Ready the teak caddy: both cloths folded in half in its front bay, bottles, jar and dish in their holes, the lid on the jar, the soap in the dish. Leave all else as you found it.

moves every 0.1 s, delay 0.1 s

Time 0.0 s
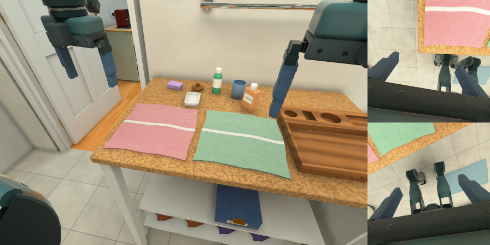C538 R547535297500600500593500463110e605493252 L447543346500600500593500463110e393509298

hold
B505500506
B518501520
B534502538
B547502551
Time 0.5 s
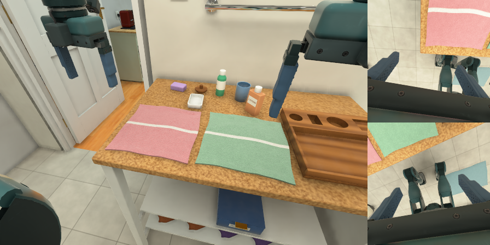C538 R547535297500600501593500463110e605493249 L447542346500600500593500463110e393509299

B550502555
B544502549
B531502535
B513501515
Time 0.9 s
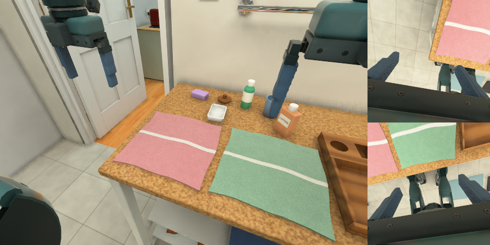C538 R547535297500600500593500463110e605493248 L447543346500600500593500463110e393509298

hold
hold
hold
hold
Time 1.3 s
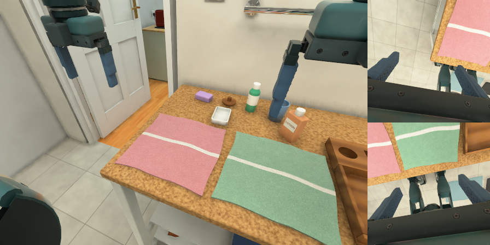C538 R547535297500600500593500463110e605493252 L447543346500600500593500463110e393509298

hold
hold
R495505506500508500460 L504503501500508500460e501505505
R489509512500516500460 L508507502500516500460e503506508
R487511515500520500460 L509509503500520500460
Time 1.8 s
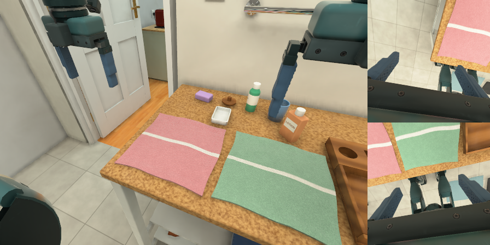C538 R545536299500600500590500456110e603493254 L448543346500600500590500456110e393510300

R487510515500520500500 L509508502500520500500
R487511515500520500500 L510507502500520500500
R487511515500520500500 L510507502500519500460
R488511514500520500460 L510508503500519500460
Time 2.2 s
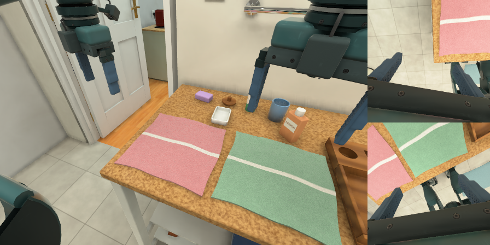C538 R540540304500600500576500435104e599492258 L451547347499600500575500434095e395510302

R488511514501520500460 L510508503500519500460
R487511515501519500460e485496508 L509508502500519500463
R487511515500519501463e484497509 L509508502500520499500
R487510514500519501500 L509508502500520499500
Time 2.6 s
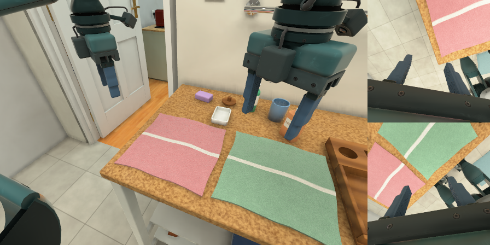C538 R535545310501600500554500416068e592491262 L456550348499600500554500416059e397511304

R487511514500520500500 L509508502500519500500
R487511514500520500500 L509508502500519500500e506497504
R488512514500520500500 L509509502500519500500
R488512514501519500500 L509508502501519500500
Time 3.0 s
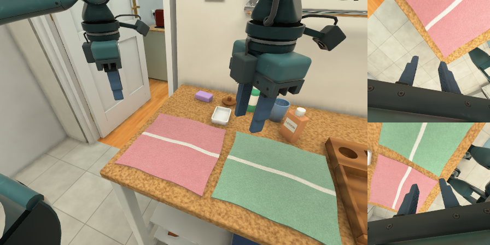C538 R529549316500600499527499404040e585491266 L460553349500600499527500404040e399511306

R487513515501519500500 L510509503501519500500
R485515517500519500500 L511511503500519500500
R483518520500520500500 L513514503500519500500
R482520521500520500500 L514516503500520500500
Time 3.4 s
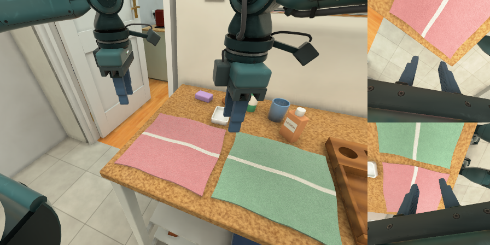C538 R523556324500600500495500400040e575493273 L464558350500600500496500400040e402511310

R482520520500519500500 L514516503500519500500
R483520519501519500500e475509512 L513516504500519500500e509500507
R485518517501517500500e477509510 L512515504500518499500e509500506
R491511511501510500500e487506506 L508509502500511499500
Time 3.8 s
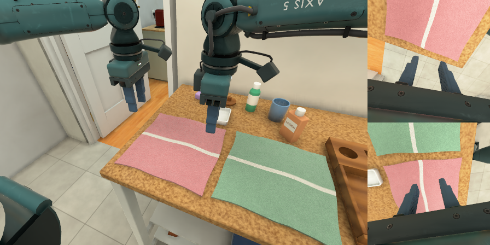C538 R516564331500600500470500405040e567497277 L470564351499600500471500404040e405512313

L503503500500504500500
hold
hold
R502512501 L501512501
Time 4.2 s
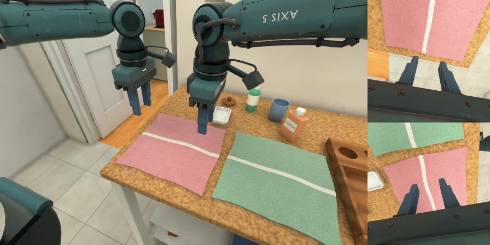C538 R514567334500600500461500408040e564499279 L472567352500600500461500408040e407512314

R503525502 L503525502
R505537503499500500500 L505538503
R505541503 L505542503
R504538502 L504538502501499499500
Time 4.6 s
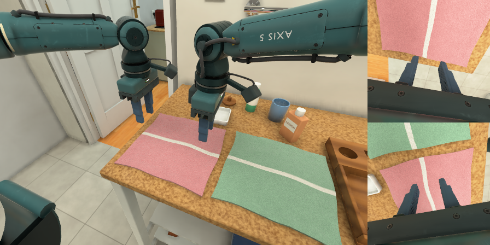C538 R515578335500600500461500408040e565505282 L473578353500600500461499408040e408516317

R503532502 L503531501e504508505
R502524501 L501524500e503504503
R501519500 L500520500500500500500
R500514500 L500515500
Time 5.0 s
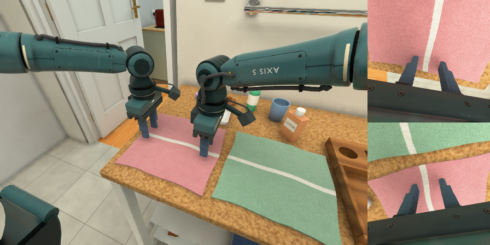C538 R517591335500600500462500408040e565510285 L474591353500600500462501407040e409519318

R500510500 L500510500
hold
hold
R500504501500500501490 L500505500499500500490
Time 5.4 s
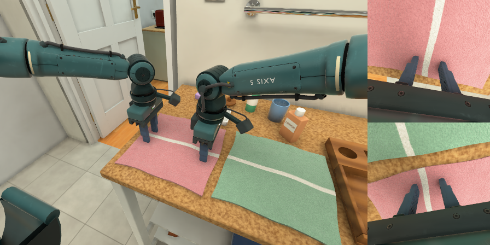C538 R517594336500600500462500408040e565511285 L474593353501600501462501407040e409520319

R500505501500500501490 L500504500500500500490
R500503500499500500490 L500504500500500500490
R500502500499500500490 L500503501500500500490
R501502500500500500490 L500503501500500500490
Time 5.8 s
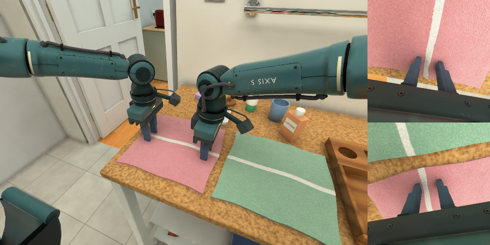C538 R516594336500600500462500408026e565511285 L474593353500600500462501407026e410520319

R501502500500500500490 L499503500500500500490
R500502500499500499490 L499503500500500500490
R500502500499500500493 L499503500499500500493
R500502500500500500494 L499503501499500500494
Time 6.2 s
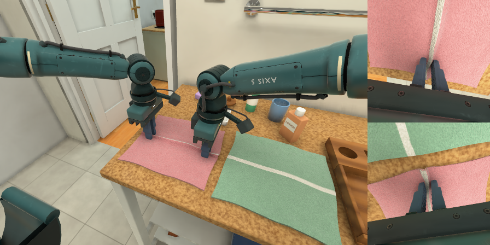C538 R517594336500600500461500408012e565511285 L474593353501600501462501407012e409520319

hold
hold
R501488499e499490496 L499488501
R501472499499499500490 L499473501500500501490
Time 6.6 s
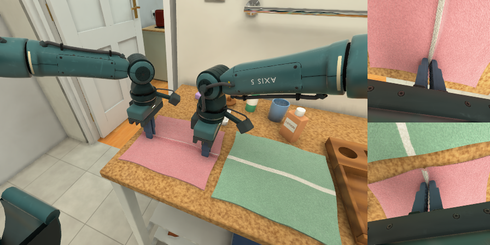C538 R517594336500600501461500408006e565511285 L474593353501600500462500407006e409520319

R501459499 L499460500
R501454499 L499453500
R501451499 L499451501500500500500e500482493
R502451498 L501451500e503481494
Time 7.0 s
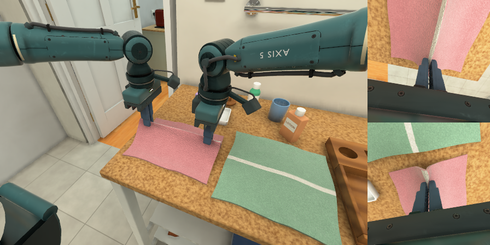C538 R517576335499600500462500408005e566501280 L474575353500600500462500407004e408514316

R509453496 L508453497e508481496
R517458494 L515457494e513481499
R522467491 L520467492e516482501
R522477491 L521477491
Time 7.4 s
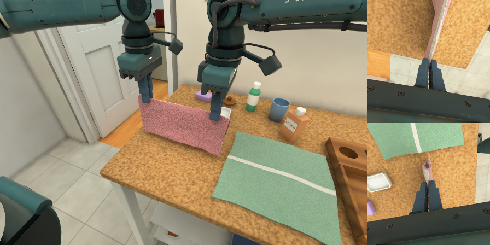C538 R520558334499600500462500408005e568495276 L477558352501600500462500408004e411507315

R515489494 L514489494
R506497498
L500501501
R500500500
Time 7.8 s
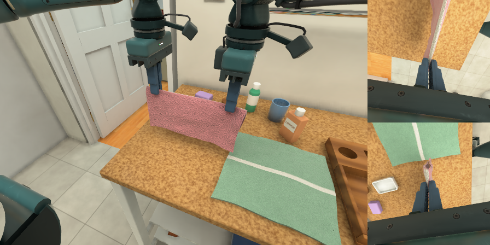C538 R526552332499600500462499408005e573492273 L483552349500600500462500408004e416504316

hold
hold
hold
B500499500
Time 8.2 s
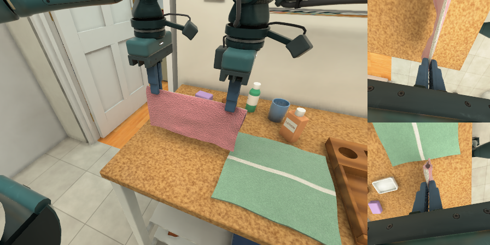C538 R526552332499600500462499408005e573492273 L483552349500600500462500408004e416504316

B500496500
B500490500
B501484499
B501479499
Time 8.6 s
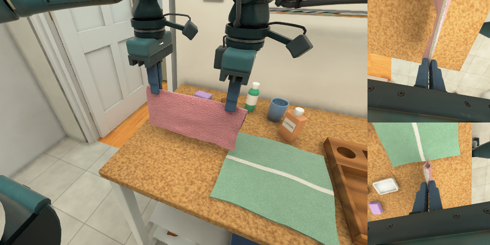C538 R526552332500600500462500408005e573492273 L483552349501600500462500408004e416504316

B501474499
B502470500
B502467500
B502465500
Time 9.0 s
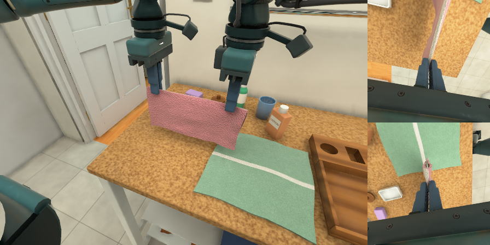C538 R526552332500600500462500408005e573492273 L483552350501600500462500408004e416504316

B502464499
B502463499
B502464499
B502465499
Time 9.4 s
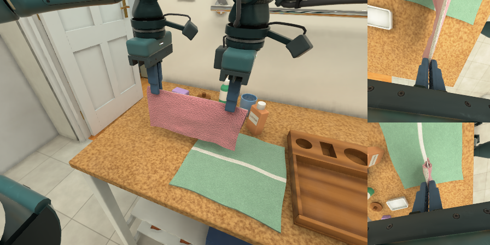C538 R526552332499600500462499408005e573492273 L483552349500600500462500408004e416504316

B502467499
B502470500
B502473500
B501478500
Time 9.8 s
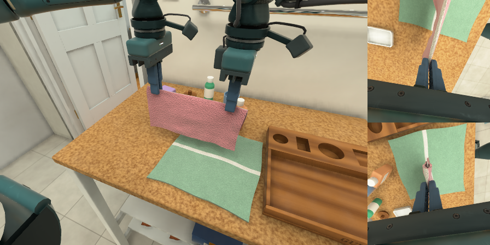C538 R526552332499600500462499408005e573492273 L483552349500600500462500408004e416504316

B501483499
B501489499
B500494500
hold
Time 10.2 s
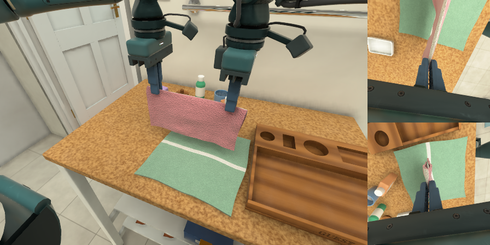C538 R526552332499600500462500408005e573492273 L483552350500600500462500408004e416504316

hold
hold
hold
hold
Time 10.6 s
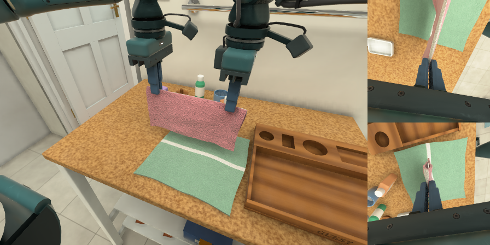C538 R526552332499600500462499408005e573492273 L483552349500600500462500408004e416504316

R500500500 L500500500500500500500
hold
hold
R503500499 L502501500
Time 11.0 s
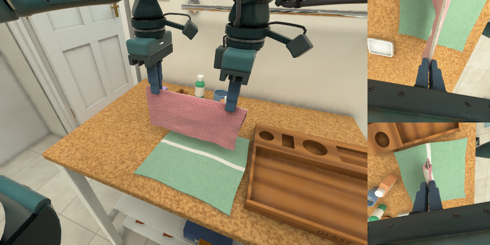C538 R526552332499600500462499408005e573492273 L483552349501600500462500408004e416504316

R516500495 L515501495
R531500491 L531500490
R543500487 L542500487e532489508
R548500486500499500500 L547500486e538488507
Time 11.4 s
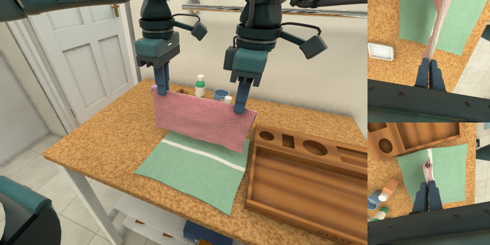C538 R535552329499600500462500408005e583491268 L492552347500600500462500408004e424501318

R550500485 L550501484500499500500e541489506
R551501485 L551501484e543492505
R550500485 L550500484e543494503
R549500485 L549500484e544496501
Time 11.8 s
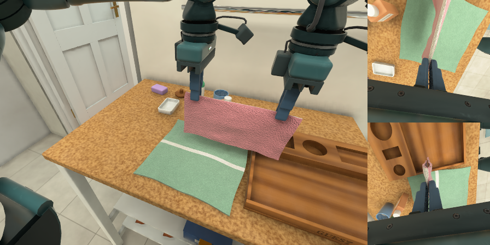C538 R553553324499600500463500407005e595491261 L510552341500600500462500407004e438498320

R548500485 L549500485e545497498
R549500485500499500500 L549501485500499499500e546498496
R550499485 L550501484e547500494
R551499485 L550500484e548503492
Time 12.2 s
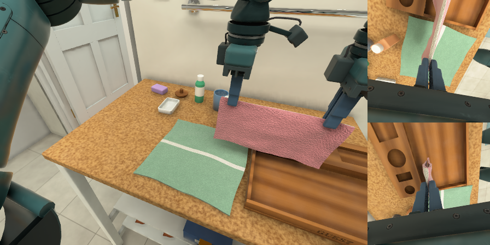C538 R574552317499600500463500407005e608494250 L531552335500600500463500407004e457496320

R550500485 L550500484e549505489
R548501486 L549501485e548507486
R545500486 L546501485500499500500e546509484
R538500489500499499500 L538501487e539509484
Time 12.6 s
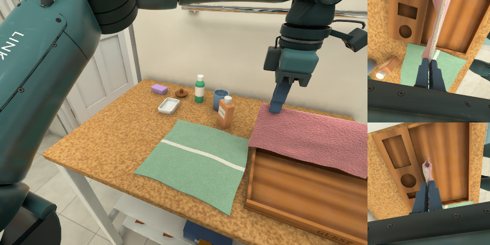C538 R595552311499600500463499407005e617498239 L552552328500600500463500407004e477498315

R523499493 L523500493
L509500498
hold
R499500501
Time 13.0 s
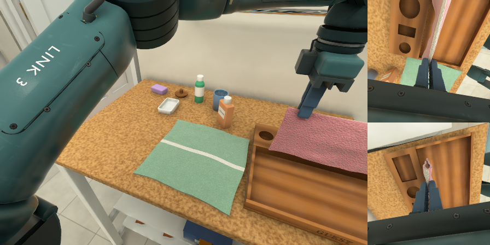C538 R606552308499600500464500407005e620501234 L562552325500600500464500407004e488501311

hold
hold
hold
hold
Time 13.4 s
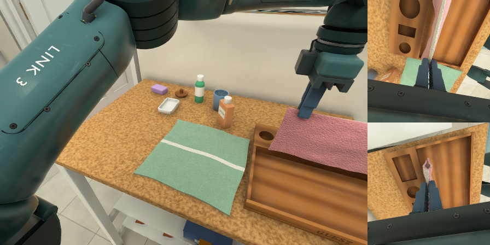C538 R606552308500600500464500407005e620500234 L562552325500600500464500407004e488501311

hold
R500513500 L499513499
R500525499 L499525498500499500500
R499532495500499500500 L498532495
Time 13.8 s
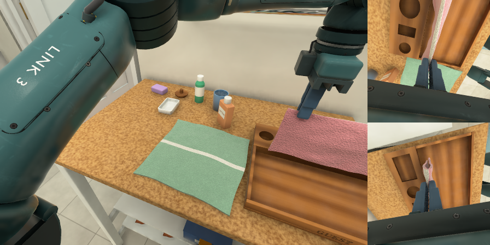C538 R606556308500600500464500407005e621502234 L562556325500600500464500407004e488503313

R497531490e511517494 L496530489
R494527484 L493527483
R493524480 L492524480e493498503
R492522478 L491523478e494497501
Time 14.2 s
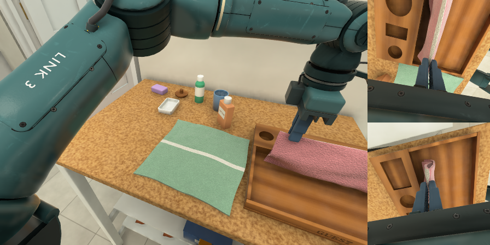C538 R604567304500600500465500406005e625508232 L560567321501600500465500406004e485504315

R491522478e509515486 L491522478
R491523478e509518487 L491522478
R492523478e508516486 L491522478
R492522478 L491522478
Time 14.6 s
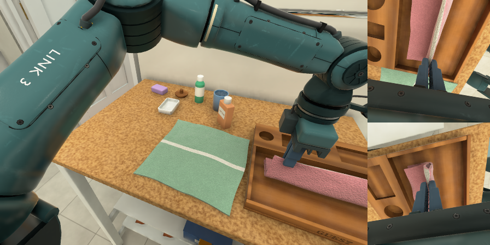C538 R600577295500600500465500406005e628513225 L557576311501600500465500406004e483503315

R491522478 L491522478
R491521479e505515488 L492521479
R493519481e505517488 L493519481
R496511488e503511492 L495512488
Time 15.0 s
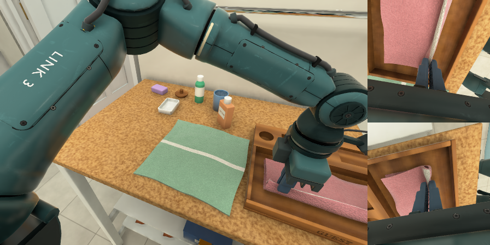C538 R596587285499600500465500406005e632521218 L553587301500600500465500406004e484504316

Re501505498
R500500500499500500500
hold
hold
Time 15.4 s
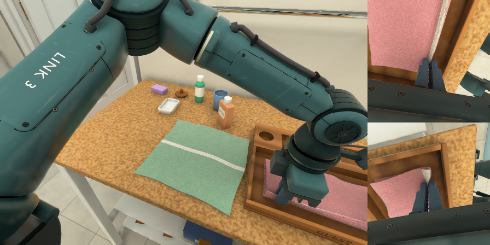C538 R596589283499600500465500406005e632523218 L552589299501600500465500406004e484504316

R500500500500500500524 L500499500500500500524
R500499500
R500498500 L500498500
L500498500
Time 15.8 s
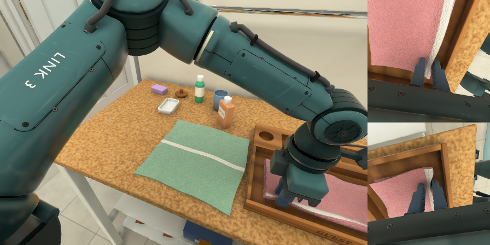C538 R596589283499600500465499406024e632522218 L552588299500600500465500406024e484504316

R500499500
hold
hold
R500484500 L500484501
R497468502 L497468502
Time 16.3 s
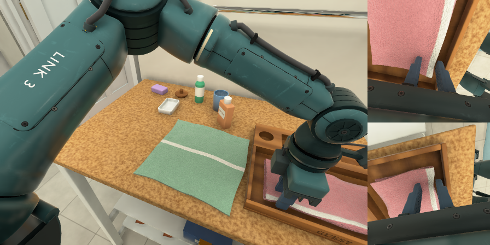C538 R596589283499600500465499406029e632522218 L552588299501600500465500406028e484504316

R485463509 L486462510e477482500
R473469518500501500512 L474468519500501500512e467484505
R463480525 L464481528e459491510
R457491529500502500500 L458492532500502500500e455498513
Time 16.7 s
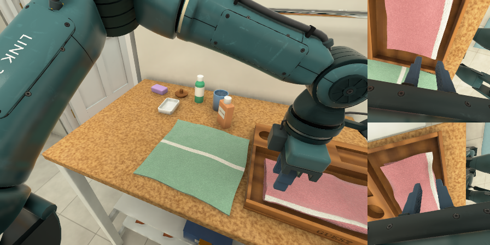C538 R590575287499600500464500407029e630516223 L546574303501600500464501407029e475498316

R454498530499502500500 L455498534500502501500e453502512
R454499531500502500500 L455499534500502501500e453504510
R455499530500502500500 L455499533500502501500e454505507
R454498531 L455498533e454506504
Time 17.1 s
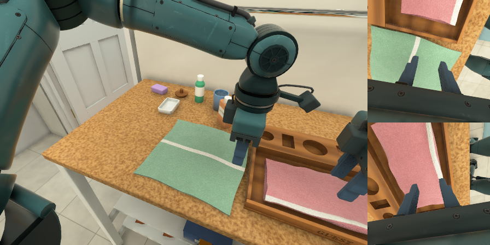C538 R571572299500600499462499408041e620507243 L528572317501600500462501408040e455498321

R455498530501502500500 L456498533500502500500e456508501
R455498530501502501500 L456498533500502500500e457509499
R455498530500502501500 L455499534500502501500e459510497
R455499530500502500500 L456499533e462510495
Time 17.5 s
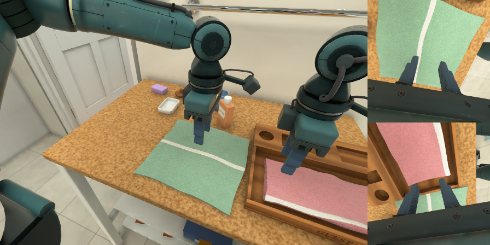C538 R552571312500600500459499409041e606504261 L509571331501600500459500409040e435501322

R459499528 L460499530500501501500e468511495
R465498524501501500500 L465498526501501500500e474510495
R479499514 L479499516500501500500e484505496
R492500505 Le496501499
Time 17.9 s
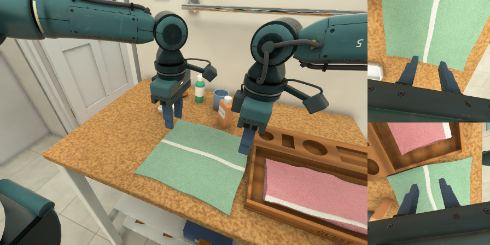C538 R534571323500600499457499410041e589504274 L492570343501600500457500410040e421506319

hold
R501500500
R501502500 L500503500
R500514500 L500515499
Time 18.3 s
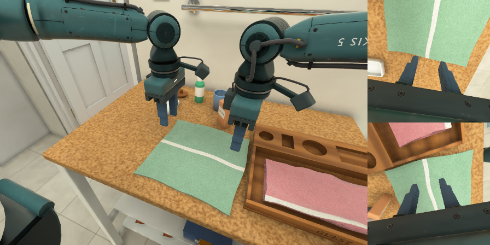C538 R532571325500600500457500410041e588504275 L490570345501600500457500410040e420506319

R500529500 L499529499501499501500
R499538500 L499538498
R500539500 L499539498e503511506
R500533500 L499533499
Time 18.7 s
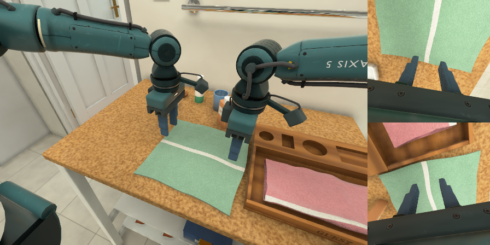C538 R532583324500600500457500410041e588510278 L490583344500600500458500409040e421511322

R500526500e498509505 L500526499
R499518501 L500519499
R500512501 L500511500
L500505500
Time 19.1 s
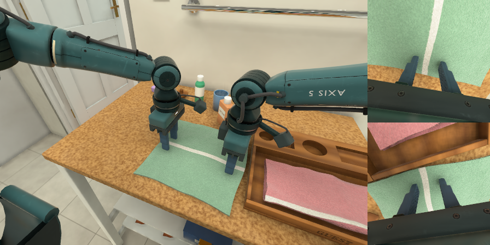C538 R532593325500600500457500410041e587513280 L490593344500600500458500409040e422514323

R501502500 L500503500
hold
R501502500500500500500
R501502500500500500490 L500503500500500500490
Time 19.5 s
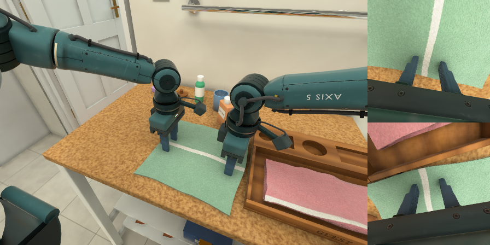C538 R532594325500600500457500410041e587514280 L490593344500600501458501409040e422514324

R501503500500500500490 L500503500500500500490
R500504500500500500490 L500504500500500500490
R500503500500500500490 L500504501500500500490
R501503500499500500490 L500503501500500500490
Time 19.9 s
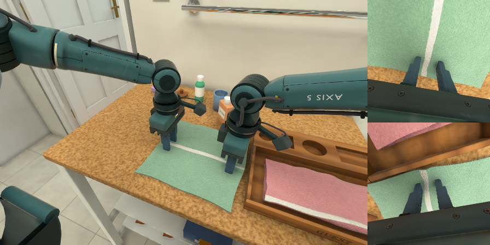C538 R532594325499600501457500410023e587514280 L490593344500600501458501409027e422514324

R501502500499500500490 L500503501500500500490
R501502500500500500491 L500503501500500500490
R500502500500500500493 L499503501500500500493
L499503501500500500493
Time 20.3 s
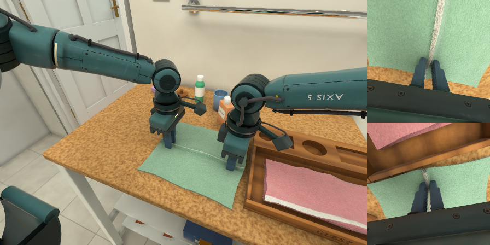C538 R532594325499600501458500409006e587514280 L490593344500600501458501409010e422514324

hold
hold
R501487499 L499488500
R501471499500500500490 L499472501500500501490
R501457499 L499457500500500500500e496483491
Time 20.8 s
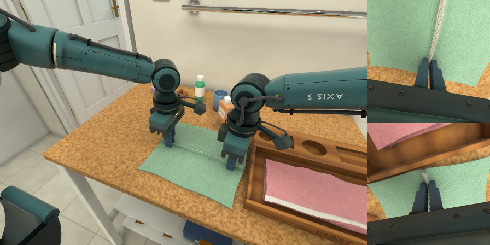C538 R532592325499600500457500409006e588513279 L490592344500600501458501409006e421514323

R501451499 L499451500e496481490
R501450500 L499449501e497482490
R502450499499500499500 L500449501e500483491
R507452497 L505452499e506482493
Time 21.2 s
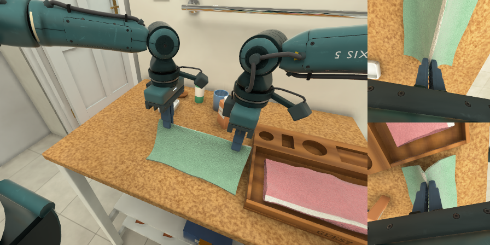C538 R532572325499600501457500410004e588505275 L490572344500600501458501409004e419507319

R514455496 L513455497e514481495
R529468493500499500500 L527468493500499501500e525482499
R542482490 L539482489e535485503
R549493489500499500500 L547493487500498501500e541489505
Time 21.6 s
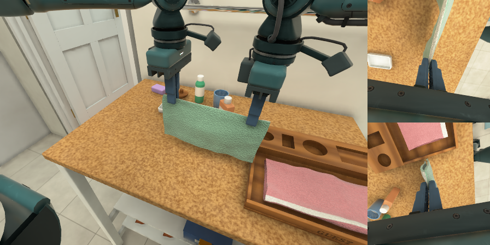C538 R541553322499600501458500409004e595498266 L498553342500600501458501409004e429497317

R550499489499498499500 L548499487e543492505
R551501488 L549502487e545494503
R551501488 L550502487500499500500e546495501
R551500488500499499500 L550502487e547498499
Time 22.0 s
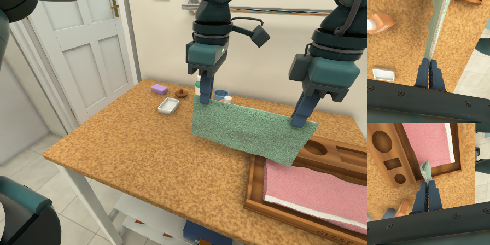C538 R559552318499600500460500409004e605499259 L515552337499600501459500409004e443495319

R550500488 L549501487500498500500e546500497
R550500488500499500500 L549501487e547502494
R551500488500499500500 L550501487e548504491
R551500488500498499500 L550502487501499500500e548507489
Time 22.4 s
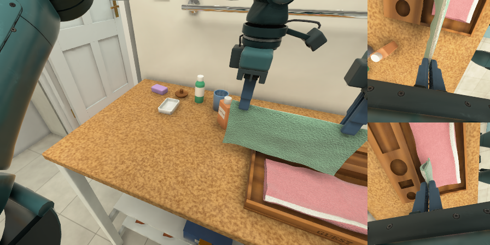C538 R583553313499600501461500408004e618505244 L539552331499600500461500408004e468495316

R549500489 L548502487e547509487
R544500490 L544502488500498500500e544510484
R538500491 L537502490
R522500495500499500500 L522501495
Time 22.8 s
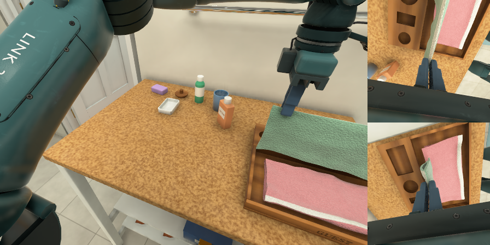C538 R600553309499600500462500407004e623508237 L556552326499600500462500407004e483498312

R508500498 L508501498
hold
hold
hold
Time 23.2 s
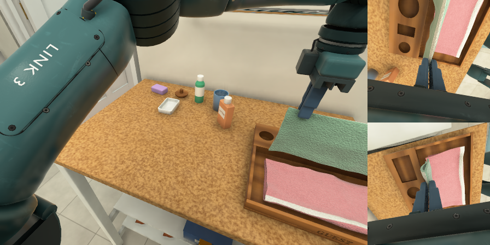C538 R606553307499600500463500407004e624509235 L562552325499600500463500407004e489500310

hold
hold
hold
hold
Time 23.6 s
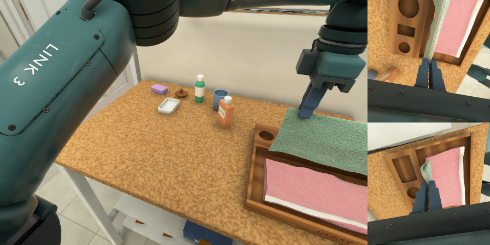C538 R606553307499600500463500407004e624509235 L562552325499600500463500407004e489500310

R500514500 L499515500501499500500
R499527499500499499500 L498529498
R496532492e506509492 L495534491500499500500
R492529483 L492530483
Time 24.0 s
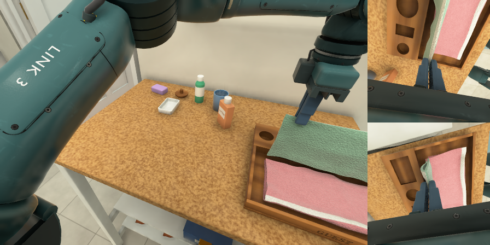C538 R606558307500600500463500407004e625511235 L562557324500600501463501407004e488501311

R490526477 L489528477e491497504
R490526475 L489527476
R490525475 L490526476
R489526475 L489527476
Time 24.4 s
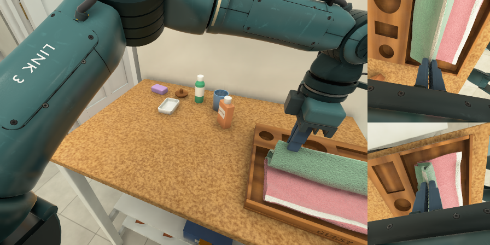C538 R603569299500600501464501407004e629516228 L558569315500600501464501407004e484501313

R489526475 L489527475
R490526475 L489527475e501499499
R490525476 L490526475
R491522479 L491523478
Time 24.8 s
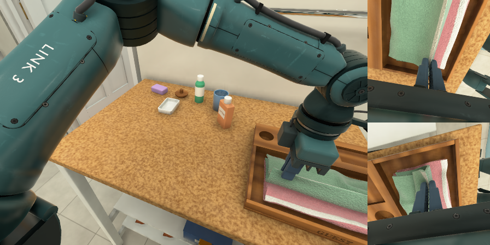C538 R598581287500600501464501407004e632522219 L554581304500600501464501407004e484501313

R494514487 L494515487
L497506495
R499501499
hold
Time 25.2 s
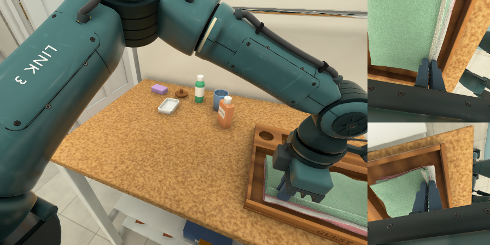C538 R596586283500600501464501407004e632524217 L552586299500600501464501407004e484501314

R500500499499500500524 L500500500500500500524
R500499499
R500498500 L500499500
L500498500
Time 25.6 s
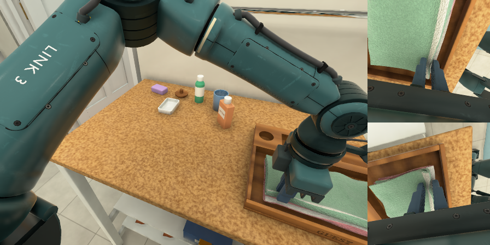C538 R596586282500600500464500407021e632524217 L552586299500600501464501407016e484501314

R500498500 L500498500
R500499500
hold
hold
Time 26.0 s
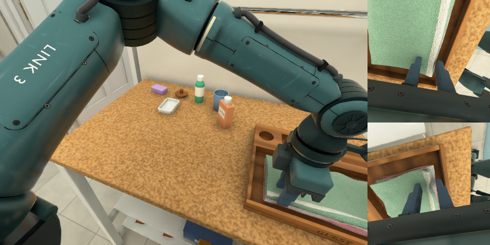C538 R596585282500600500464500407028e632524217 L552585299500600501464501407028e484501314

R500488500 L499486501
R499474500500499500540e498489497 L495471502500499500540e489486497
R496461498501499500540 L484465507500495500540e477480498
R492455497500500500539 L472468513500490500540e466480501
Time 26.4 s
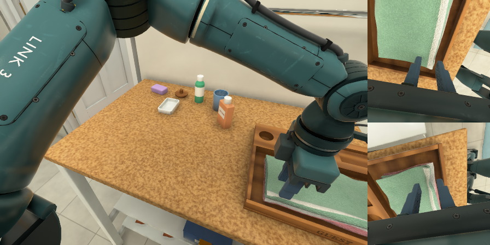C538 R595576282500600501465500406041e631521216 L549575301500600501467501406038e479496313

R488454495 L461476518500487500532e458483504
R485455494 L454483521499485501500e452486505
R486461494 L452487522499484501500e451490504
R489469495 L452488522500484500500e450492501
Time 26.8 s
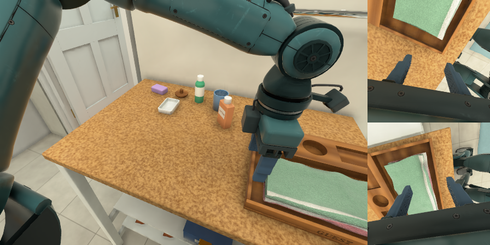C538 R590557280500600500464500407071e629513217 L531567309500600500487500401070e459490314

R494483497 L452488522500484500500e450494498
L452488522500484501500e451497496
R500500500 L453488522500484501500e453500494
L453487523500484501500e453502492
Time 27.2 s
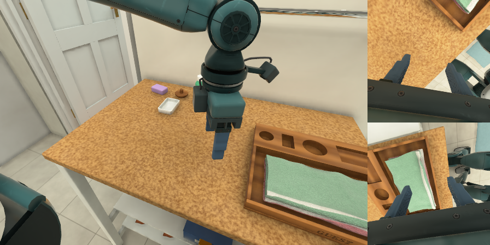C538 R588553279500600500464500407071e629511217 L513562317500600500508500400070e443488314

L452487523500485501500e454505490
L453488522500485501500e454513493
L453488522500484501500e455518494
L453488522500485501500e458523495
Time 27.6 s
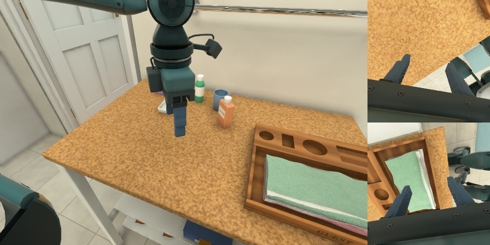C538 R588552279500600500464500407071e629511217 L490556327500600500533500406070e418493309

L457489520500486501500e464523495
L464492517500488501500
L479495510500493501500
L492498504
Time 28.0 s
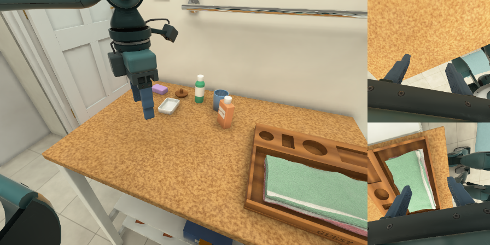C538 R588553279500600500464500407071e629511217 L476553334500600500548500412070e406501307

hold
hold
hold
B500501494
B500502484
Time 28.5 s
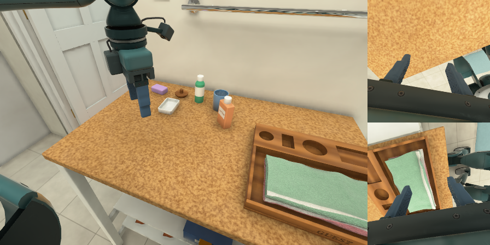C538 R588553279500600500464500407071e629511217 L475553334499600500548500412070e406501307

B500503471
B499504460
B499505450
B499506441
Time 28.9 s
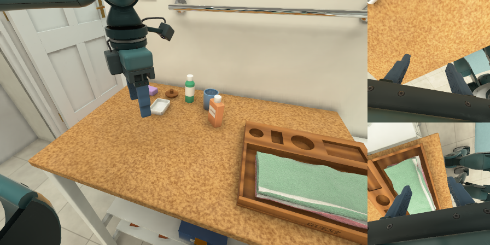C538 R588553279500600500464500407071e629511217 L475553334499600500548500412070e406501307

B500507433
B500508427
B500508422
B499508420
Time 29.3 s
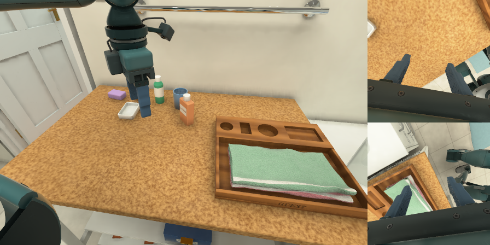C538 R588553279500600500464500407071e629511217 L475553334499600500548500412070e406501307

B499508420
B499508422
L500500500 B500507425
B500507430
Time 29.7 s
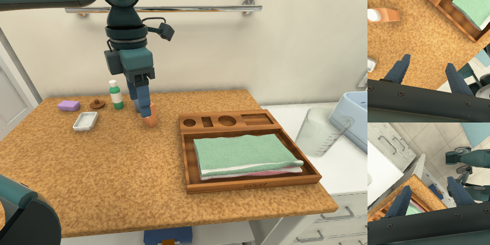C538 R588553279500600500464500407071e629511217 L475553334499600500548500412070e406501307

B499507435
B499506443
B500504454
B500503465
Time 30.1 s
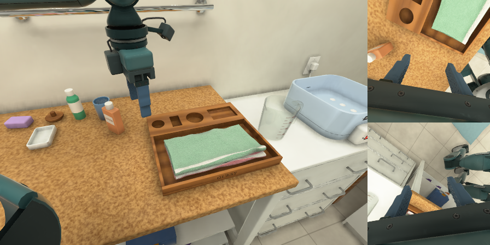C538 R588553279500600500464500407071e629511217 L476553334499600500548500412070e406501307

B500502476
B499502487
hold
hold
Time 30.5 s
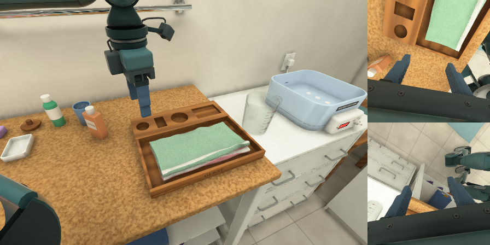C538 R588553279500600500464500407071e629511217 L476553334499600500548501412070e406501307

hold
hold
hold
L489503505500507500500
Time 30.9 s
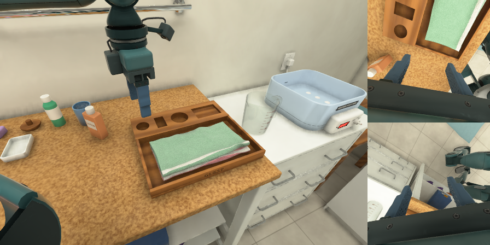C538 R588553279500600500464500407071e629511217 L476553334499600500548500412070e406501307

L477506511500514500488
L471508514500517500500
L471508514500518500500
L471508514500519500500
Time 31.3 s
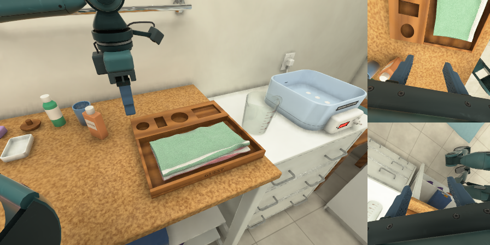C538 R588553279500600500464500407071e629511217 L466555338499600500530500405058e401506306

L470507515500519500500e484515492
L470507515500518500500
L471508514500518500500
L471509514500518501500
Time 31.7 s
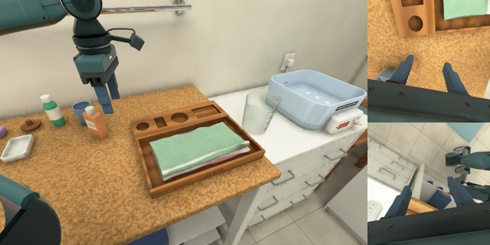C538 R588553279500600500464500407071e629511217 L452559345500600500500500400058e392516302

L471507514501518501500
L470507514500519500500
L471508514500519500500
L472508514500518500500
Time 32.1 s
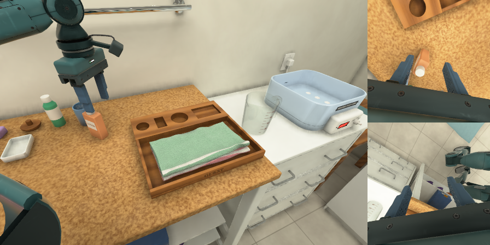C538 R588553279500600500464500407071e629511217 L441562350500600500476500403058e389521300

L474507513501516500500
L484504508500510500500
hold
L500499500
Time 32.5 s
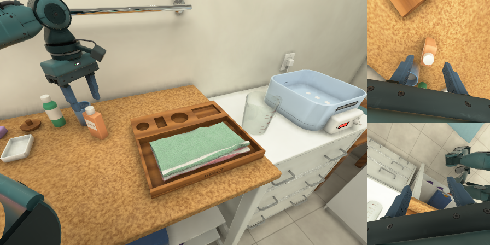C538 R588553279500600500464500407071e629511217 L433564355501600499458500409058e386526298

hold
hold
hold
L500511500501503501500
L500522500501505501500
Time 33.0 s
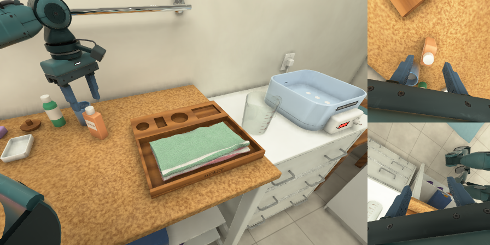C538 R588553279500600500464500407071e629511217 L433564355500600500458500409058e386525298

L500529501500505500500
L500529501500504500500
L500529500
L500526499
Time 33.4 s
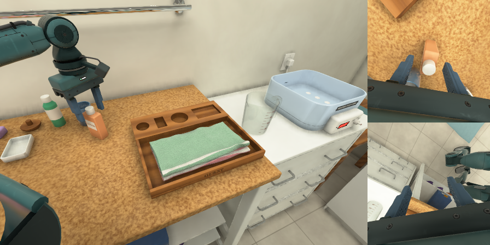C538 R588553279500600500464500407071e629511217 L433576355500600500452500412058e385529297

L500520499
L500513500
hold
hold
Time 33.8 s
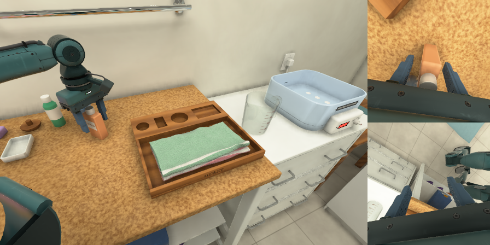C538 R588553279500600500464500407071e629511217 L433583355500600500452500412058e385531297

L500500500
L500500500500500500460
L500500500500500500460
L500500500500500500460
hold
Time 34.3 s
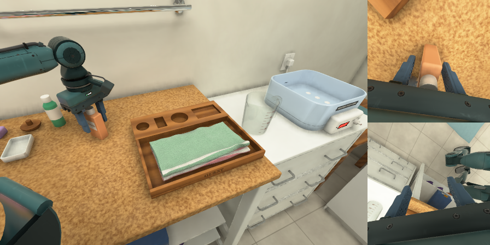C538 R588553279500600500464500407071e629511217 L433584355500600500452500412047e385531297

hold
hold
hold
hold
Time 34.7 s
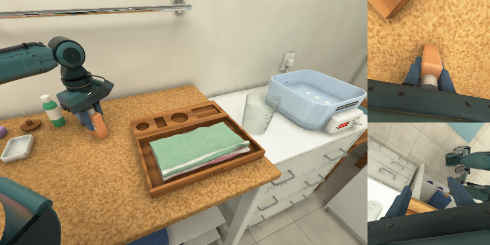C538 R588553279500600500464500407071e629511217 L433584355500600500452500412028e385531297

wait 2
L504487501500501500500
L511475502500503500500
L525472504501510500500
L537477506500516500500
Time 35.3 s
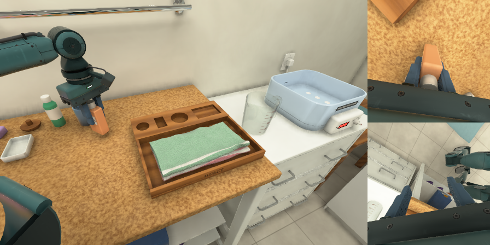C538 R588553279500600500464500407071e629511217 L436577355500600500449500414028e386529298

L543484507500518500500
L544490507500517500500
L544495506500517500500
L545497507500518499500
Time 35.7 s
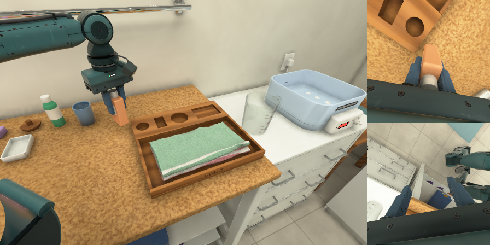C538 R588553279500600500464500407071e629511217 L454571358499600500429500430028e396521308

L547499507500519499500
L548499507500519499500
L545499507500518500500e535491518
L538500506500515500500e531492514
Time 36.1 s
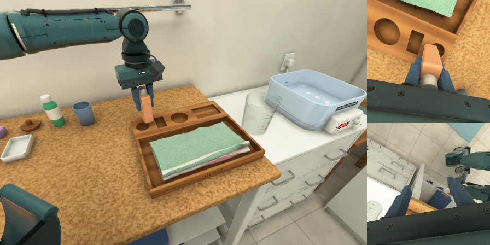C538 R588553279500600500464500407071e629511217 L476571361500600500411500455028e413515320

L522500503
L507500501500503499500
hold
L499499500500500500500
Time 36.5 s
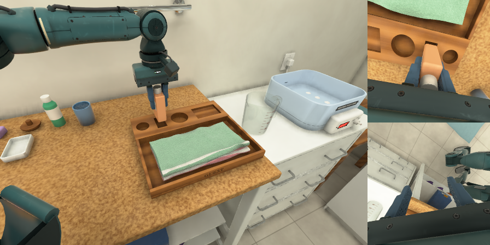C538 R588553279500600500464500407071e629511217 L482571362500600500407500462028e418514322

L500500500
L499503500
L498507500
L499510500
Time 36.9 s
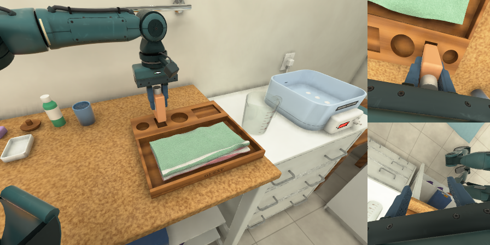C538 R588553279500600500464500407071e629511217 L481572362500600500408500462028e418515322

L500512500
L500514500
L499514500
L500514501
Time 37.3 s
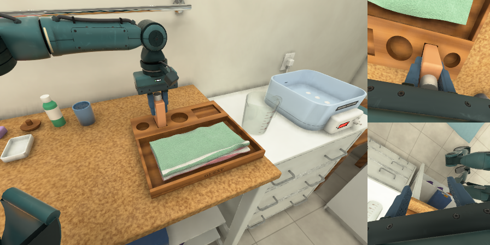C538 R588553279500600500464500407071e629511217 L481577362500600500408500462028e418517322

L500513500
L500508500
hold
L500502500
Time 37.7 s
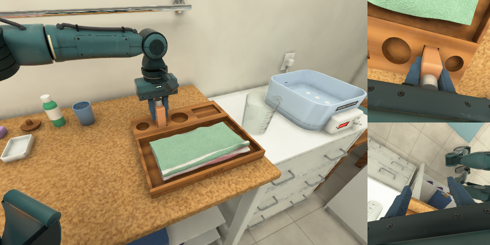C538 R588553279500600500464500407071e629511217 L481581363500600500408500462028e418519323

hold
L500502500500500500510
L500501500
L500499500
hold
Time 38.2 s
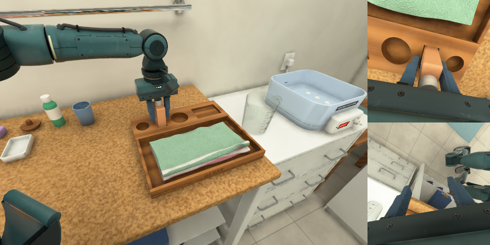C538 R588553279500600500464500407071e629511217 L481581362500600500408500462038e418519323

hold
hold
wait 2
L500484500e500491497
L500466500e501485495
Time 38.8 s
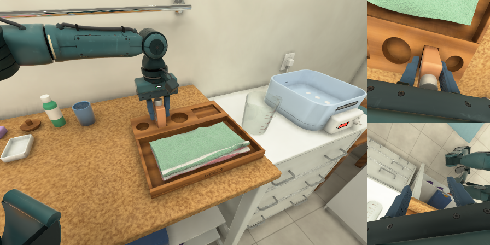C538 R588553279500600500464500407071e629511217 L481581363500600500408500462038e418518323

L500452500500499500500e502482494
L497450500500498500500e501482493
L480462499501494501500
L461480498502489502530
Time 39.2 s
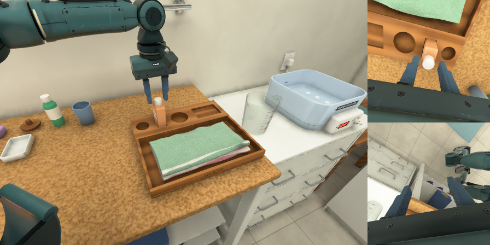C538 R588553279500600500464500407071e629511217 L481563363500600500408500460038e418511320

L447494497502486502500
L442499497502486502500
L442500497502487503500e464512477
L442500497502487503500e467512476
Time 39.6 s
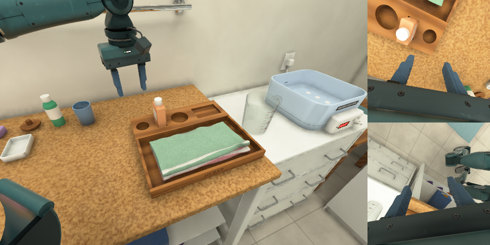C538 R588553279500600500464500407071e629511217 L461558361498600503417500445061e404514313

L442500496502486503500
L442501496501486503500
L442502497501486503500
L443503497502487502500
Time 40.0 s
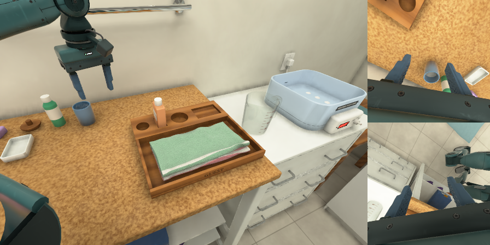C538 R588553279500600500464500407071e629511217 L436558360493600505429499429068e391521303

L441505497502487502500
L442507498502487503500
L445509506502486503500
L449509515502485503500
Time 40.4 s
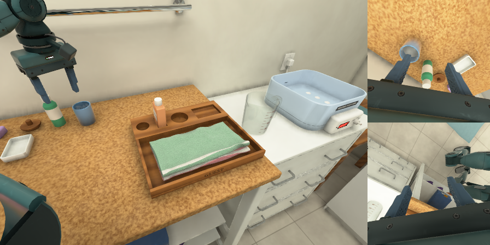C538 R588553279500600500464500407071e629511217 L412560358489599506444499417068e383531294

L460508524502487503500
L474506528502490503500
L487503520502494502500e507489510
Le503493504
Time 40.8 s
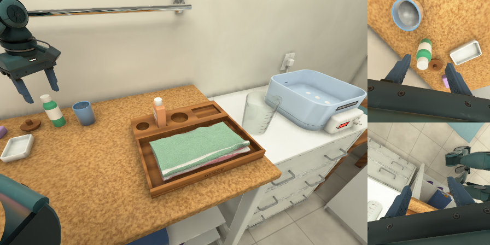C538 R588553279500600500464500407071e629511217 L395564367485599506461500408068e383532294

hold
hold
hold
hold
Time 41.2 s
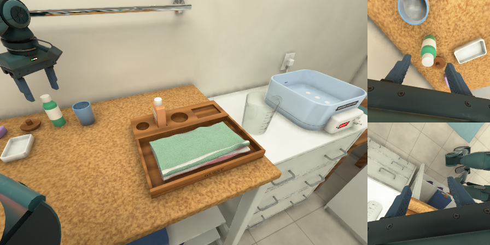C538 R588553279500600500464500407071e629511217 L393564369484599507463500407068e383530295

L500511501
L499522502
L497529502499500501500
L496529502
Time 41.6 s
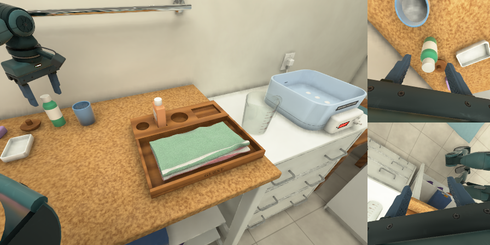C538 R588553279500600500464500407071e629511217 L393571369484598507463500407068e383532294

L496527502
L496525502
L497519501
L498512500
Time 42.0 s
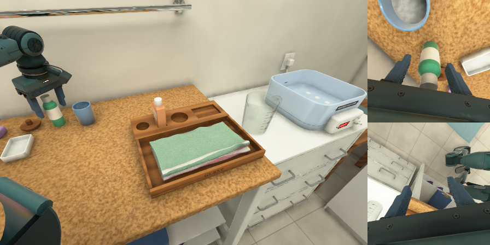C538 R588553279500600500464500407071e629511217 L392581370483598506463499407068e383534294

L499505500
hold
hold
L500500500500500500460
L500500500500500500460
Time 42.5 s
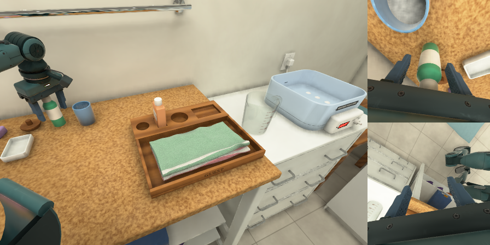C538 R588553279500600500464500407071e629511217 L391583370483598506463500407067e382534294

L500500500500500500463
hold
hold
hold
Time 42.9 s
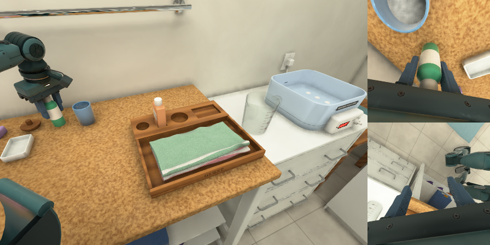C538 R588553279500600500464500407071e629511217 L391583370483598506463500407037e382534294

hold
hold
L504492490
L510485480
L521483471
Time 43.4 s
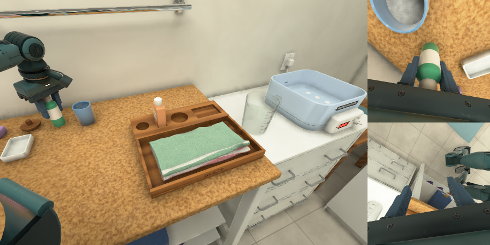C538 R588553279500600500464500407071e629511217 L392581367483598506463500407037e381536291

L532485469
L543484477499501499500
L549483490499501499500
L554486498
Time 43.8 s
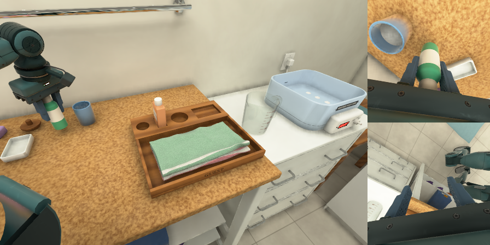C538 R588553279500600500464500407071e629511217 L404575357483598507463500407037e380538289

L555490500
L556493501
L556495501e523474526
L556498501500501499500
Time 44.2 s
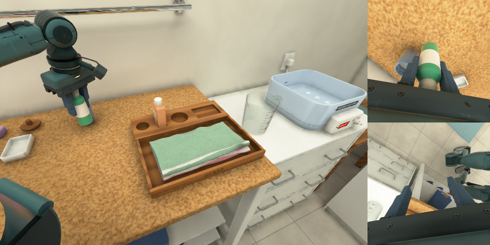C538 R588553279500600500464500407071e629511217 L427571357483598506462499407037e386529299

L555499501
L556500500
L555500501
L550500501e534484522
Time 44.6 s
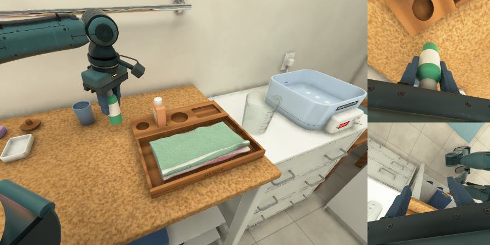C538 R588553279500600500464500407071e629511217 L450570357484598506461499408037e398520310

L540500501e529487516
L523499500
hold
hold
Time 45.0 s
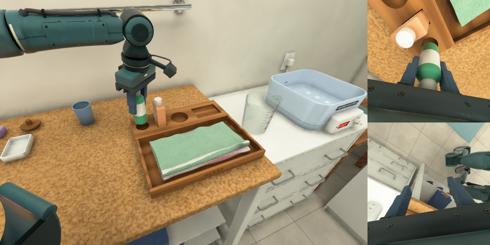C538 R588553279500600500464500407071e628511217 L467570357484598506461499408037e410515317

hold
L500500500
hold
L500502500
L499506501
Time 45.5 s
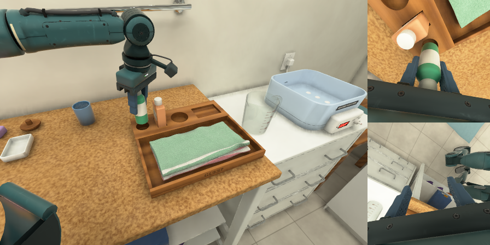C538 R588552279500600500464500407071e629511217 L467570357484599506461500408037e410515317

L498509501
L499511501
L500512500
L500514500
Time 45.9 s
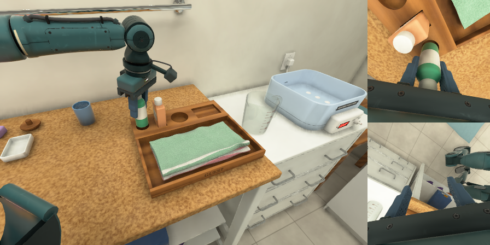C538 R588552279500600500464500407071e629511217 L467574358484599506462500408037e410516318

L500514500
L500514500
L500511500
L500505500
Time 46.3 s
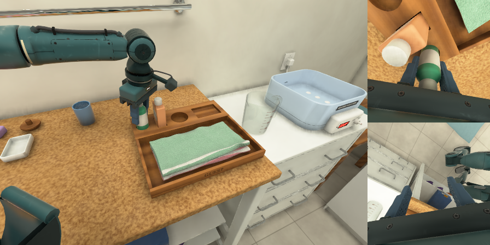C538 R588552279500600500464500407071e629511217 L467580358484599506461500408037e410518318

hold
hold
L500501500500501500511
L500500500
hold
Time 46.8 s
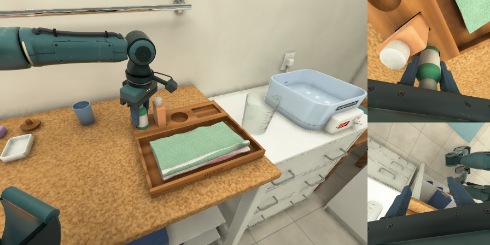C538 R588552279500600500464500407071e629511217 L467581358484598507461500408039e410519319

hold
hold
hold
L500485500
L500469500e500487496
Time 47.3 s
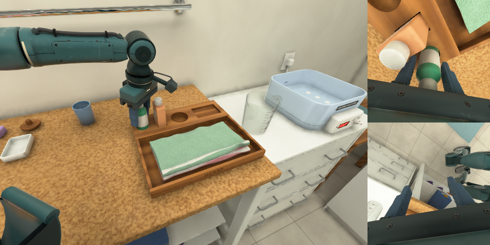C538 R588552279500600500464500407071e629511217 L467581358484598507461500408048e409519319

L497457501e499484494
L491455503e496485492
L474467507500503500500e486495488
L458485512500506500538e476506485
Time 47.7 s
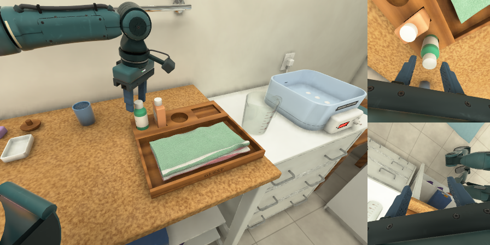C538 R588553279500600500464500407071e629511217 L465565358484599507461500408048e409514316

L448496515500506500500e472513483
L449500515500506500500e475514484
L449504515500507501500e477515484
L449507515500507501500e480514485
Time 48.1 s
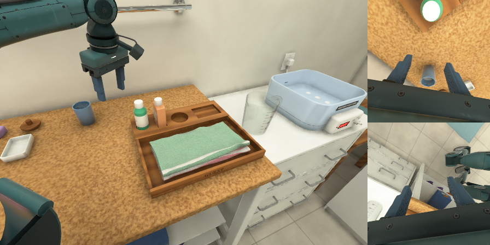C538 R588553279500600500464500407071e629511217 L445561364486599508453500412068e398517309

L450512515500507500500
L453516514500506500500
L458519512500506501500
L469517509501505501500
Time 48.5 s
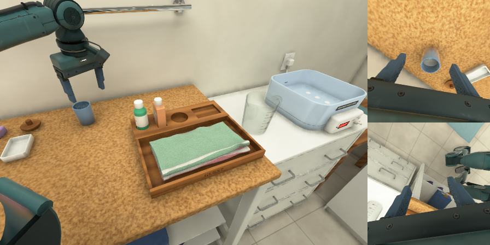C538 R588553279500600500464500407071e629511217 L422566371487599509443500418086e389526302

L483510505
hold
hold
hold
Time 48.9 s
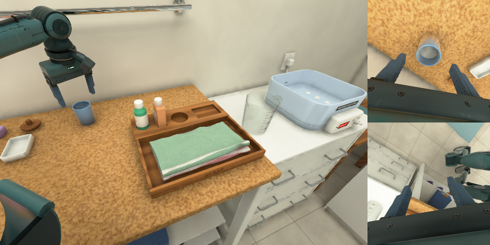C538 R588553279500600500464500407071e629511217 L416570373487599511440500420086e388527301

hold
L499511501
L498522502
L496527503499500501500
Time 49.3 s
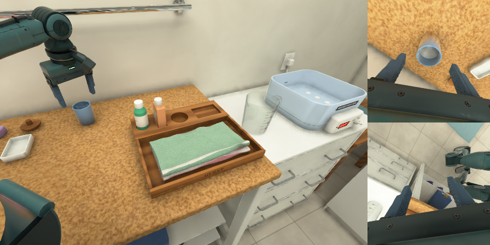C538 R588553279500600500464500407071e628511217 L416571373486598511440501420086e388528301

L496525503
L497520502
L498514501
L499507500
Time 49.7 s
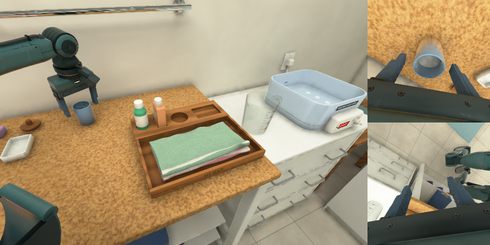C538 R588553279500600500464500407071e629511217 L414582374486598510440499420086e388530301

L500502500
hold
L500500500500500500460
L500500500500500500460
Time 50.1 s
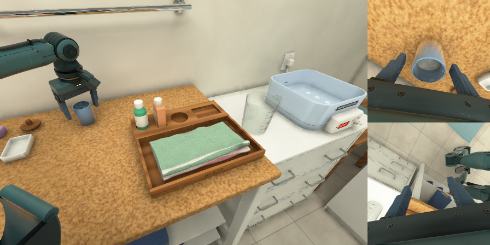C538 R588553279500600500464500407071e629511217 L414584374486598510440499420084e388531301

L500500500500500500461
hold
hold
hold
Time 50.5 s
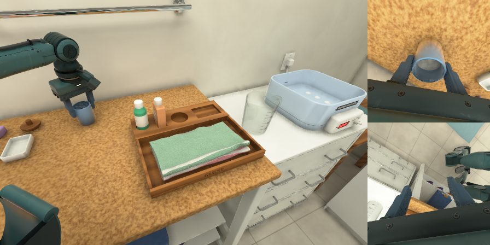C538 R588553279500600500464500407071e629511217 L414584374486598510440499420056e388531301

hold
hold
L502488495
L506477488
L514473476
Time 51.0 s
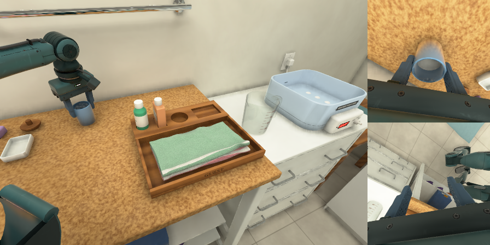C538 R588553279500600500464500407071e629511217 L414582373486598510440499420055e387531301

L522476467
L528471474500500499500e499493497
L532464486e508481507
L533459496
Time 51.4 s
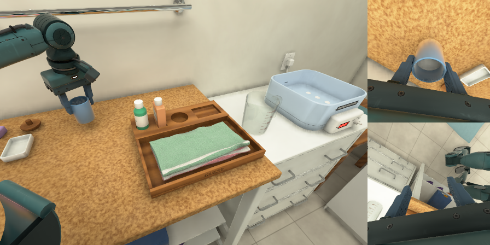C538 R588553279500600500464500407071e629511217 L423571363486598511440500420055e385530298

L534457501
L535461504500501500500
L539464505
L543472505
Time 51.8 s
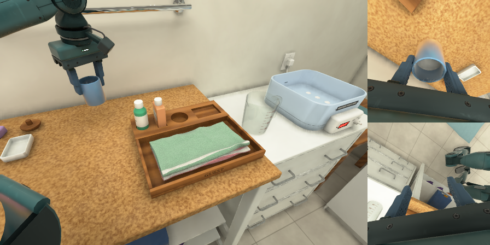C538 R588553279500600500464500407071e629511217 L437554362486598510440500420055e393519305

L548479506
L551489506e536479518
L553495506e538481517
L553499507e540485517
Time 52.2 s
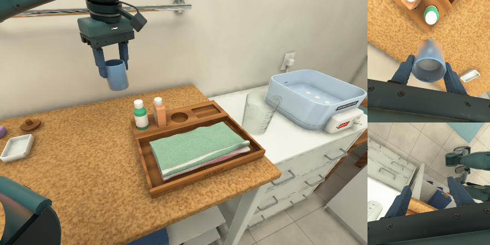C538 R588553279500600500464500407071e629511217 L456545364486598510440500420055e407509313

L552500507500501499500e540489515
L552501506
L552503506
L547515505
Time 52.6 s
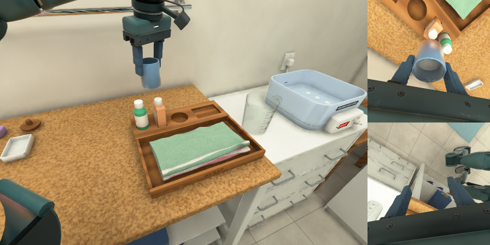C538 R588553279500600500464500407071e629511217 L479545367486599510439500421055e425504320

L539528504
L524540503e516512509
L512547502e504515507
L503545501e497516506
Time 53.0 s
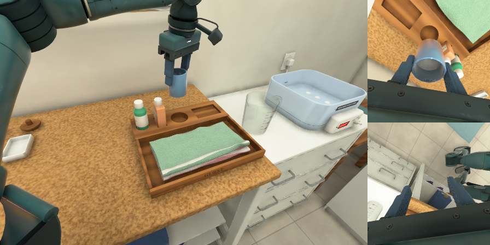C538 R588553279500600500464500407071e628511217 L495555369486599510439500421055e438507325

L500536500
L499520500
hold
hold
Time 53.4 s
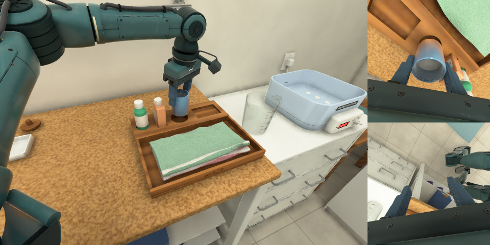C538 R588553279500600500464500407071e629511217 L496571369487599510439500421055e438513327

L500499499500501500500
hold
L500500500
L500504501
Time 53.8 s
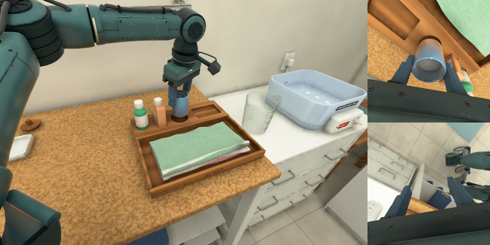C538 R588553279500600500464500407071e629511217 L496571369487599510438500421055e437513327

L499509501
L498512501
L499513500
L500513500
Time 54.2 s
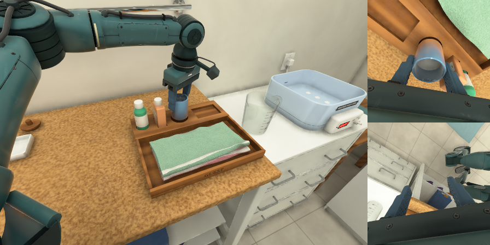C538 R588553279500600500464500407071e629511217 L496575370487599510439500421055e437515328

L500514500
L500514500
L500513500
L500508500
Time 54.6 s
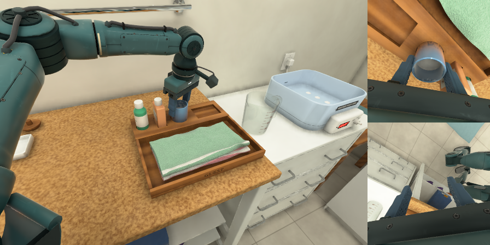C538 R588553279500600500464500407071e629511217 L496581370487599510439500421055e437518329

hold
hold
L500501500500500500511
L500500500
hold
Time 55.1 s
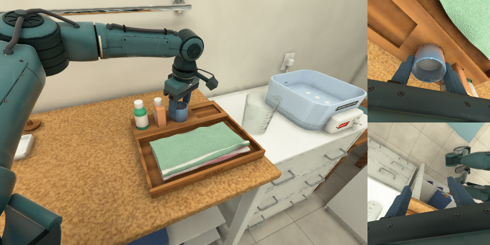C538 R588553279500600500464500407071e629511217 L496581370486599511439500421056e437518329

hold
hold
hold
hold
L500485500e500490497
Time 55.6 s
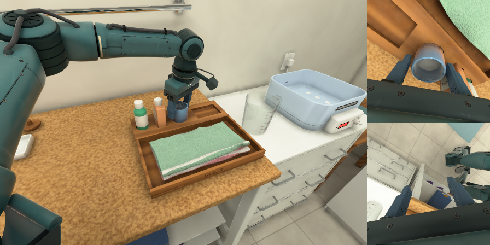C538 R588553279500600500464500407071e629511217 L496581370487599511439500421066e437518329

L500470500500499500500e500485495
L500462500501494499500e501483494
L499464499501488498522
L496466499502484498500
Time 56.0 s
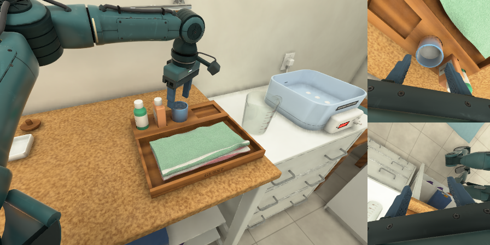C538 R588553279500600500464500407071e629511217 L496567370487599510446502416068e437511327

L491471497502482498500
L485479496502481497500
L481488494502482497500
L476493493502482497500e477495492
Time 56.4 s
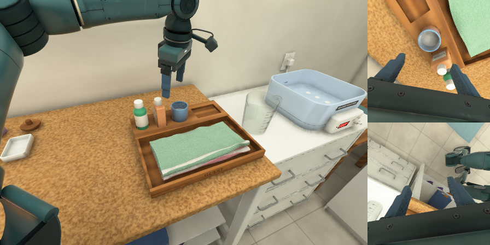C538 R588552279500600500464500407071e628511217 L491558368488599510467506406088e434508325

L473495493502481498500e474496491
L470498492501481498500e471500490
L467500491501481497500e468503488
L466500490502481497500
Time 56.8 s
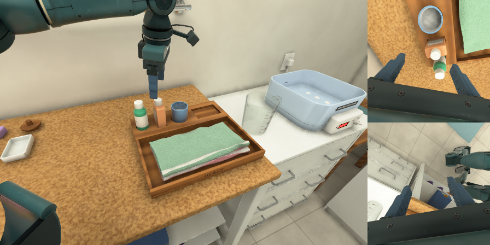C538 R588553279500600500464500407071e629511217 L479557365489599510494509401088e423507321

L466500490502481498500
L466500490502481498500
L466500490501481497500
L465500490501481497500
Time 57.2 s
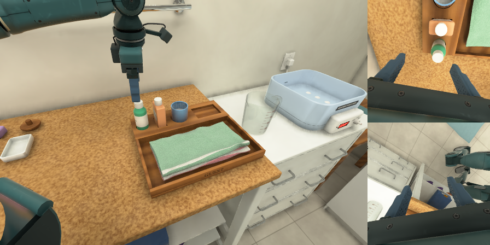C538 R588553279500600500464500407071e629511217 L465557361490599511523513403088e409510315

L465500491502482498500
L466501490502481498500
L466500490502481497500e475512480
L466500490502481497500
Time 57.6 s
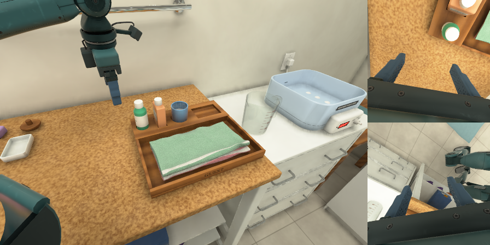C538 R588553279500600500464500407071e629511217 L450557356491599511549514414088e397516307

L465500490502481498500
L466500491501481498500
L466500491501481497500
L466500490502481497500
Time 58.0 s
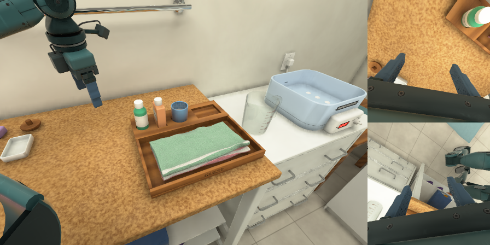C538 R588553279500600500464500407071e629511217 L436557352492599511572513432088e387523299

L466502490502481498500
L467503491502481498500
L467505491501481498500
L467507491501481498500
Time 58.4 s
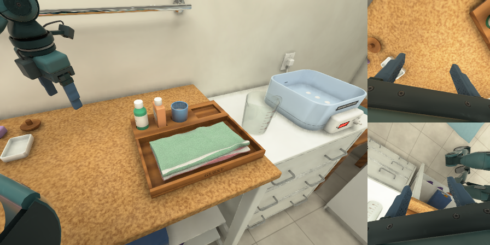C538 R588553279500600500464500407071e629511217 L421558348493599513588512455088e381533291

L469510491502482498500
L470512491502482498500
L469514491502481497500
L469517492502481497500e494519477
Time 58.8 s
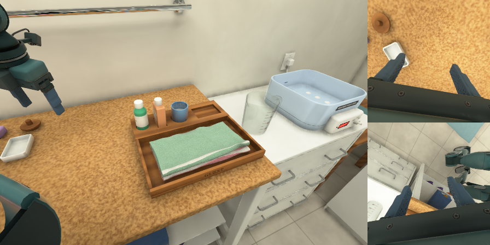C538 R588553279500600500464500407071e629511217 L408562344493599513598509481088e377544283

L470519492502481498500e493512473
L471519491502481498500e494507473
L471518491502481498500e495505474
L470518492502481498500e495503472
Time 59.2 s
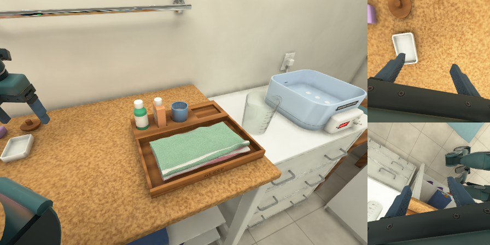C538 R588553279500600500464500407071e629511217 L395570341493599515599505509088e375550272

L470519492502481497500e496500473
L471518492502481497500e497498475
L474516492502483498500e497493476
L484510495501490499500
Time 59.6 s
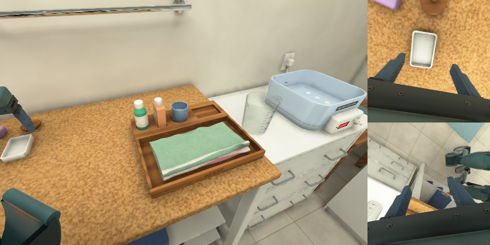C538 R588553279500600500464500407071e629511217 L383578337493599516593501536088e373551261

hold
hold
hold
L501509503
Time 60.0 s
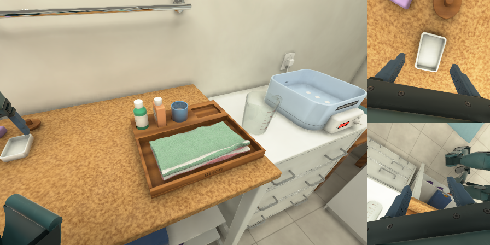C538 R588552279500600500464500407071e629511217 L380579336493599516591500541088e373549257

L500518506500501501500
L499523507
L499522505
L499517503
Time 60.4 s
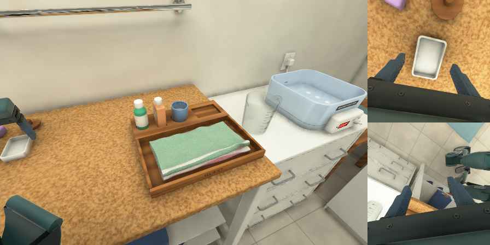C538 R588552279500600500464500407071e629511217 L380586339492598516591501541088e373548257

L499511501
L499505501
hold
L500500500
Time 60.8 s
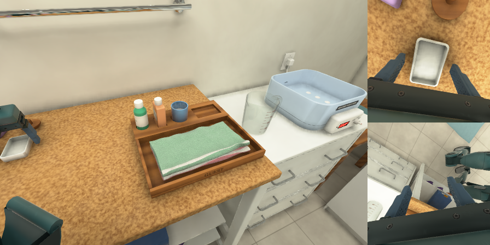C538 R588552279500600500464500407071e629511217 L380590339492598516591500541088e373548257

L500500499500500500460
L500500500500500500460
L500500500500500500460
hold
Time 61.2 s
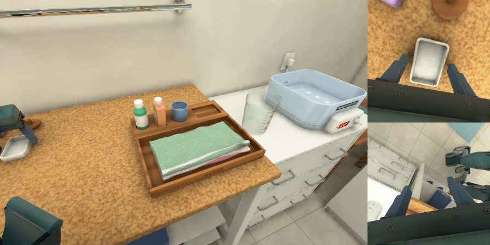C538 R588552279500600500464500407071e629511217 L380590339492598516591501541068e373548257

hold
hold
hold
hold
L503485501500501500500
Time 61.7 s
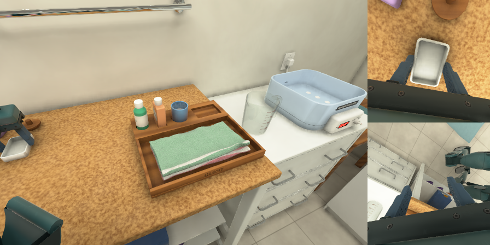C538 R588552279500600500464500407071e629511217 L380590339492598516591501541057e373548257

L507470502500503500500e501502509
L515458505500508500500
L523454507500512500500
L529454508500515500500
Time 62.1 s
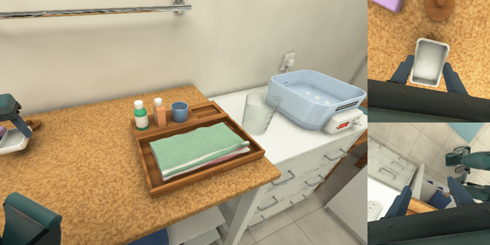C538 R588553279500600500464500407071e629512217 L384578341494598517594500533057e373548263

L532456509500516499500
L539461512500517499500
L545470513500517500500
L550481514500517500500
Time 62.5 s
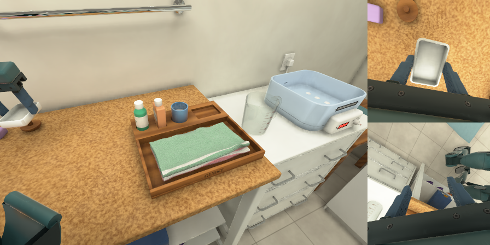C538 R588553279500600500464500407071e629512217 L397562344498598518599500513057e374544273

L552491515500516500500
L554497515500515500500
L554499515500515500500
L555500515500515499500
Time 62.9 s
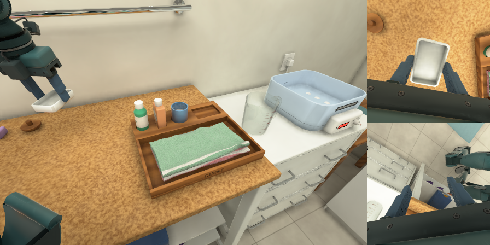C538 R588553279500600500464500407071e629512217 L418557350501598517599501489057e379537287

L554500516500515499500
L555500515500515499500
L554499515501515500500e527485532
L555499515501516500500
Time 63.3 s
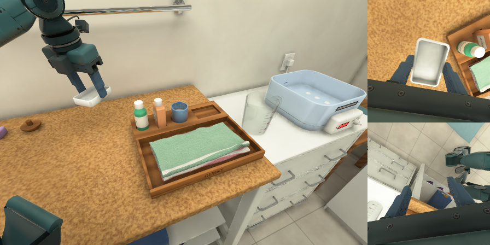C538 R588553279500600500464500407071e629512217 L441557357505599516595500468057e387532301

L553499515500515499500
L554500515500515499500
L554500515501515500500
L554499514501515500500
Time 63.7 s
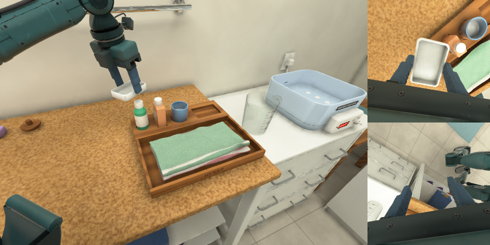C538 R588552279500600500464500407071e629511217 L465556363509599514585500447057e401526315

L554500515500515500500
L554501515500516499500e545493521
L553503515501516499500e545493517
L551509514501515500500
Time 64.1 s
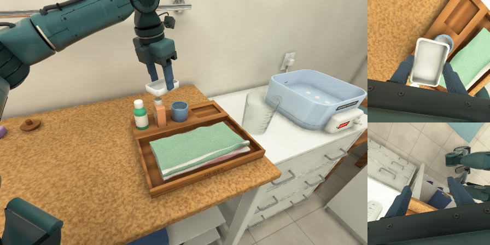C538 R588553279500600500464500407071e629511217 L490557370513599511568499427057e424523327

L550518513501516500500
L546527512500516500500
L541533512500516499500
L533532510501513499500
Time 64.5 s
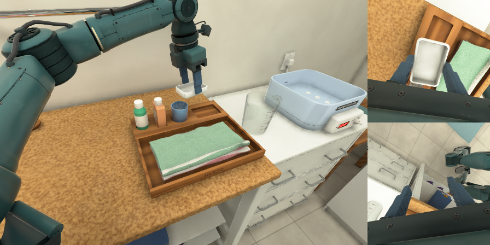C538 R588553279500600500464500407071e628511217 L509564375515599508552499415057e439525331

L525528508501511500500
L514517504
hold
hold
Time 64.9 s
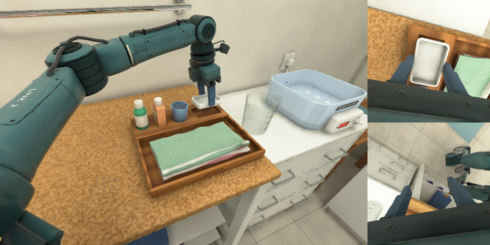C538 R588553279500600500464500407071e628511217 L520575378516599506538499408057e450531332

hold
hold
hold
L500498501502501495500
L500497502504501492500
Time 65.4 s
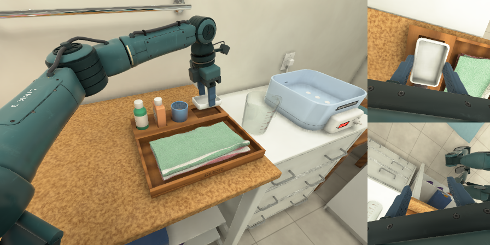C538 R588553279500600500464500407071e629511217 L520575378516598506538500408057e450531332

L499498501503500494500
hold
L500500500
hold
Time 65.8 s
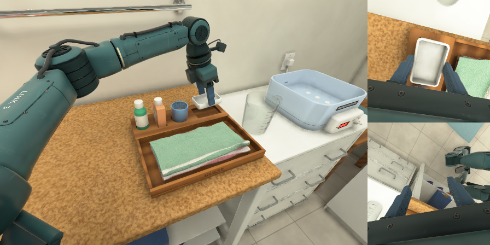C538 R588553279500600500464500407071e629511217 L520574379524597510538500407057e445532332

L500501500
L500505500
L500510500
L500513500e498503500
L500513500e498503500
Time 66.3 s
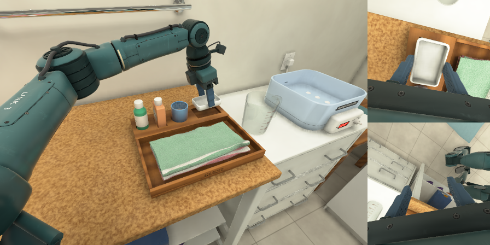C538 R588553279500600500464500407071e629511217 L520576379524597510538500407057e445533333

L500512500e499503500
L500512500
L500512500
L500512500
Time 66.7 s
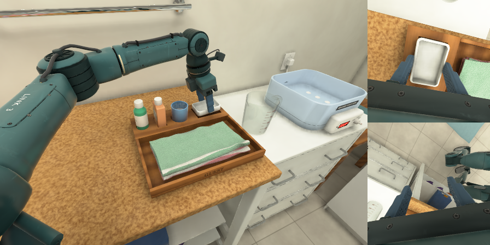C538 R588552279500600500464500407071e628511217 L520582379523597510538500407057e444534333

L500508500
hold
hold
L500502500500500499511
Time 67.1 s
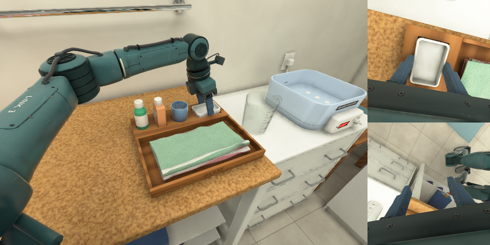C538 R588552279500600500464500407071e628511217 L520584379523597510538500407058e444535333

L500500500
hold
L500498500500500500500
hold
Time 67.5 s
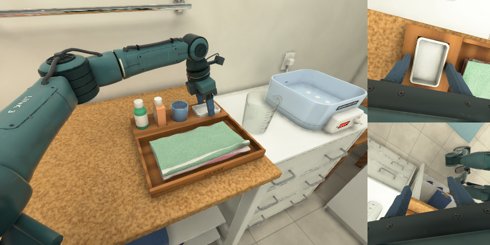C538 R588552279500600500464500407071e629511217 L520584379524597510538500407069e444536333

hold
hold
hold
L493488499
L484477497
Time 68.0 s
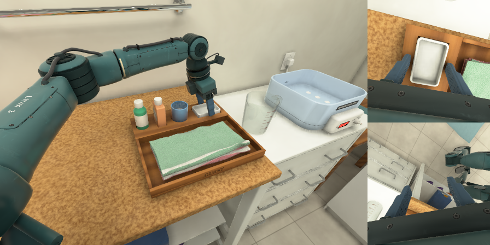C538 R588552279500600500464500407071e628511217 L520584379524597510538500407069e444535333

L470470495500500499500
L460472492500500499477
L455472492
L454472492e460488487
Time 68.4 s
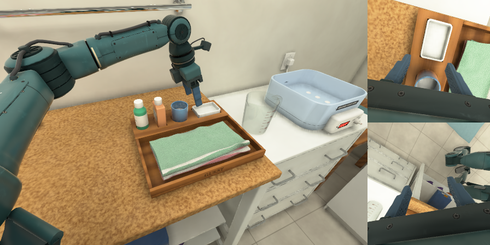C538 R588552279500600500464500407071e629511217 L506572376525596510538500407064e433532331

L455472492500500499500
L455473492
L453474491
L452477491500500500500
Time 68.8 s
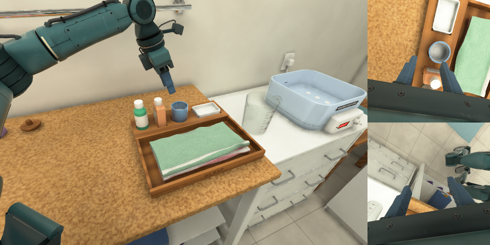C538 R588553279500600500464500407071e629511217 L487560373526596511538500407046e416528325

L450482491
L448488491500500499500
L449493491
L447497491
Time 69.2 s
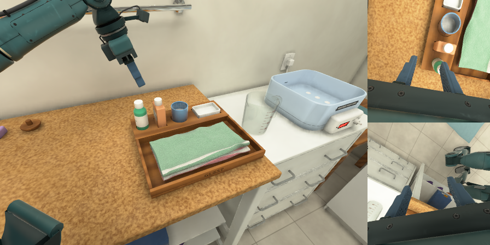C538 R588553279500600500464500407071e629511217 L465553369527596512538500408046e402529316

L447499491
L447500490500499500500
L447500490500499499500
L447501490
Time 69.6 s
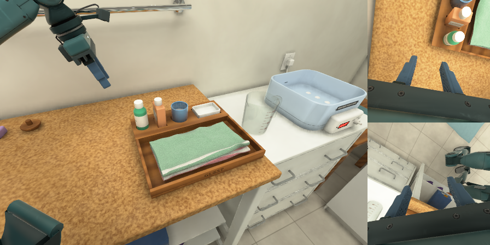C538 R588553279500600500464500407071e629511217 L443553364528595512539501408046e390533304

L447502491
L447504491500500500500
L448508490
L448513490500500499500
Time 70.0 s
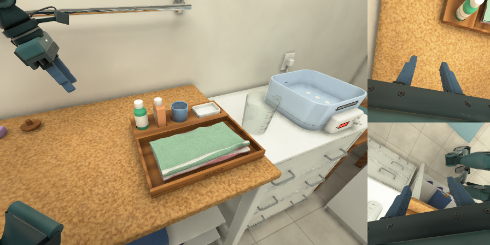C538 R588553279500600500464500407071e629511217 L418554360529595512539500408046e380536290

L449518491
L452522491
L453525491e492508478
Re500502500 L453526491501500500500e494508481
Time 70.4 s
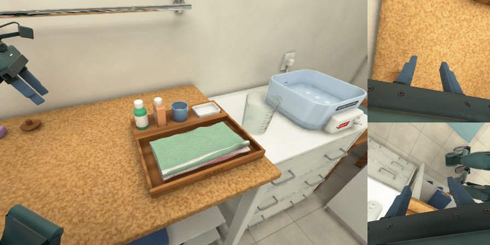C538 R588553279500600500464500407071e629511217 L400562356530595512538500408046e377538282

L453526492e496506484
L453525495500499499500e498502490
L453525502e501500501
L456523512
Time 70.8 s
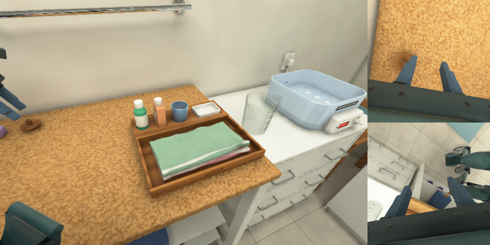C538 R588553279500600500464500407071e629512217 L380573354531594513539499408046e375541275

L467516521501500500500
L478510525
L490504518
hold
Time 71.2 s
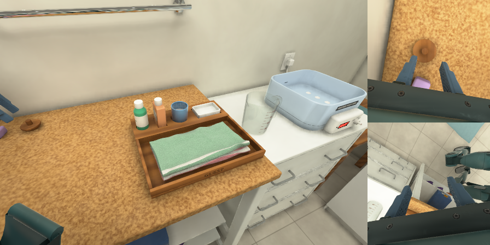C538 R588553279500600500464500407071e629511217 L367579362532594513539500408046e378539285

hold
hold
hold
L505508504
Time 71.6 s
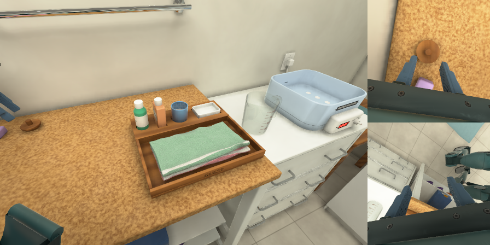C538 R588553279500600500464500407071e629511217 L367579363532594513539500408046e379538287

L509516506
L510521506
L508521505
L506517503
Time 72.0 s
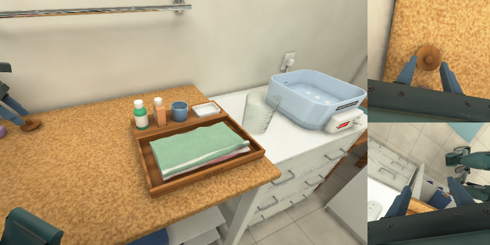C538 R588553279500600500464500407071e629511217 L370587365532594513539500408046e379539287

L504511502
L502505501
hold
L501501500500500501461
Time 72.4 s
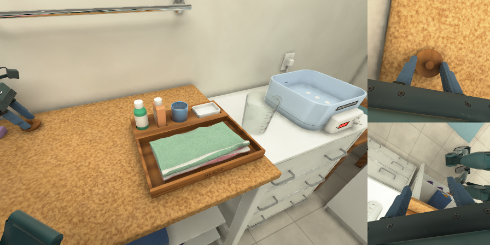C538 R588553279500600500464500407071e629511217 L371590366532594513539500408046e379539287

hold
hold
hold
hold
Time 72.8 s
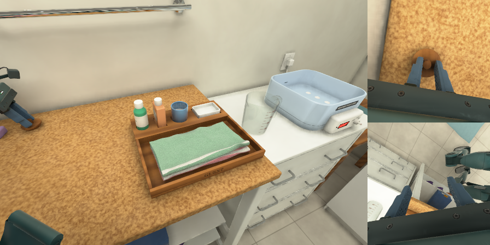C538 R588553279500600500464500407071e629511217 L372590366531594514539500408018e379539287

hold
hold
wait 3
L502489494
L507477486
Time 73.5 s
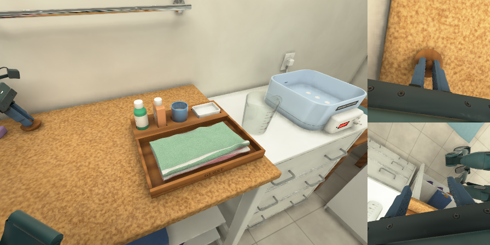C538 R588553279500600500464500407071e629511217 L372589365531594513539500408015e379539287

L517474474
L528477468500500499500
L538476477
L544471491e500503495
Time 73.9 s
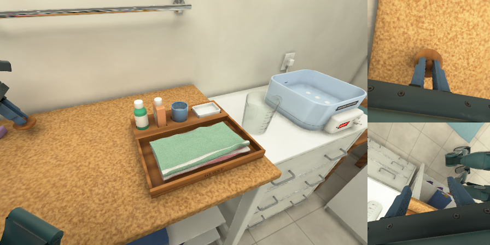C538 R588553279500600500464500407071e629511217 L380579355531594514540501408015e375540275

L547467501e503502510
L547467506
L548468507500501499500
L549471507
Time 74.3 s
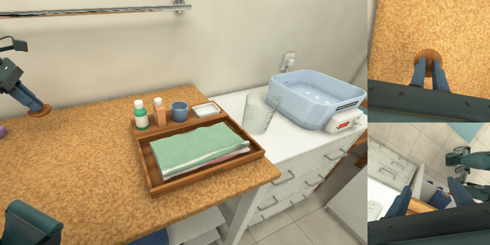C538 R588553279500600500464500407071e629511217 L402564355531594514539500408015e376540279

L551476508
L553483508
L555490508
L555495508
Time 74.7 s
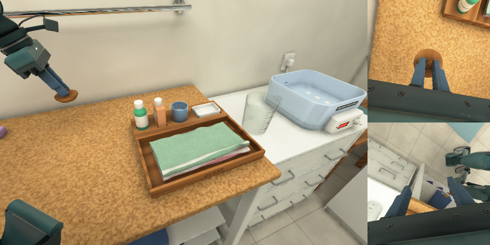C538 R588553279500600500464500407071e629512217 L422557358531594513539500408015e379538286

L557498508
L557499508
L557500508500501499500
L557500508
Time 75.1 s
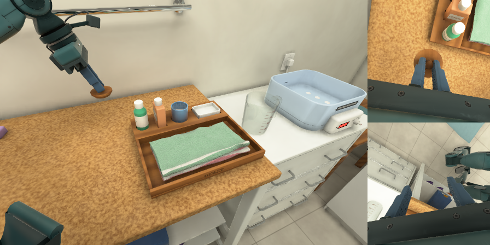C538 R588553279500600500464500407071e629511217 L449556362531594513538500408015e387534302

L556500508e526491529
L555500508e529488528
L556499508
L556500508
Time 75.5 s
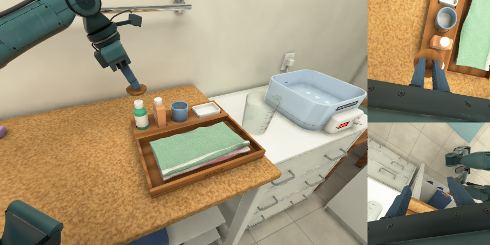C538 R588553279500600500464500407071e629511217 L470556365531594513538500407015e396531311

L556503508
L554507508
L540516506
L526522504
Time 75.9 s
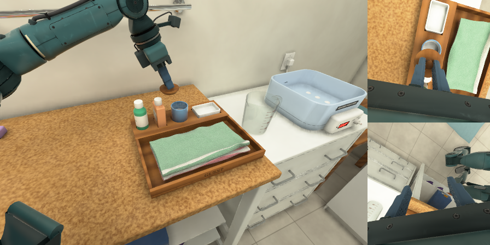C538 R588553279500600500464500407071e628511217 L492557368532594513538500407015e412528322

L511516502
hold
L500500499
hold
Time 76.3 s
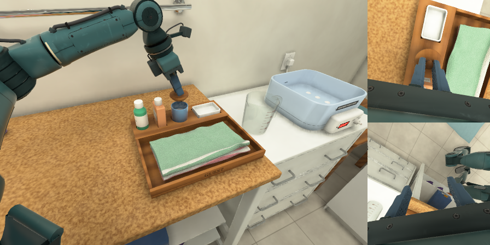C538 R588553279500600500464500407071e629511217 L497563369532594513538500408015e417530325

L500502500
L500508500
L500515500e497503499
L500517500e497503499
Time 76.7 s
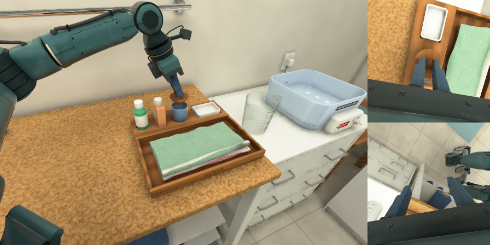C538 R588553279500600500464500407071e629511217 L497565369532594513538500407015e417531325

L500514500
L500513500
L500513500
L500508500
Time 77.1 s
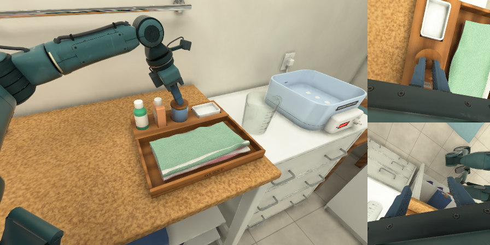C538 R588553279500600500464500407071e629511217 L497572369532594513538500408015e415533325

hold
hold
L500502500
L500501500500500500511
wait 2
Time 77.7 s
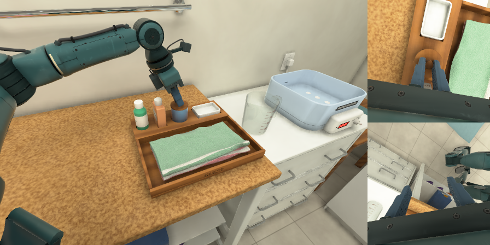C538 R588553279500600500464500407071e629511217 L497572369532594513538500408019e415533325

hold
hold
hold
L500485500
L497470499
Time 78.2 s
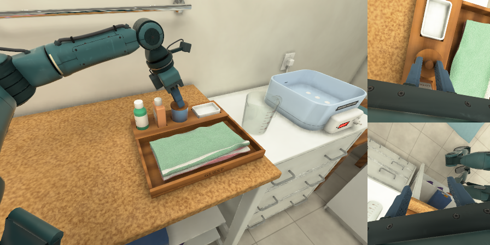C538 R588553279500600500464500407071e629511217 L497570369532594513538500408026e416533325

L484465497500501501500
L467473494499502502540
L453484492499503502540
L447493490499502501540e464500477
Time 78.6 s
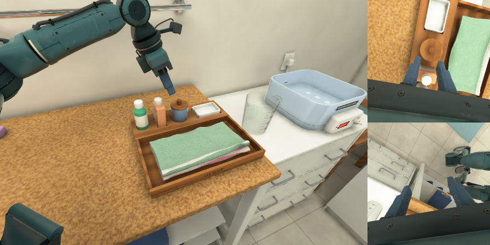C538 R588553279500600500464500407071e629511217 L488559367531594512536500407036e412530323

L444499489499502502532
L443500489499502502500
L444501490499502502500
L443501489499502502500
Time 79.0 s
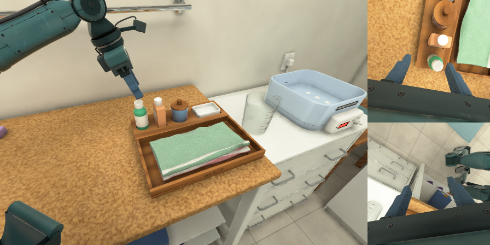C538 R588553279500600500464500407071e629511217 L461558362529595510533500406073e394532309

L443500489499502502500
L444500490499502502500
L444500490499502502500
L445501490500502502500
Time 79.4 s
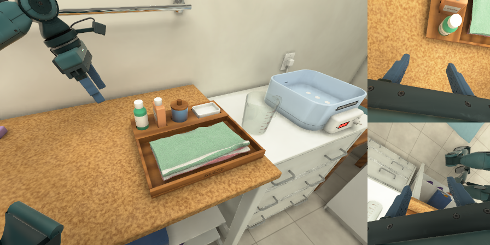C538 R588553279500600500464500407071e629512217 L440559358527596509531500405073e386535299

L444500490500502502500
L443501489499502502500
L444501490499501502500
L444501490499501502500
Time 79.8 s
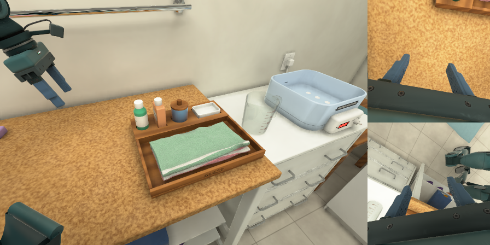C538 R588553279500600500464500407071e629511217 L413559353525597507528500404073e378538285

L444503489499502503500
L445507489e493505484
L446511490500502502500e495506485
Re501501500 L446515490500502502500e496506488
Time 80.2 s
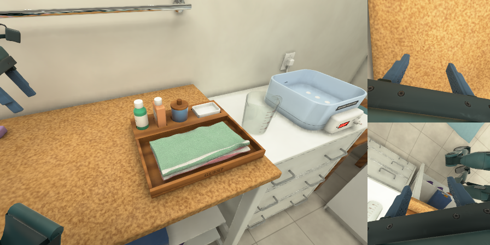C538 R588552279500600500464500407071e629511217 L393560349523597506526500403073e376539279

L447518490499502502500
L448521491499502502500
L448522491499502503500
L448522493500502503500
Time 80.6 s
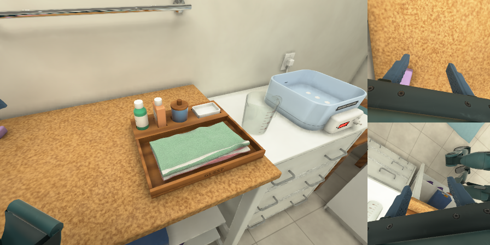C538 R588553279500600500464500407071e629512217 L370568345521598504522499403073e374541274

L448521500500502503500
L451519510500502503500
L463514520
L475509525500501502500
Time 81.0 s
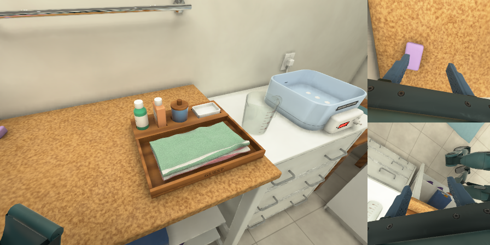C538 R588553279500600500464500407071e629512217 L349577346519598503519500402073e376539279

L488505520499501502500
hold
hold
hold
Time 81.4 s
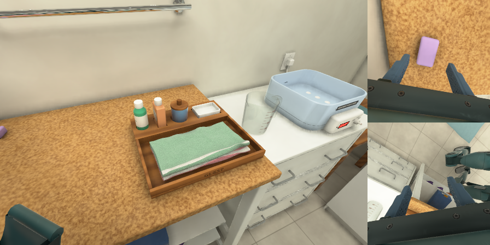C538 R588553279500600500464500407071e629512217 L345579352518598502518499402073e382536294

hold
L500500501
L501503501
L503510504501501501500
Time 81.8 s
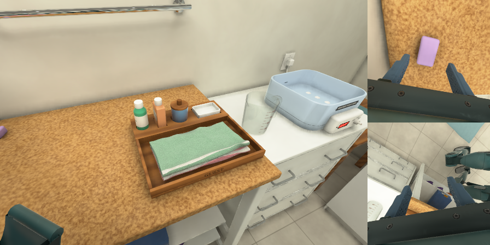C538 R588553279500600500464500407071e629512217 L345579353517598502519499402073e382537294

L505518504
L506522503
L505521502
L503516501
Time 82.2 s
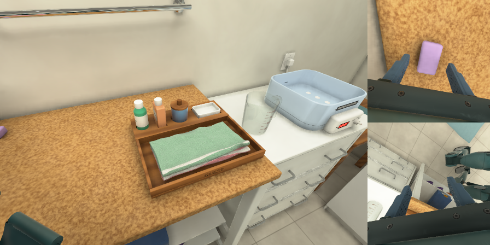C538 R588553279500600500464500407071e629512217 L347586354516599503518500402073e381538291

L502510500
hold
hold
L500500500501500500460
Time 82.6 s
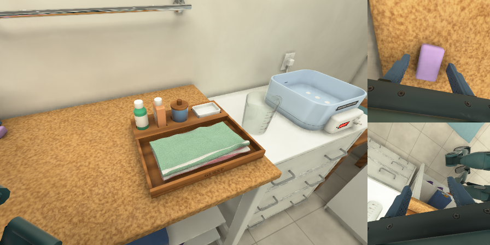C538 R588553279500600500464500407071e629512217 L347590354516599503518500402073e380539290

L500500500501500500460
L500500500500500500461
hold
hold
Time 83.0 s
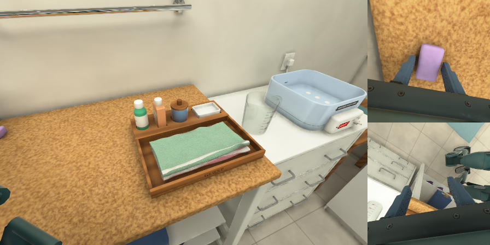C538 R588553279500600500464500407071e629512217 L348590354516599503518500402047e380539289

hold
hold
hold
L502488494
L506476487
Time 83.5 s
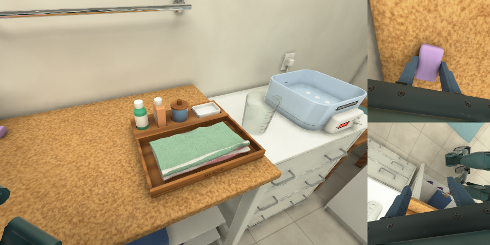C538 R588553279500600500464500407071e629512217 L348590354516599503518500402041e379539288

L514473476500499500500
Re500500500 L523476469500498499500e485505454
L530471476500498499500
L534462490500498499500
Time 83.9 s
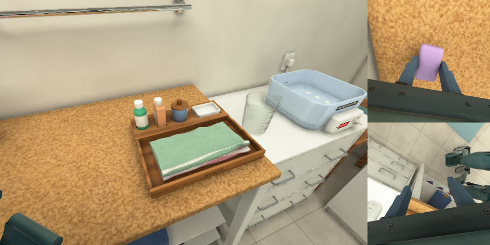C538 R588553279500600500464500407071e629512217 L355579344516599504520501402041e374540272

L536457501499498499500
L537458507
L540465509499499499500
Re500500500 L544471511500498499500e504490513
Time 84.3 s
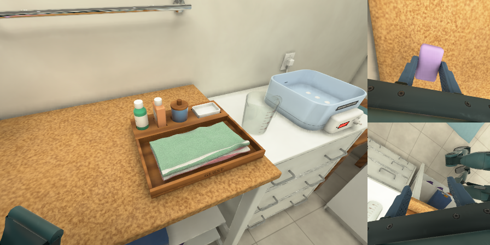C538 R588553279500600500464500407071e629512217 L368563344516599504522501402041e374539274

L549480512e505488511
L553490512500499500500
L554496512500498499500
L554498513
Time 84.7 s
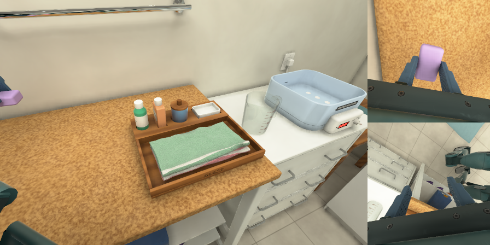C538 R588553279500600500464500407071e629512217 L391555349516599505524501403041e376536281

L554500513500499499500
L555500513500499500500
L555500512500498500500
L554500512
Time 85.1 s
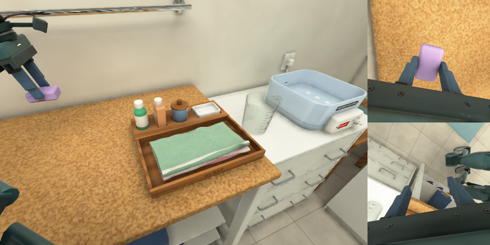C538 R588553279500600500464500407071e629512217 L413554354516599505527501404041e381537292

L555500513500498499500e520501531
Re500500500 L555500513e522499531
L554500512500499499500
L555499512500499500500
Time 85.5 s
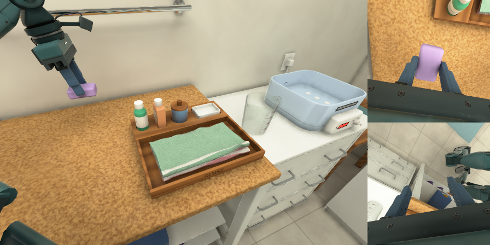C538 R588553279500600500464500407071e629512217 L434555359516599505529500404041e388538302

L555499512500498500500
L554500512e532497528
L554500512500498499500e534494526
L555500513e536488524
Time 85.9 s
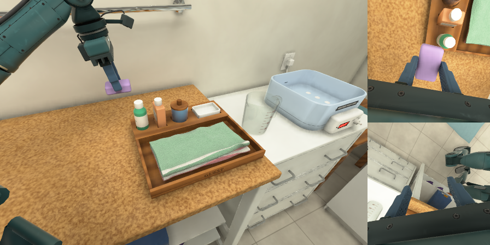C538 R588553279500600500464500407071e629512217 L457555364516599505531500405041e401537316

L554500513501498500500e535488520
L554499512e540490520
L554501512501498500500e542494518
L554505512
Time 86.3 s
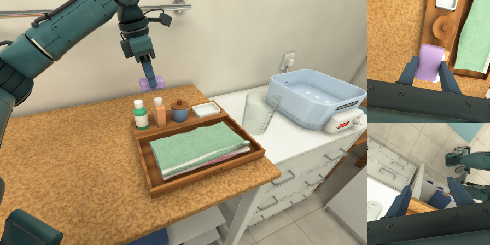C538 R588552279500600500464500407071e629512217 L480554370516599506533500406041e417533325

L552511512500498499500
L550518511
L547526511500498500500
L544532510
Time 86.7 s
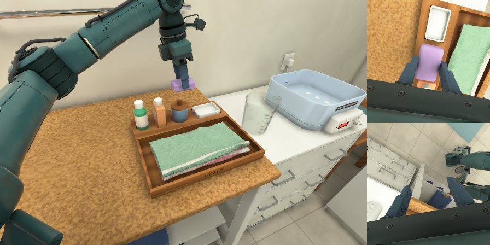C538 R588553279500600500464500407071e629512217 L502559375516599506536500407041e436533331

L537532509501499499500
L529527507501499499500
L518518504
L507507502
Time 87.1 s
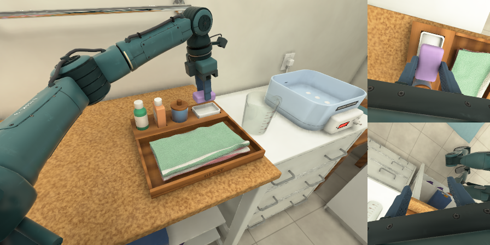C538 R588553279500600500464500407071e629512217 L520572378516598506538500407041e452538333

hold
L499500500
hold
hold
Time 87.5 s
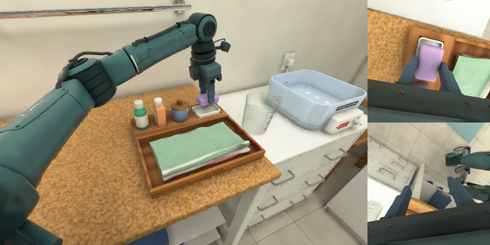C538 R588553279500600500464500407071e629512217 L520573379516598507538500408041e452538333

L499506500
L499512500
L499513501
L500510500e498501501
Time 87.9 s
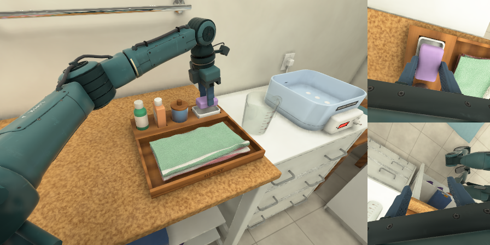C538 R588553279500600500464500407071e629512217 L520577379516598507538500407041e451540333

L500510500
L500510500
L500511500
L500510500
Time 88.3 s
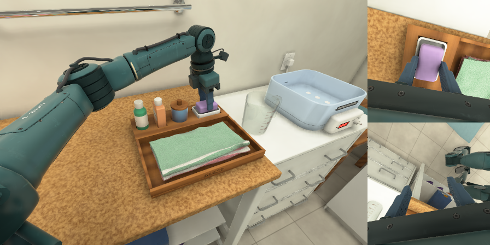C538 R588553279500600500464500407071e629512217 L520581379516598507538500407041e451540333

L499506500
hold
hold
L500501500
L500501500500500500511
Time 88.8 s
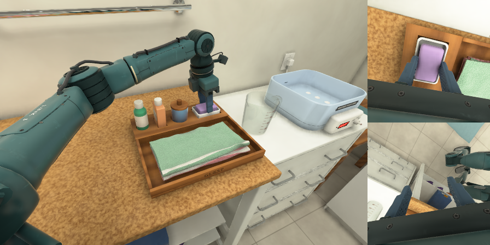C538 R588553279500600500464500407071e629512217 L520583379517598507538500408041e450542333

L500500500
hold
hold
L502489497
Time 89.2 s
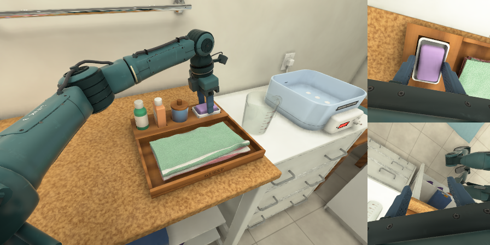C538 R588553279500600500464500407071e629512217 L520583379517598507538500408052e450542333

L504477492
L508468482
L512468473500500500540
L514468468500500500540
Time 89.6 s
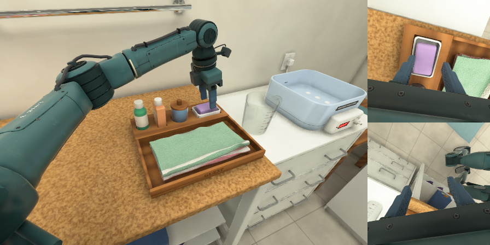C538 R588553279500600500464500407071e629512217 L522573374517598507538500407052e451537333

L515468466500500500540
L514469466500500500538
L514470467e508483498
L513473471e510484498
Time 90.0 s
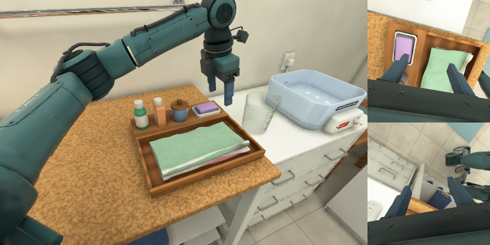C538 R588553279500600500464500407071e629512217 L528561361517598507538501408080e452533333

L510479477e509487498
L506488486
hold
hold
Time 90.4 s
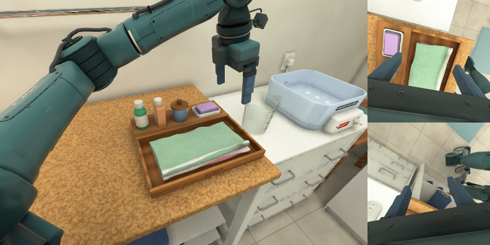C538 R588553279500600500464500407071e629512217 L532552351516598507538501408100e455528332

hold
hold
hold
hold
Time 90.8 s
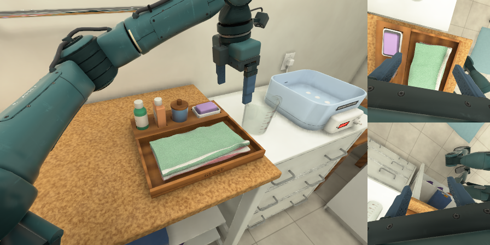C538 R588553279500600500464500407071e629512217 L532552351516598507538500407100e455528332

hold
hold
hold
hold
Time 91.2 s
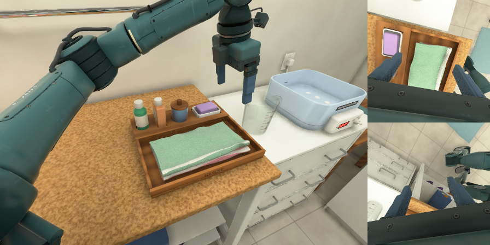C538 R588553279500600500464500407071e629512217 L532552351516598507538500407100e455528332

done
